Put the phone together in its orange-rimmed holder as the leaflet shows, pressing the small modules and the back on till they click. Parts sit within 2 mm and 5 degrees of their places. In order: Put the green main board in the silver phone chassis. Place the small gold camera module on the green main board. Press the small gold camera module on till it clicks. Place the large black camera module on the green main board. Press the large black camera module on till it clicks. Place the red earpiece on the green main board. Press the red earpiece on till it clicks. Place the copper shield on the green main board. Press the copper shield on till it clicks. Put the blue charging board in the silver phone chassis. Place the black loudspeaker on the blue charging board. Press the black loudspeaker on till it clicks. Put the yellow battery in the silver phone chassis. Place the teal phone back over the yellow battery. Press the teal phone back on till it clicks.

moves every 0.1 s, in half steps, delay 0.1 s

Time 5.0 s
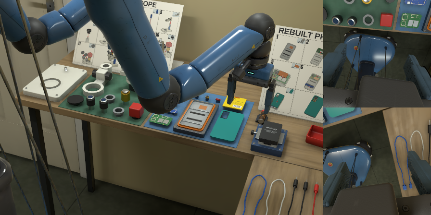C533 R565668519500600500590500457094e503630473 L476656577500600500590500457094e417622530

hold
R477502499 L480504498504500499500
R443508496 L450508492509500495500
R417512494 L423508488511500495500
R402512494 L407504484513500494500
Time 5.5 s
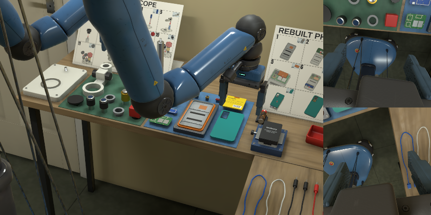C533 R557669519500600500590500457094e499632471 L469657576502600504590500457094e412626527

R398512495 L403504483513500494500
R400514495 L406508485513500494500
R404516493 L411510487513500494500
R405516495 L412510487513500494500
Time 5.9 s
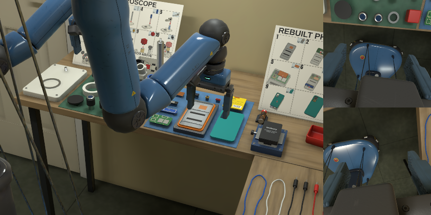C533 R535672518501600500590500457094e485636462 L448658573508599514590499457094e395634515

R405516495 L412510485513500496500
R402514494 L410510485515500495500
R402514494 L408508486515500493500
R402514494 L407508484513498494500
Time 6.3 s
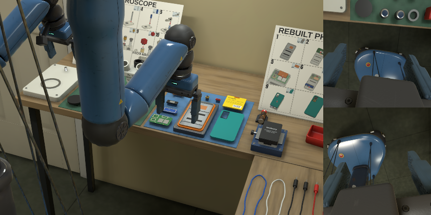C533 R511676517500600500590500457094e473637449 L426661570513596526590500456094e375637495

R402514494 L410508485513498494500
R403516496 L412508485515500493500
R415514496 L423506488513500496500
R432512497 L439504491510500497500
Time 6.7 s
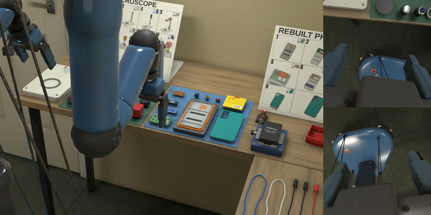C533 R492679516501600500590499457094e472636441 L408662566517592535590499457094e369634479

R458508500 L461504495506500498500
R484502501
hold
R501500502 L501500502
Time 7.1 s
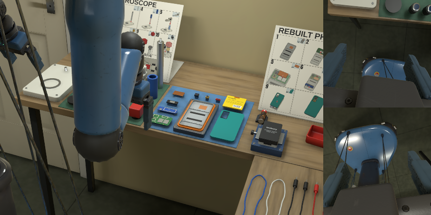C533 R484680515500600500590500457094e473636437 L401663565519591538590500457094e370632469

hold
hold
hold
B504499501
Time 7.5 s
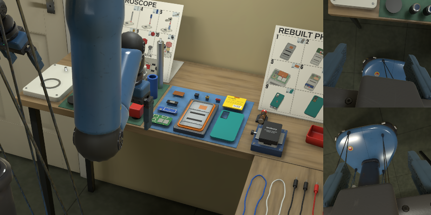C533 R484680515500600500590500457094e473636437 L401663566518591538590500457094e370632469

B511497503
B518495505
B524494506
B530492508
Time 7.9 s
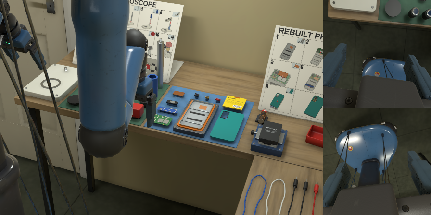C533 R487680520500600500591500458094e476636441 L403662569518591538591500458094e372632472

B535491509
B538490510
B539490511
B539490511
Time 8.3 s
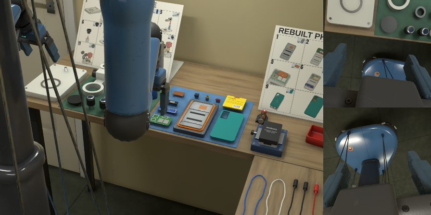C533 R496680535500600500592500460094e486636454 L411663582517591539592500460094e382632483

B538490510
B537491510
B534492509
B529493508
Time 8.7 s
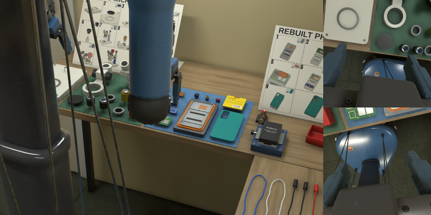C533 R505680551500600500593500463094e498636470 L418663595515591539593500463094e392632495

B524494507
R497498497 B518495505
B511497503
hold
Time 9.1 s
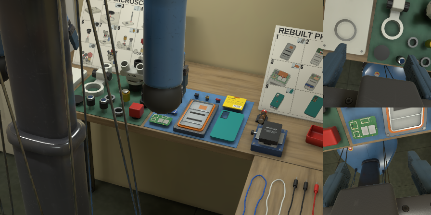C533 R510681561500600500594500465094e505636482 L423663604515591539594500465094e400632505

hold
hold
hold
hold
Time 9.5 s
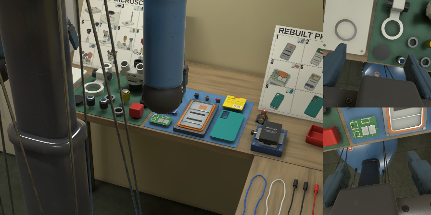C533 R509680560500600500594500465094e505636482 L422663603515591539594500465094e399632504

hold
R498532513500500500484
R490562522
R487580527
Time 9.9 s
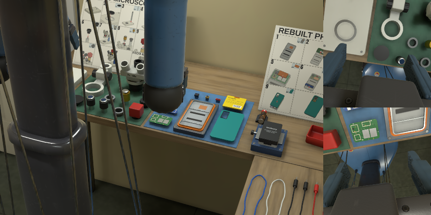C533 R509685563500600500594500465094e506636482 L422663603515591539594500465094e399632504

R486586529
R486582529
R489574526
R494556516
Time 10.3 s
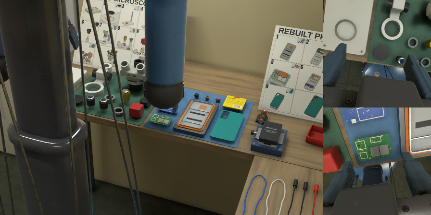C533 R505706570500600500594500465078e506637490 L422663603515591539594500465094e399632504

R498536507
R499516502
R499502498
hold
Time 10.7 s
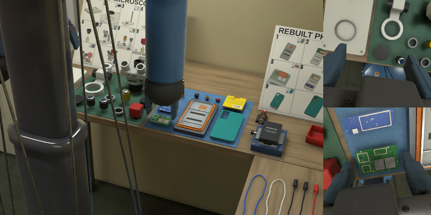C533 R505711570500600500594500465078e506637492 L422663603515591539594500465094e399632504

hold
R499510498
R499520496500498500500
R499522498
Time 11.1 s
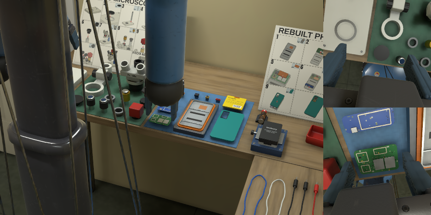C533 R505713570500600500594500466078e506637491 L422663603515591539594500465094e399632504

R500518500
R500510500
hold
hold
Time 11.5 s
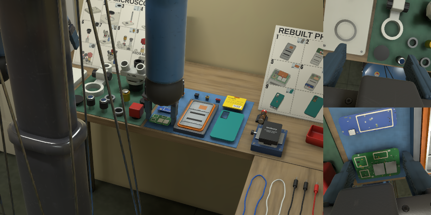C533 R505715570500600500594500466078e506637492 L422663603515591539594500465094e399632504

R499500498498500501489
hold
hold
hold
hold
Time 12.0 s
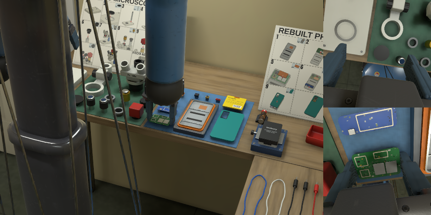C533 R505715570500600499594500466070e506637492 L422663603515591539594500465094e399632504

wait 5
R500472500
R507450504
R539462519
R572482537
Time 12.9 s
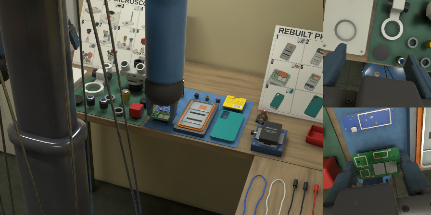C533 R506710570500600500594500466070e506637492 L422663603515591539594500465094e399632504

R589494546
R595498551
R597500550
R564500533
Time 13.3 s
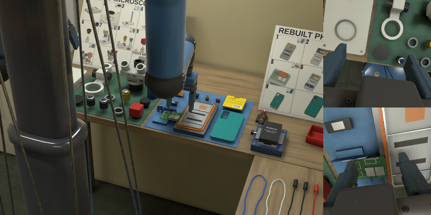C533 R524707579499600499594501466067e507637502 L422663603515591539594500465094e399632504

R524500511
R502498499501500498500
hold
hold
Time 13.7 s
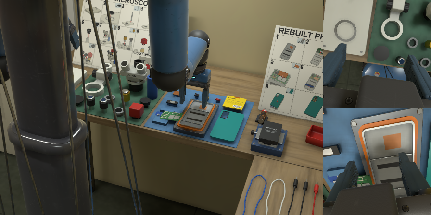C533 R532708584500600500594500466067e509636508 L422663603515591539594500465094e399632504

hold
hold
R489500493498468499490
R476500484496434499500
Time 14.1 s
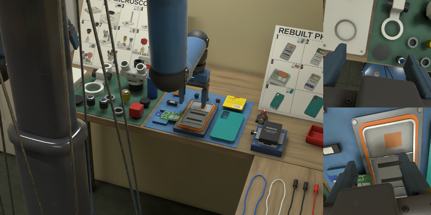C533 R532707583500600500595500469067e509636507 L422663603515591539594500465094e399632504

R471500481496424499500
R471500481495424497500
R472500483495424497500
R473500485496424499500
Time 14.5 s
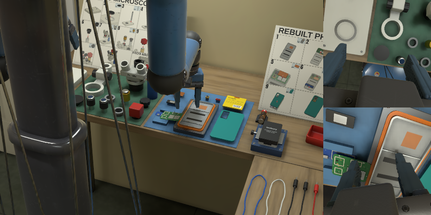C533 R525707579503600497596498526057e507637504 L422663603515591539594500465094e399632505

R472500483496424499500
R474500485495422497500
R474500485495424497500
R474500485496428499500
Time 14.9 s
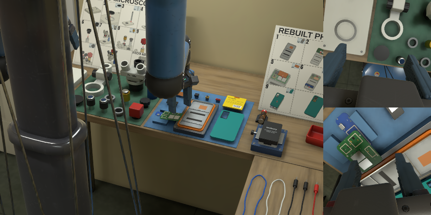C533 R520708576506600496570498571057e507637500 L422663603515591539594500465094e399632505

R480506489498446499500
R488512493498468499500
R494508495498486501500
hold
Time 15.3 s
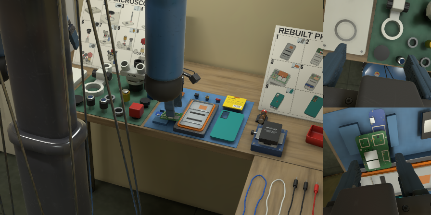C533 R516709574509600496536500593057e506637497 L422663603515591539594500465094e399632504

hold
hold
R500512500
R502522499
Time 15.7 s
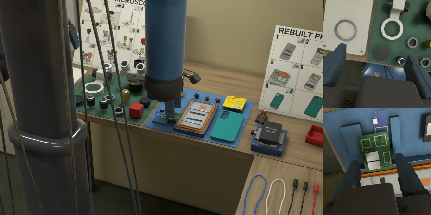C533 R516709574509600496534500594057e506637497 L422663603515591539594500465094e399632504

R502522499
R502518499
hold
hold
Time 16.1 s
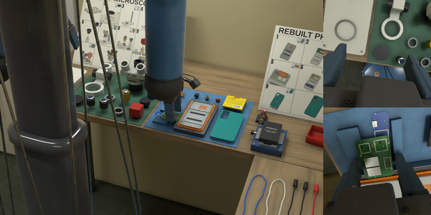C533 R516714574509600496534500594057e506637498 L422663603515591539594500465094e399632504

R500500500501500498488
hold
R500500500500500500500
R500498500
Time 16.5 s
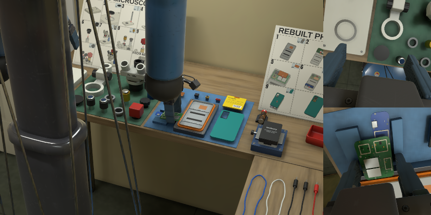C533 R516714574510599497534500594057e506637498 L422663603515591539594500465094e399632504

hold
hold
hold
hold
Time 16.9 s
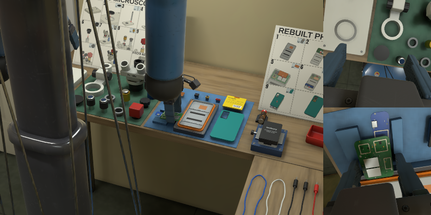C533 R516714574510599497534500594055e506637498 L422663603515591539594500465094e399632504

hold
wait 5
R501500502
hold
hold
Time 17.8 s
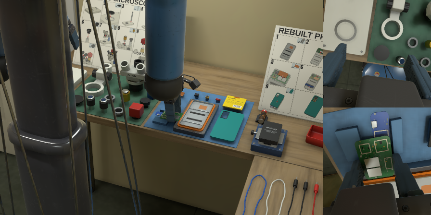C533 R516714574510599497534500594049e506637498 L422663603515591539594500465094e399632504

hold
R502478499
R509460503
R534468517501500504500
R560484532502500506500
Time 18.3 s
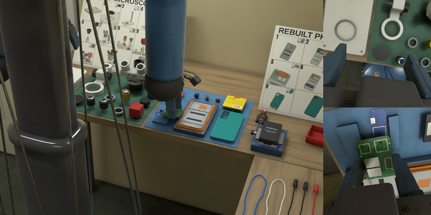C533 R517710574509600497534500594049e506637497 L422663603515591539594500465094e399632504

R575494540502500508500
R580498543502500508500
R572500537502502506500
R559500530501502504500
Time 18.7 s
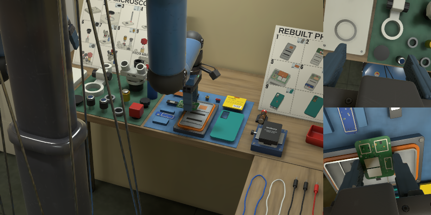C533 R532708582503600499534500594049e509636507 L422663603515591539594500465094e399632504

R539502518503500503500
R519504509
R507508504500500500500
R505510503
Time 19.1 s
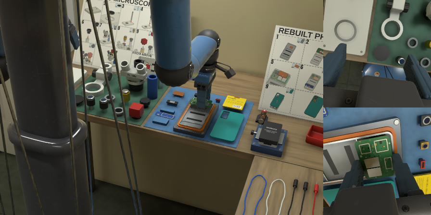C533 R542709587501600500535500594049e513635514 L422663603515591539594500465094e399632504

R502512501
R501510502
R500506500
hold
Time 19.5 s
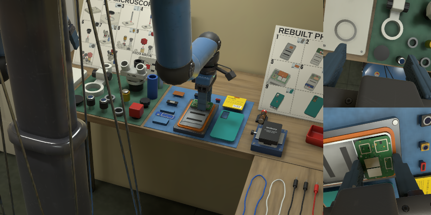C533 R542711587501600500535500594049e513635515 L422663603515591539594500465094e399632504

hold
hold
R499500498
hold
hold
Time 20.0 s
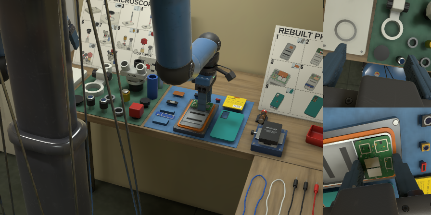C533 R542711587501600500535500594049e513635515 L422663603515591539594500465094e399632504

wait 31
R499500498
hold
hold
hold
hold
R500500500500500500510
R500500500500500500505
hold
hold
hold
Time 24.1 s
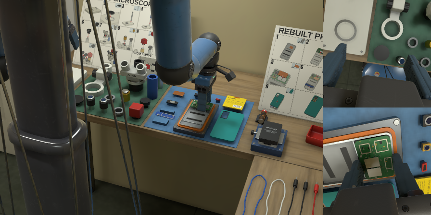C533 R542711587501600500535500594049e513635514 L422663603515591539594500465094e399632504

hold
hold
hold
R501488504
R503478510500504500500
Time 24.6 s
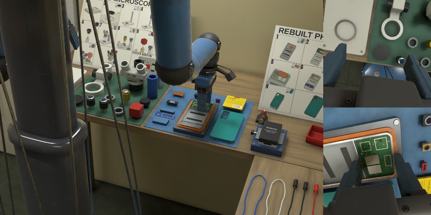C533 R542711587501600500535500594054e513635514 L422663603515591539594500465094e399632504

R504482513500528500500
R503492518500552500466
R505498524500564500500
R506500527500568500500
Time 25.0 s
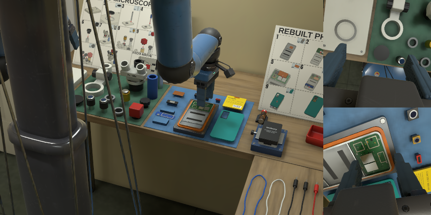C533 R543708590500600500554500584054e514635517 L422663603515591539594500465094e399632504

R507498529500568500500
R504498528500568500500
R505500530502566499500
R507500529502566499500
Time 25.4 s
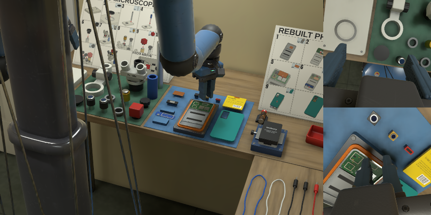C533 R544708596500600499589500546020e516633523 L422663603515591539594500465094e399632504

R507498529500568500500
R507498529500568500500
R506500525500568500500
R504502520502564499500
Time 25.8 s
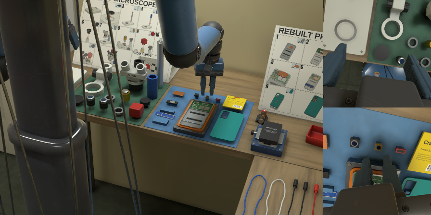C533 R546708603500600499600500496020e518630530 L422663603515591539594500465094e399632504

R503508516502540499500
R503516510500514500500
R502510506
hold
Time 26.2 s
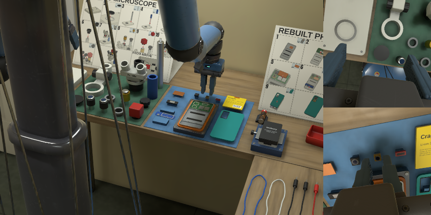C533 R547710606500600500594500465020e520628535 L422663603515591539594500465094e399632504

hold
hold
R502510499
R502518499
R502518499
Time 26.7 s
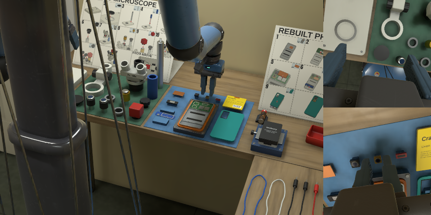C533 R547711606500600500594500466020e520628535 L422663603515591539594500465094e399632504

R500514500
hold
R500502500
R500500500500500500489
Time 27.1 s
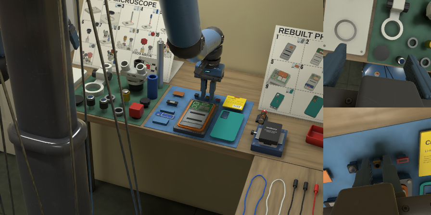C533 R547714606500600500594500466020e521627536 L422663603515591539594500465094e399632504

hold
hold
hold
hold
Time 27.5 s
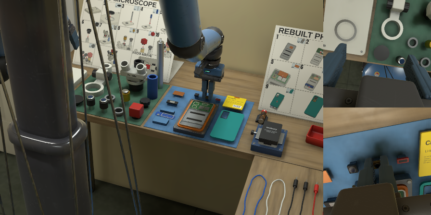C533 R547714606500600500594500466011e521627537 L422663603515591539594500465094e399632504

hold
R499474496
R493452490
R473462460
R454484430
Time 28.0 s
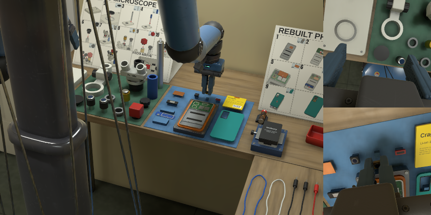C533 R546708605500600500594500466011e519629533 L422663603515591539594500465094e399632504

R449496421
R453500428
R469508451
R484514476
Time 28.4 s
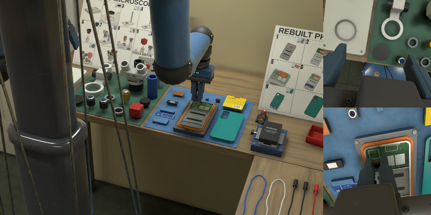C533 R535707589500600500594500466011e512635515 L422663603515591539594500465094e399632505

R493520492
R498520499
R499512498
hold
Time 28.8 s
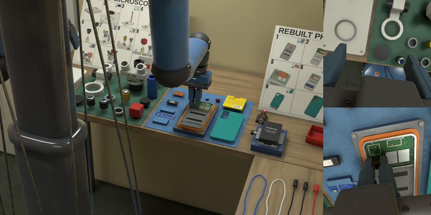C533 R534711587500600500594500466011e511636512 L422663603515591539594500465094e399632504

hold
R500500500
R500500500500500500505
hold
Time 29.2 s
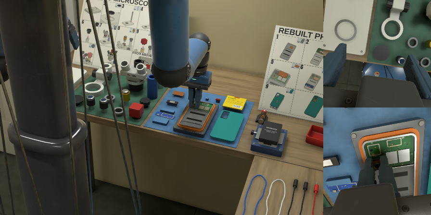C533 R534711587500600500594500466011e511636512 L422663603515591539594500465094e399632504

hold
hold
hold
R500494500
R500488500
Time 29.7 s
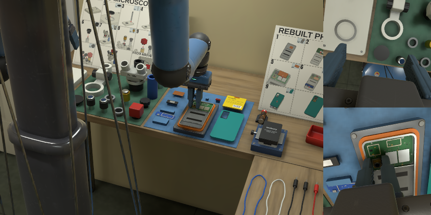C533 R534711587500600500594500466016e511636512 L422663603515591539594500465094e399632504

hold
hold
R500500500500500500484
hold
hold
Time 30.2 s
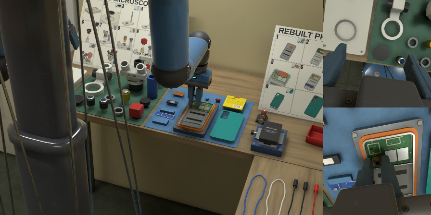C533 R534710587500600500594500466016e511636512 L422663603515591539594500465094e399632504

hold
hold
hold
hold
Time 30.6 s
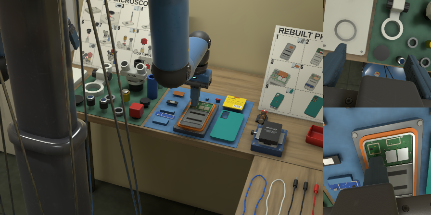C533 R534710587500600500594500466000e511636512 L422663603515591539594500465094e399632504

R499506498
R499512498
R500518500
R500524500
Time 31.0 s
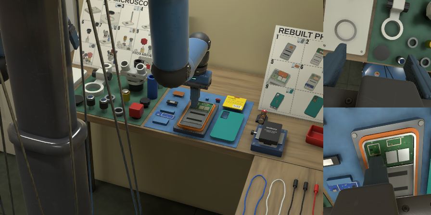C533 R534711587500600500594500466000e511636512 L422663603515591539594500465094e399632504

R500530500
R500536500
R500538500
R500542500
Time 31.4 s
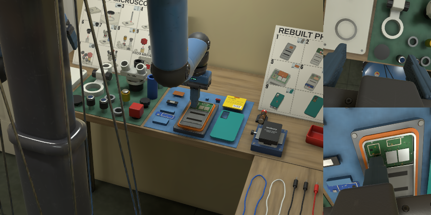C533 R534711587501600501594499466000e511635513 L422662602515591540594500465094e399631504

hold
hold
R504504507498500501510 L507502508
R504506507498500501505
hold
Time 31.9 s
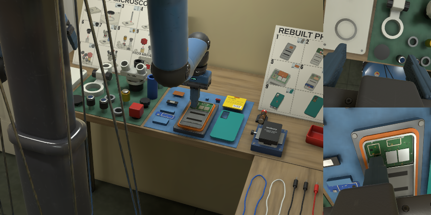C533 R534711587501600500594499466000e511635513 L422663602515591540594500465094e399632504

hold
hold
R501504502
R500502500
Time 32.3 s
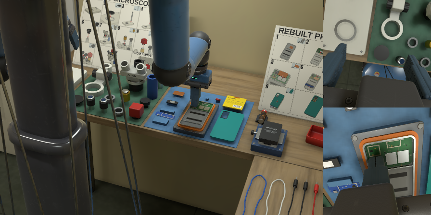C533 R534711588501600499594499466000e511636513 L422663603515591539594500465094e399632505

R501500504
R503490516
R505480532502500499523
R507484557
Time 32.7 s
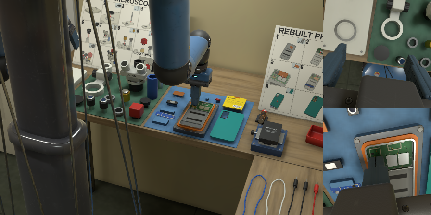C533 R535709590501600500594499466000e511635514 L422663603515591539594500465094e399632504

R509496577501500502500
R510500581
R508502569
R504510543
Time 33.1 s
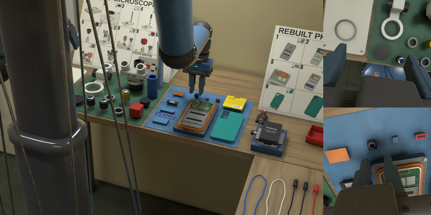C533 R537708606500600500594500466023e515631529 L422663603515591539594500465094e399632504

R503514516
R501508502
R499502498
R500500500
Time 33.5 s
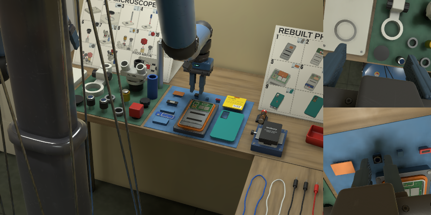C533 R537710610500600500594500466023e517628536 L422663603515591539594500465094e399632504

hold
R501502502
R501510502
R502518501
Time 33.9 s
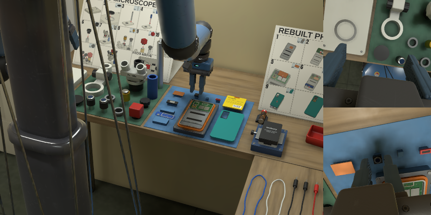C533 R537711610500600500594500466023e517628536 L422663603515591539594500465094e399632504

R502518499
R500512500
R500506500
R500502500
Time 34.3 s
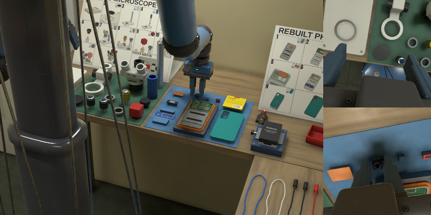C533 R537714610500600500594500466023e517627538 L422663603515591539594500465094e399632504

hold
R499500498500500500488
hold
hold
hold
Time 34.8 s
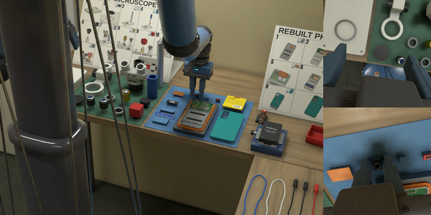C533 R537714610500600500594500466021e517627538 L422663603515591539594500465094e399632504

hold
hold
R500478500
R500458494
R497462463
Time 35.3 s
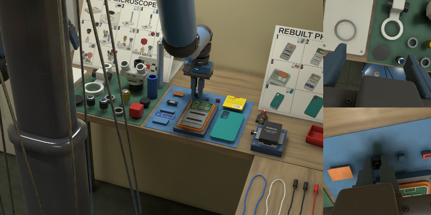C533 R537711610500600501594500466014e517628535 L422663603515591539594500465094e399632504

R494480433
R492494425
R493500435
R496508459
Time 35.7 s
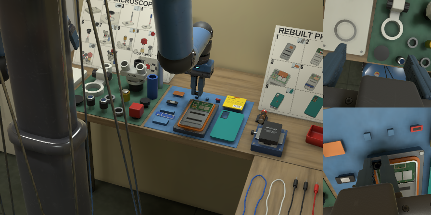C533 R536707598500600501594500466014e514633523 L422663603515591539594500465094e399632504

R499516482
R500518494
R499518498
R500512500
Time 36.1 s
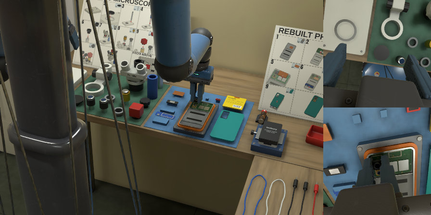C533 R536710592500600500594500466014e512634518 L422663603515591539594500465094e399632504

hold
hold
hold
hold
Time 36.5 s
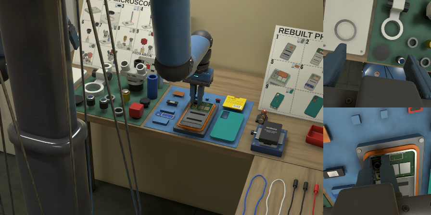C533 R536711592500600501594500466014e513634518 L422663603515591539594500465094e399632504

hold
R500500500500498500510
R500500500500498500505
R500500500500500500500
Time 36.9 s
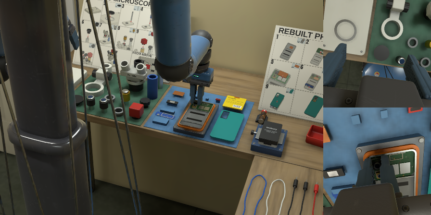C533 R536711592500600500594500466014e513634518 L422663603515591539594500465094e399632504

hold
hold
hold
R500498500
R500492500
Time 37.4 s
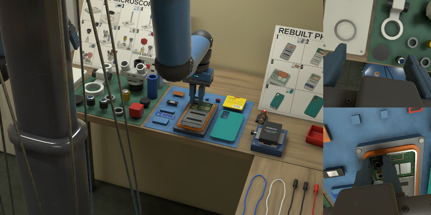C533 R536711592500600500594500466019e513634518 L422663603515591539594500465094e399632504

R500490500
R500494500
hold
R500498500500500500481
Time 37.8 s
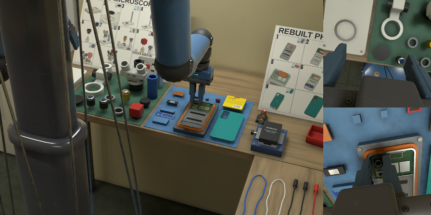C533 R536710592500600500594500466019e512634517 L422663603515591539594500465094e399632504

hold
hold
hold
hold
hold
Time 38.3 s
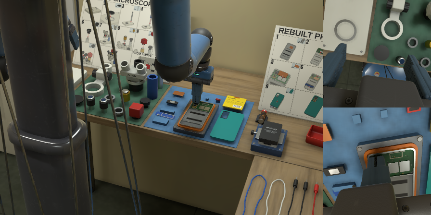C533 R536710592500600500594500466000e512634517 L422663603515591539594500465094e399632504

R500502500
R500506500
R500512500
R500516500
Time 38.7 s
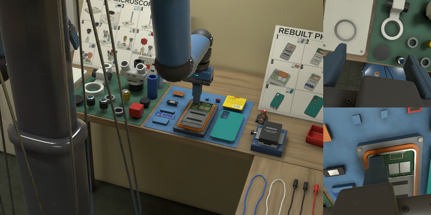C533 R536710592500600500594500466000e512634518 L422663603515591539594500465094e399632504

R499524498
R502526499
R501530498
R501534498
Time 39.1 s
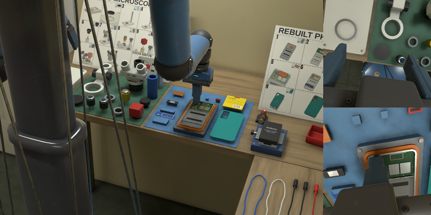C533 R536711593500600501594500466000e513634518 L422663602515591540594500465094e399631504

R501536498
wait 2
R501512498
R506492500
R536484514
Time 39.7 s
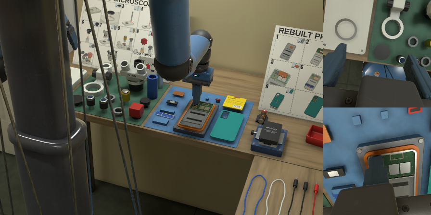C533 R536711593500600501594500466000e513634518 L422663602515591540594500465094e399632504

R566482530500500500524
R577486533
R572496531
R549508523
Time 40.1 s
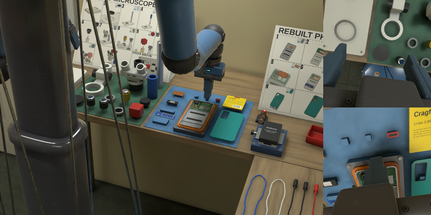C533 R548708598500600500594500466000e518632526 L422663603515591539594500465094e399632505

R525518513
R509514503
hold
hold
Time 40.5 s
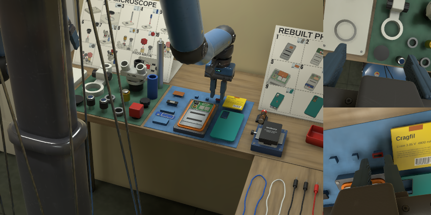C533 R555711601500600500594500466024e522629532 L422663603515591539594500465094e399632504

hold
hold
R502510501500502500497
R504518501500502500497
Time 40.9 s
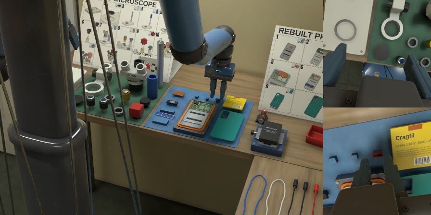C533 R555710601500600500594500466024e522629532 L422663603515591539594500465094e399632504

R502518499
R500516500500500500497
R500508500
hold
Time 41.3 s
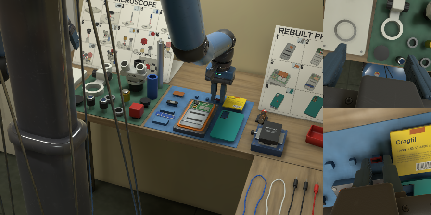C533 R556714601500600500594500465021e523628533 L422663603515591539594500465094e399632504

R500500500502500499493
hold
R500500500500500500500
hold
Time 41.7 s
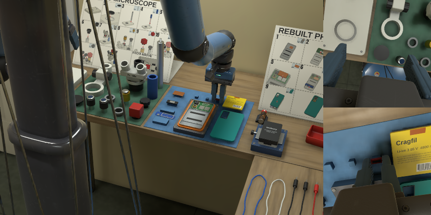C533 R556715601500600501594500465017e523628533 L422663603515591539594500465094e399632504

hold
R499478498
R494458493
R471464473
R451480454
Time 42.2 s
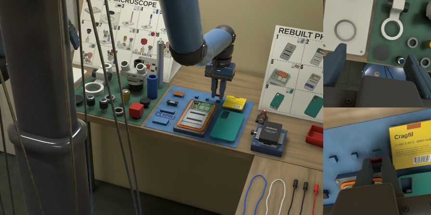C533 R554709600500600501594500465017e522629531 L422663603515591539594500465094e399632504

R448494451
R454500458
R471510473
R486516488
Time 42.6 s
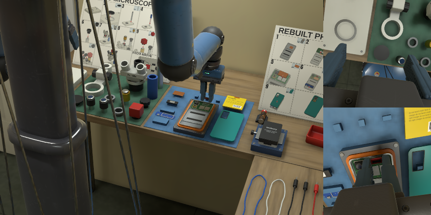C533 R543708590500600501594500465017e514635517 L422663603515591539594500465094e399632504

R494520495
R499518498
R500510500
hold
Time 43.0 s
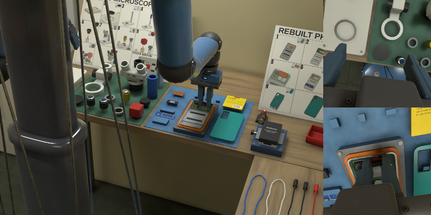C533 R543712589500600500594500465017e514635517 L422663603515591539594500465094e399632504

hold
hold
R500500500500500500510
R502500499500500500505
hold
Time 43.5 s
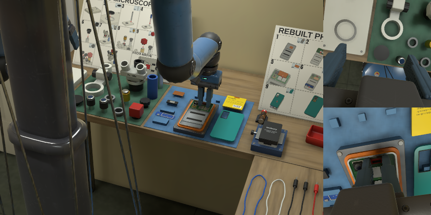C533 R543712589500600501594500465017e514635517 L422663603515591539594500465094e399632504

hold
hold
hold
hold
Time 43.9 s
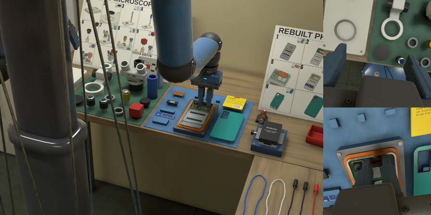C533 R543712589500600501594500465017e514635517 L422663603515591539594500465094e399632504

hold
hold
R500494500
R500490500
hold
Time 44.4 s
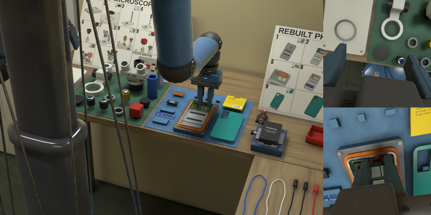C533 R543711589500600501594500465022e514635517 L422663603515591539594500465094e399632504

R498498499
R499500498500500500478
R500500500
hold
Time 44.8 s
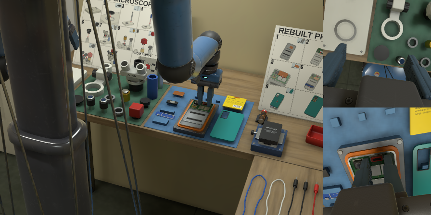C533 R543710589500600501594500465022e514635516 L422663603515591539594500465094e399632504

hold
hold
hold
hold
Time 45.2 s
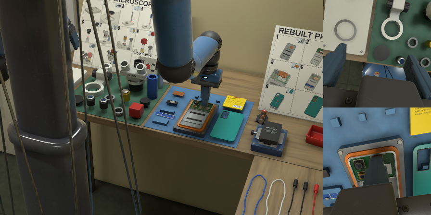C533 R543710589500600501594500465000e514635516 L422663603515591539594500465094e399632504

R500506500
R500512500
R500516500
R499522498
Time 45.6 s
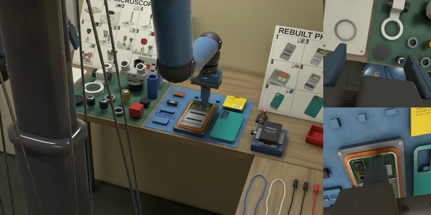C533 R543711589500600501594500465000e514634517 L422663603515591539594500465094e399631504

R501526498
R501532498
R501534498
R501538498
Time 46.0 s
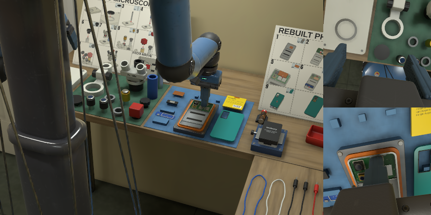C533 R543711590501600502594500465000e514634517 L421663602515591540594500465094e399631504

hold
hold
R501512498
R500490500496498501500
R492480509496482501500
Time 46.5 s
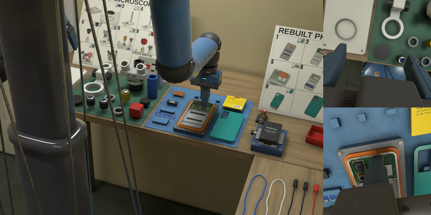C533 R543711590500600501594500466000e514635516 L422663603515591539594500465094e399632504

R482476518498464501534
R470484526500446500500
R462492532500432500500
R462498539500426500500
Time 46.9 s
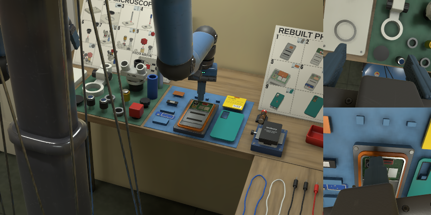C533 R538708594500600500600500497000e514634519 L422663603515591539594500465094e399632505

R464502540500426500500
R467502541501426502500
R467500541501426502500
R463498538500426500500
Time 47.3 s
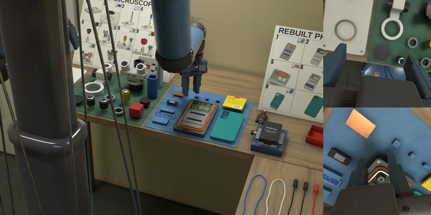C533 R530708603500600500585500552034e513632526 L422663603515591539594500465094e399632504

R463498536500426500500
R468500533500428500500 L498500499
R475502526500434500500
R482512518500460500500
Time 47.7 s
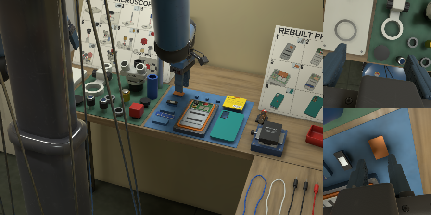C533 R523708611500600500545500589034e512629534 L422663603515591539594500465094e399632504

R489520512
R495514506
hold
hold
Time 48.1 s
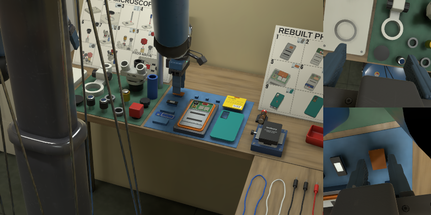C533 R521711613500600500534500594034e511627538 L422663603515591539594500465094e399632504

hold
hold
hold
R502510501
R502520501
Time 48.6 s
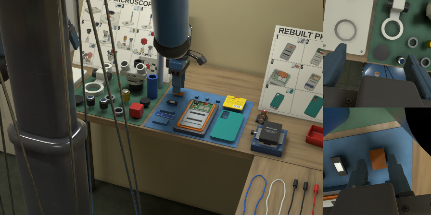C533 R521711613500600500534500594034e511627538 L422663603515591539594500465094e399632504

R500520500
R500518500
R500510500
hold
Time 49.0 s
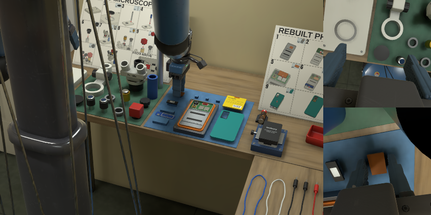C533 R521715613500600500534500594034e511626540 L422663603515591539594500465094e399632504

hold
R500500500500500500488
hold
hold
hold
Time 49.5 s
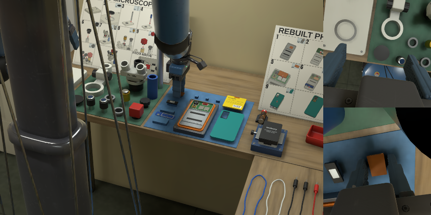C533 R521715613500600500534500594034e511626540 L422663603515591539594500465094e399632504

hold
hold
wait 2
R499474498
R506452492
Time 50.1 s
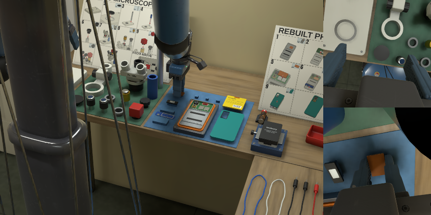C533 R521715613500600500534500594025e511626540 L422663603515591539594500465094e399632504

R525462465
R546480438
R558494422500502500500
R563500416
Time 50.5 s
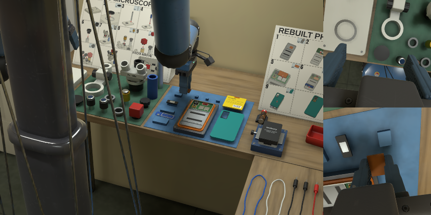C533 R528707604500600500535500594025e512631530 L422663603515591539594500465094e399632504

R559500419500502500500
R552500430
R536506452
R521512473
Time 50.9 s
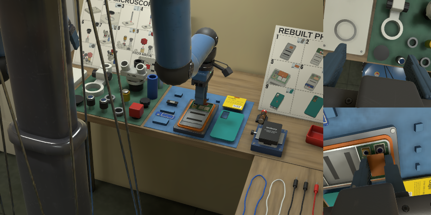C533 R540708588499600501536500593025e512635515 L422663603515591539594500465094e399632504

R509516489
R503518497
R502510499
hold
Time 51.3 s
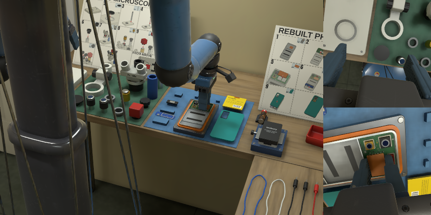C533 R542711585500600500536500593025e512635513 L422663603515591539594500465094e399632504

hold
hold
R498500501500500500510
R498500501500500500505
R500500500
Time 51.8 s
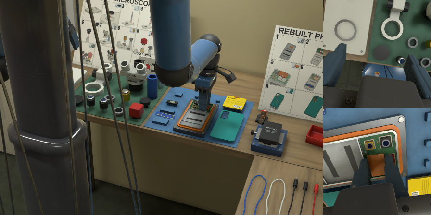C533 R542711585500600500536500593025e512635513 L422663603515591539594500465094e399632504

hold
hold
hold
R500498500
R500496500
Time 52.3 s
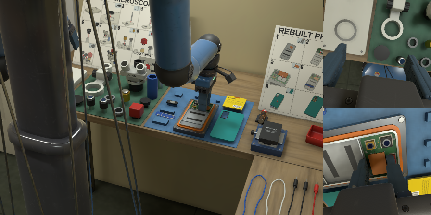C533 R542711585500600500536500593030e512635513 L422663603515591539594500465094e399632504

R500496500500500500476
hold
hold
hold
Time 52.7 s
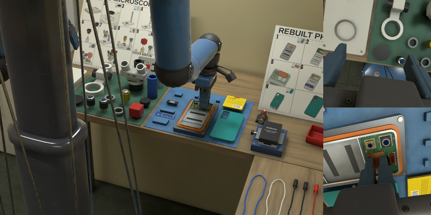C533 R542711585500600500536500593002e512635512 L422663603515591539594500465094e399632504

R500504500
R502510499
R502514499
R501520498
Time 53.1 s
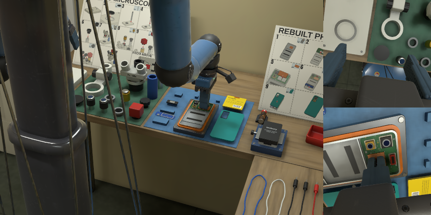C533 R542711585500600500536500593002e512635513 L422663603515591539594500465094e399632504

R501526498
R502530499
R502532499
R502536499
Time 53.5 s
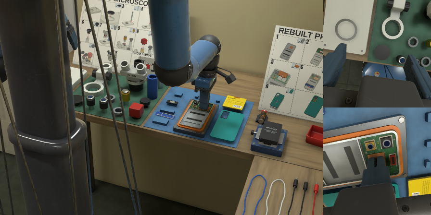C533 R542712585500600501536499593002e513635513 L421663602515591540594500465094e399631504

hold
hold
R501510498
R499488498498504501500
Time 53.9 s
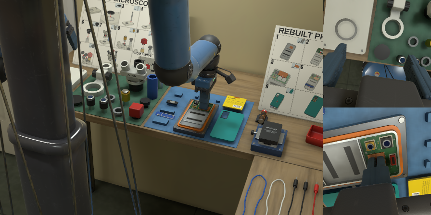C533 R542712585500600501536499593002e513635514 L421663602515591540594500465094e399631504

R489476497498518501500
R474474495500536500540
R457484490500556500540
R447494489502570499540
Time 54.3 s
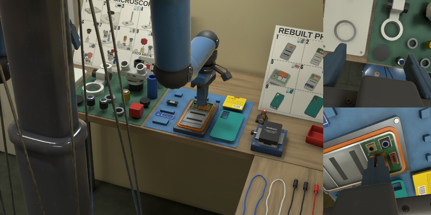C533 R539708585500600500554500584002e511636511 L423663604515591539594500465094e400632505

R445498491502576499540
R445502491500578500540
R448502493498578501540
R448502493501576502540
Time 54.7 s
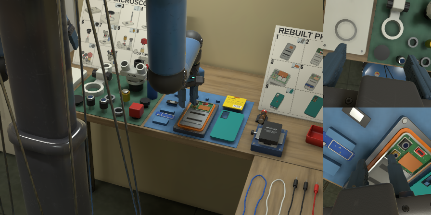C533 R526708582501600500591499541041e508637506 L422663603515591539594500465094e399632504

R446500493501576502530
R445500490500576500500
R452500492500574500500
R462502493501568502500
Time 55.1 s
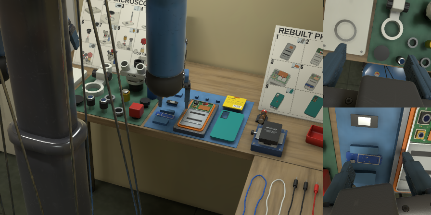C533 R513708581501600500597499477078e507637502 L422663603515591539594500465094e399632504

R474514495501542502500
R485522498
R494516500
hold
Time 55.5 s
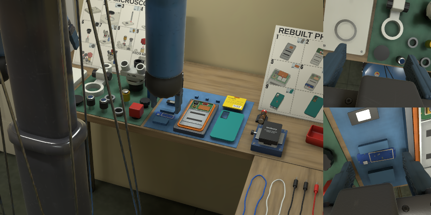C533 R509711580500600500592500460078e506637501 L422663603515591539594500465094e399632504

hold
hold
R500508500
R498518501
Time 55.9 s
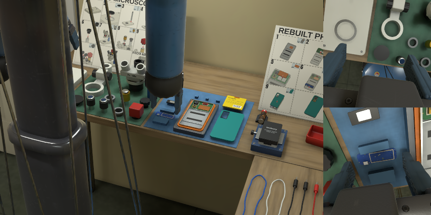C533 R509711580500600500592500460078e506637501 L422663603515591539594500465094e399632504

R499520502
R500520500
R500518500
R500514500
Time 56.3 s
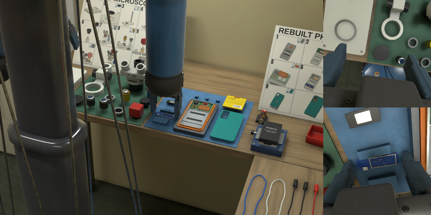C533 R509716580500600500592500460078e506637503 L422663603515591539594500465094e399632504

R500508500
hold
R500502500500500500488
hold
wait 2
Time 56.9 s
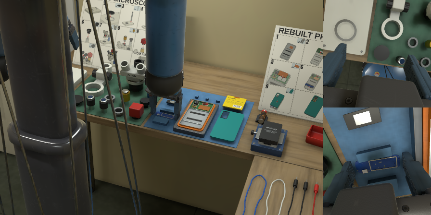C533 R509717580500600500592500460078e506637503 L422663603515591539594500465094e399632504

hold
hold
hold
hold
R499478496
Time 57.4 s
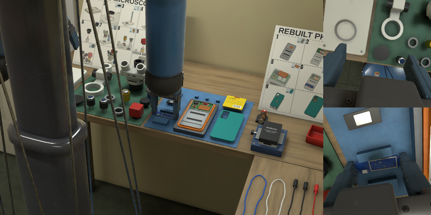C533 R509717580500600500592500460070e506637503 L422663603515591539594500465094e399632504

R502458491
R513454481500498500500
R530464468
R550480451499496498500
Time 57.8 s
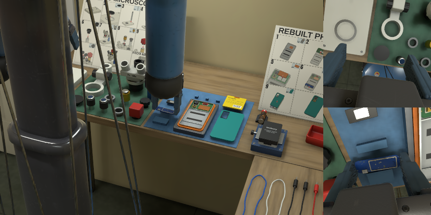C533 R510710578500600500592500461070e506637499 L422663603515591539594500465094e399632504

R566494441499496498500
R569500437500496500500
R562500444500494500500
R543502462
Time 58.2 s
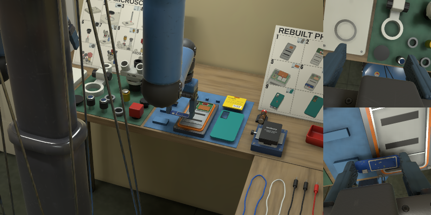C533 R523708566499600501593501463070e504637489 L422663603515591539594500465094e399632504

R525506478
R512510490
R507512496
R504512499
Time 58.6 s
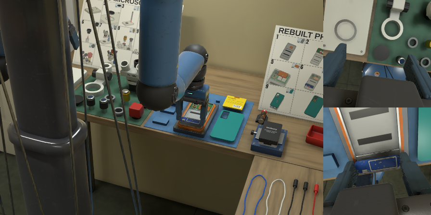C533 R529709560500600501594500465070e502636486 L422663603515591539594500465094e399632504

R502512499
hold
hold
hold
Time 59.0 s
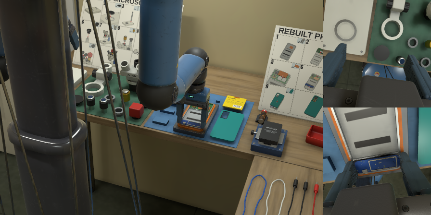C533 R530711560500600500594500465070e502636486 L422663603515591539594500465094e399632504

R498500501
hold
hold
hold
hold
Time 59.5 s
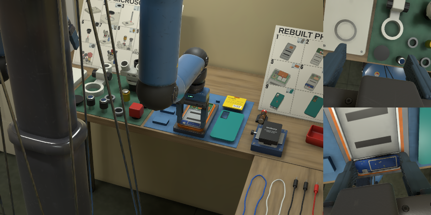C533 R530711560500600501594500465066e502636486 L422663603515591539594500465094e399632504

hold
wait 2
R497486505
R495476512500496500500
R490482524500472500500
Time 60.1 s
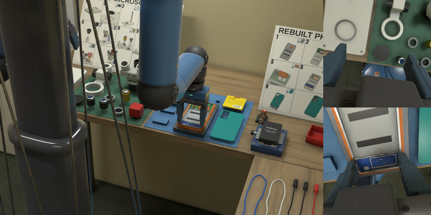C533 R529709561500600501594500465066e502636486 L422663603515591539594500465094e399632504

R486492536500448500460
R481498548500436500460
R479500554500430500460
R477500557498430501500
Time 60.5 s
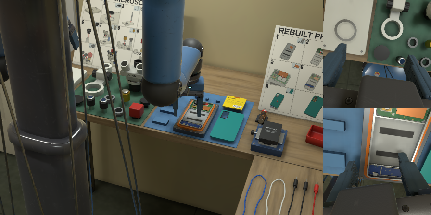C533 R526708569500600501600500505066e504637491 L422663603515591539594500465094e399632504

R476498558500430500500
R476498558500430500473
R477500555500430500500
R477500555500430500500
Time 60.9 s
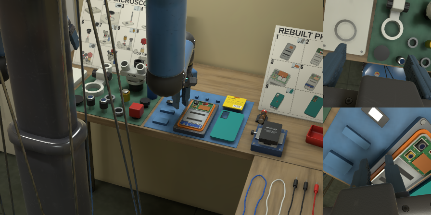C533 R521708582500600500583500556026e507637503 L422663603515591539594500465094e399632504

R477500555500432500500
R481500549500434500500
R485500540501440502500
R490508528501464502500
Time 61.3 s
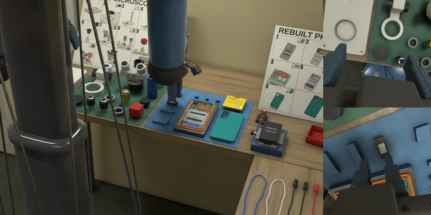C533 R516708594500600500544500590025e508635514 L422663603515591539594500465094e399632504

R494516516500488500500
R497512505
R498504501
hold
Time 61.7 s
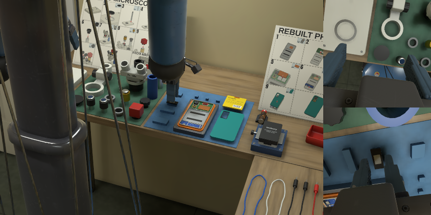C533 R515710597500600500534500594025e508634519 L422663603515591539594500465094e399632504

hold
R500508500
R501518502
R502518501
R502514499502500499500
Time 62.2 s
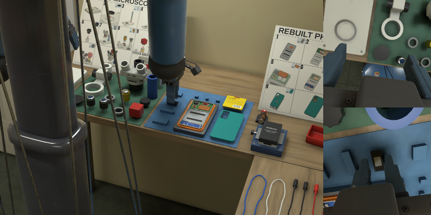C533 R515712597500600500534500594025e508634520 L422663603515591539594500465094e399632504

R499508498
hold
hold
R500500500500500500488
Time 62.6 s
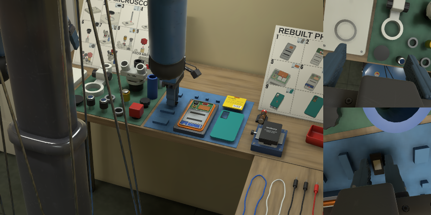C533 R515714597500600500534500594025e508634520 L422663603515591539594500465094e399632504

hold
hold
hold
hold
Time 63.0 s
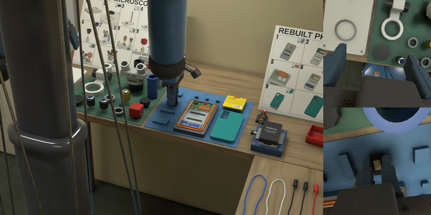C533 R515714597500600500534500594016e508634520 L422663603515591539594500465094e399632504

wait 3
R500476500
R504456493
R516464464
R530482433
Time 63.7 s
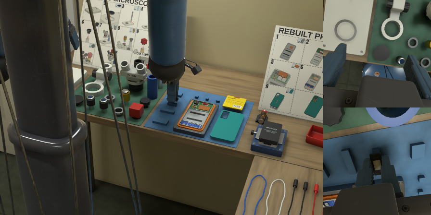C533 R515709596500600501534499594016e508635518 L422663603515591539594500465094e399632504

R537492416
R540498411
R539500409
R538502411
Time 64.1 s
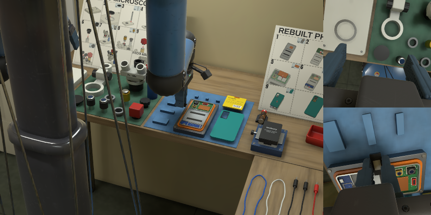C533 R523707579500600501534499594016e507637501 L422663603515591539594500465094e399632504

R535502423
R528502435
R518506457
R510512478498502501500
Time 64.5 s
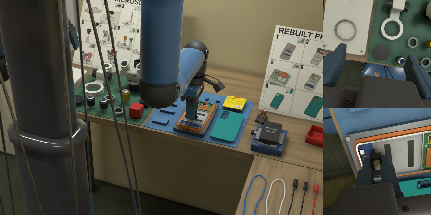C533 R531707561500600501534499594016e502636486 L422663603515591539594500465094e399632504

R506518492
R502518499
R500510500
hold
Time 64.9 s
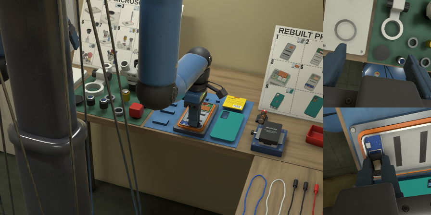C533 R532711559500600500535500594016e502636487 L422663603515591539594500465094e399632504

hold
hold
R500500500500500500510
R500500500500500500505
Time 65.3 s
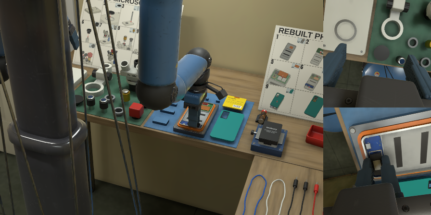C533 R532711559500600500535500594016e502636487 L422663603515591539594500465094e399632504

hold
hold
hold
hold
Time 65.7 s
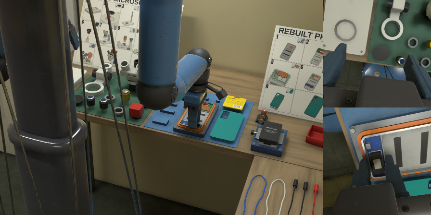C533 R532711559500600500535500594021e502636487 L422663603515591539594500465094e399632504

hold
hold
R500498500
R501494502
R501494502
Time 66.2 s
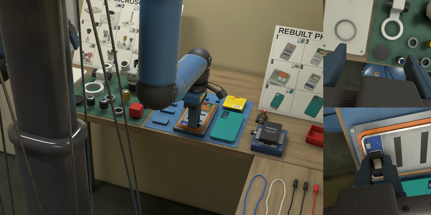C533 R532711559500600500535500594021e502636486 L422663603515591539594500465094e399632504

R501496502
R501498502
R501500502
R500500500500500500479
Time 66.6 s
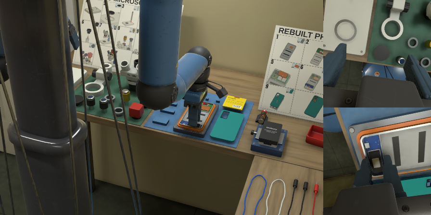C533 R532710559500600500535500594021e502636487 L422663603515591539594500465094e399632504

R500500500
hold
hold
hold
hold
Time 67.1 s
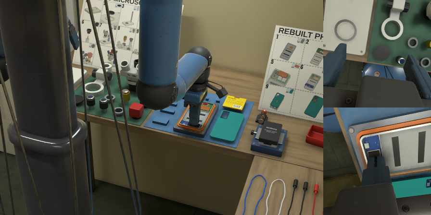C533 R532710559500600500535500594000e502636487 L422663603515591539594500465094e399632504

hold
R500506500
R500512500
R500516500
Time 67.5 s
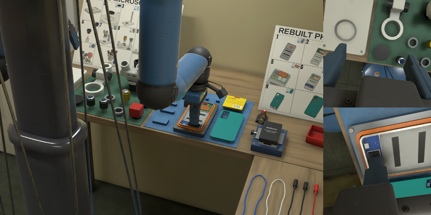C533 R532711559500600500535500594000e502636487 L422663603515591539594500465094e399632504

R500522500
R499528498
R499530498500500500500
R499534498
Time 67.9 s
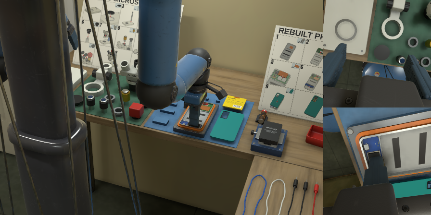C533 R532711560500600501535499594000e502636488 L422663603515591540594500465094e399631504

R499536498
hold
hold
R499510498
R502488501498502501500
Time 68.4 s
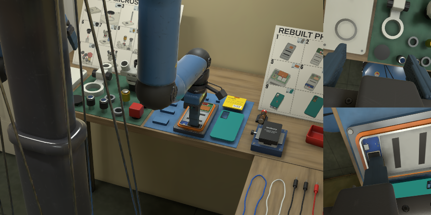C533 R532711559501600501535499594000e502636488 L422663602515591540594500465094e399631504

R515478516500518500500
R530476531500536500540
R545486545500554500540
R557494556500568500540
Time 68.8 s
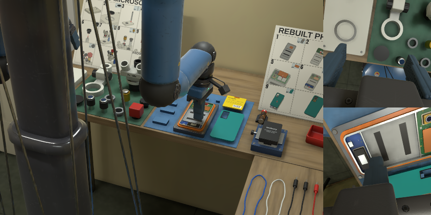C533 R537708564500600500553500585000e503637491 L422663603515591539594500465094e400632505

R561498563500574500540
R564500566500574500540
R564502566500574500540
R563500564501574498540
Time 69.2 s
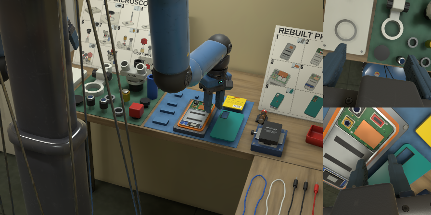C533 R551708578500600500590500544042e511636507 L422663603515591539594500465094e399632504

R562498561501574498529
R560498559500574500500
R554498555500570500500
R546500549502562499500
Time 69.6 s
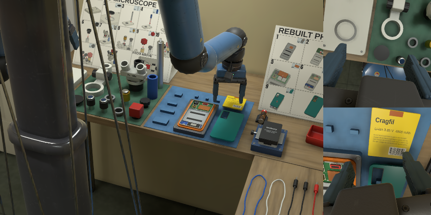C533 R566708593500600500598500482078e525630527 L422663603515591539594500465094e399632504

R531510533502538499500
R515518516500514500500
R506512505
hold
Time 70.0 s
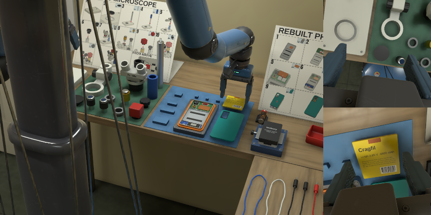C533 R570710598500600500594500465078e529626534 L422663603515591539594500465094e399632504

hold
hold
R500510500
R501518498
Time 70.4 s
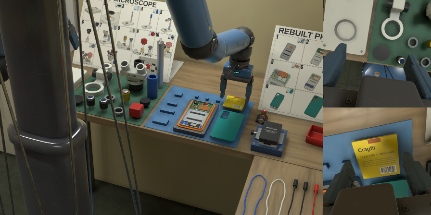C533 R570710598500600500594500465078e529626534 L422663603515591539594500465094e399632504

R501518498
R500514500
R500506500
hold
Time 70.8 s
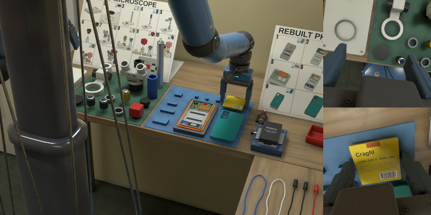C533 R570714598500600500594500465078e530625535 L422663603515591539594500465094e399632504

R500500500500500500488
R500500500
hold
hold
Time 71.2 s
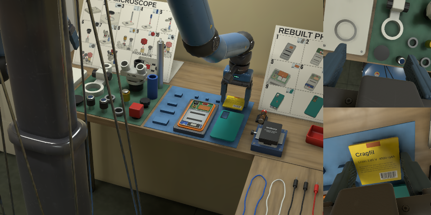C533 R570714598500600500594500465070e530625535 L422663603515591539594500465094e399632504

hold
hold
R498476499
R492454494
R465464473
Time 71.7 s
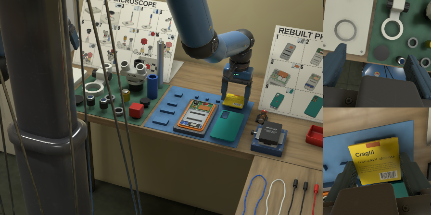C533 R570710598500600500594500465070e530626534 L422663603515591539594500465094e399632504

R436484453
R420494443
R415498440
R414500438
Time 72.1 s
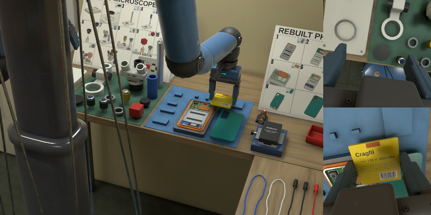C533 R556707588500600500594500465070e519633521 L422663603515591539594500465094e399632504

R418502441
R428502449500498500500
R441502455
R460504472
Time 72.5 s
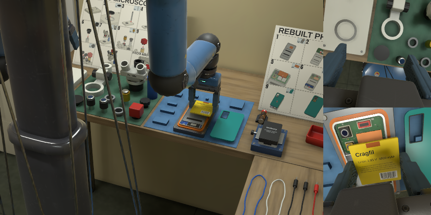C533 R539707575501600500594500466070e509637503 L422663603515591539594500465094e399632504

R479506487
R492510494
R497514497
R499514498
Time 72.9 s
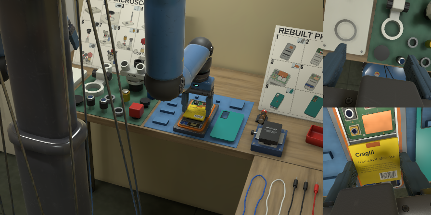C533 R534709572500600500594500466070e506637498 L422663603515591539594500465094e399632504

R500512500
hold
R500502500
hold
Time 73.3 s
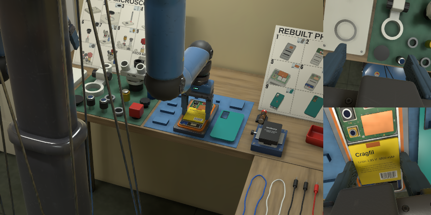C533 R534711572500600500594500466070e507637498 L422663603515591539594500465094e399632504

hold
R500500500500500500510
R500500500500500500505
hold
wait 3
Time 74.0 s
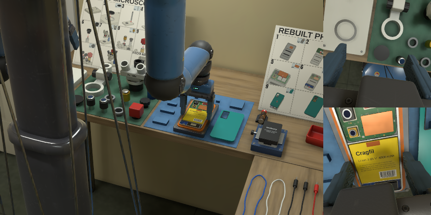C533 R534711572500600500594500466075e507637498 L422663603515591539594500465094e399632504

hold
R517486495
R538474488500500500510
R565482480
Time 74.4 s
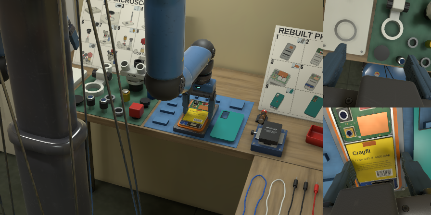C533 R537709571500600500594500466075e507637498 L422663603515591539594500465094e399632504

R586494474
R589500471
R580504476499502498500
R554514484
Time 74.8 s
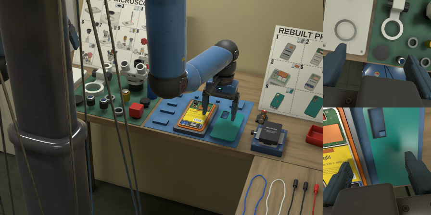C533 R555708566500600501594501466085e508637501 L422663603515591539594500465094e399632504

R525520492
R508514498
hold
R500500500
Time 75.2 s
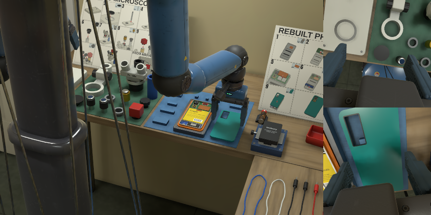C533 R560711564500600500594500465085e511637503 L422663603515591539594500465094e399632504

hold
R500502500
R500508500
R502516499
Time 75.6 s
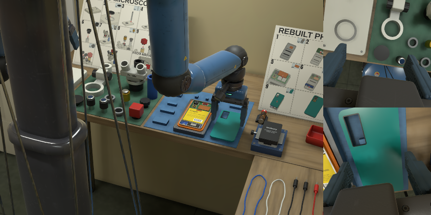C533 R560711564500600500594500465085e511637503 L422663603515591539594500465094e399632504

R502518499
R499516498
R500510500
hold
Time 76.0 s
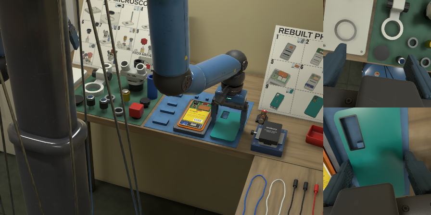C533 R560715564500600500594500465085e511637504 L422663603515591539594500465094e399632504

hold
R499500498500498500491
hold
hold
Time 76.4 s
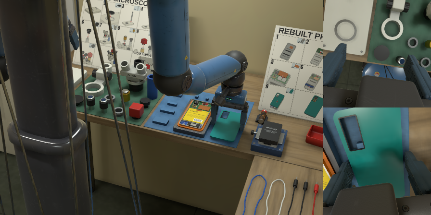C533 R560715564501600500594500466085e511637504 L422663603515591539594500465094e399632504

R500498500
hold
hold
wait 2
R500478500
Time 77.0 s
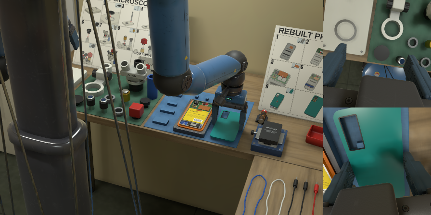C533 R561715564501600500594500466079e511637504 L422663603515591539594500465094e399632504

R495456504
R471460513
R444476523
R426490533
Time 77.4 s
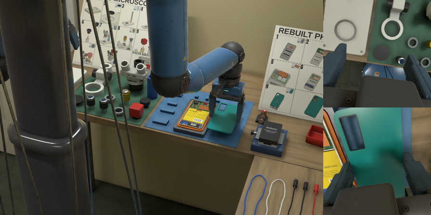C533 R554708567501600500594499466079e509637501 L422663603515591539594500465094e399632504

R419496537
R426500533
R439502527
R461508516
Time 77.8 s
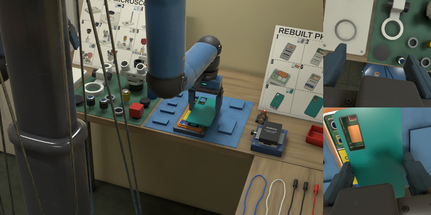C533 R540707573501600500594499466079e508637501 L422663603515591539594500465094e399632504

R480514508501500502500
R492516502
R498516501
hold
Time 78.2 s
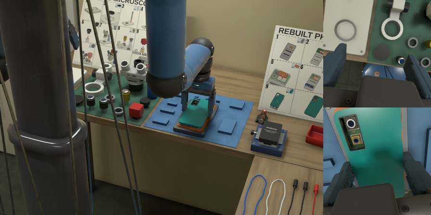C533 R535711575500600500594500466079e508637501 L422663603515591539594500465094e399632504

R500502500
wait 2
R500500500500500500510
R500500500500500500505
hold
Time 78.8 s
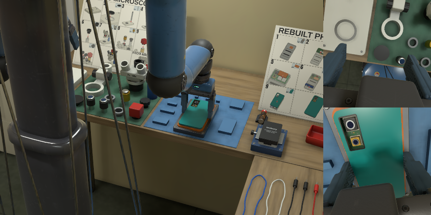C533 R535711575500600500594500466079e508637501 L422663603515591539594500465094e399632504

hold
hold
hold
R500498500
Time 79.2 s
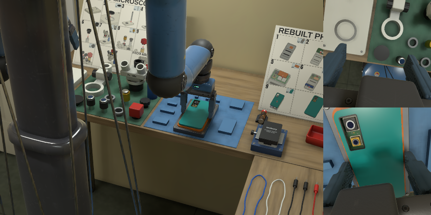C533 R535711575500600500594500466084e508637501 L422663603515591539594500465094e399632504

R500494500
R500490500
R500492500
hold
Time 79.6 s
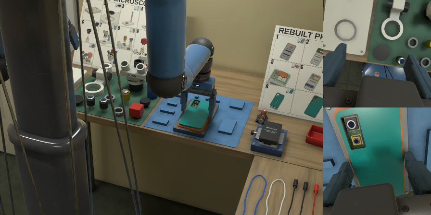C533 R535710575500600500594500466084e508637501 L422663603515591539594500465094e399632504

hold
R500500500500500500466
hold
hold
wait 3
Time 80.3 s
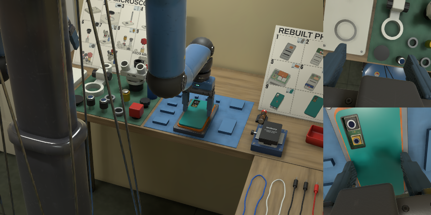C533 R535710575500600500594500466065e508637501 L422663603515591539594500465094e399632504

hold
hold
hold
R500506500
R500512500
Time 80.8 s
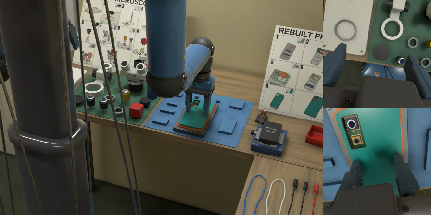C533 R535710575500600500594500466050e508637501 L422663603515591539594500465094e399632504

R500516500
R500522500
R500528500
R500532500
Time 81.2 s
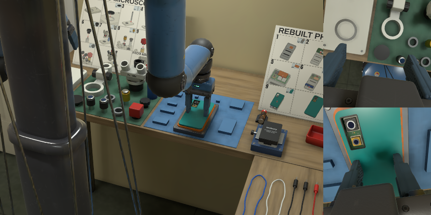C533 R536711575500600500594500466050e508637502 L422663602515591540594500465094e399631504

R500534500
R500536500
hold
hold
R500516500
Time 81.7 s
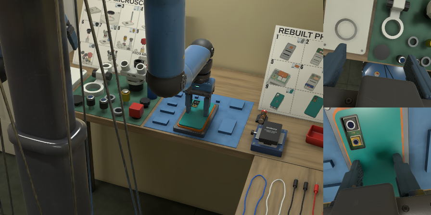C533 R535711575500600500594500466050e508637502 L422663602515591540594500465094e399631504

R499494498
R498470494
R494444487500500500540
R485434465500500500540
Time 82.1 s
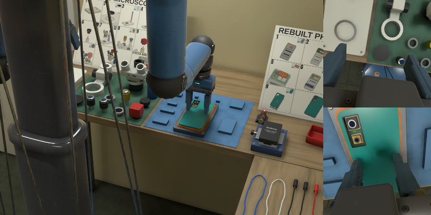C533 R535705574500600500594500466050e507637499 L423663604515591539594500465094e400632505

R480436448500500500540
R479438444500500500540
R482444447500500500540
R487458458500500500531
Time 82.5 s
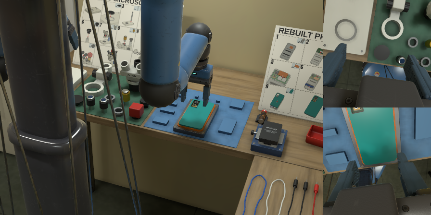C533 R531692564500600501594500466070e504637491 L422663603515591539594500465094e399632504

R492472473
R494486487
hold
hold
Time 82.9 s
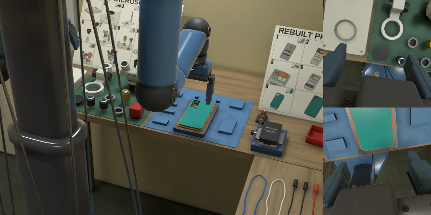C533 R530687559500600500594500466094e501636484 L422663603515591539594500465094e399632504

hold
hold
hold
hold
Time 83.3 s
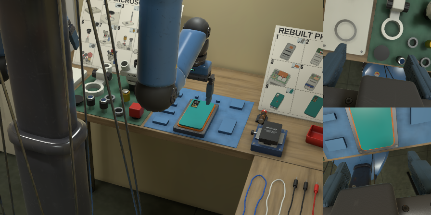C533 R529687559500600500594500466094e501636484 L422663603515591539594500465094e399632504

hold
hold
hold
hold
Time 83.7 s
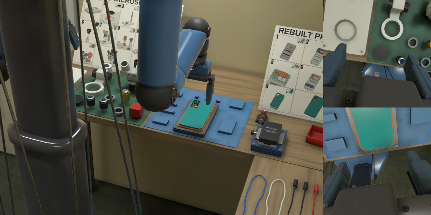C533 R529687559500600500594500466094e501636484 L422663603515591539594500465094e399632504

done
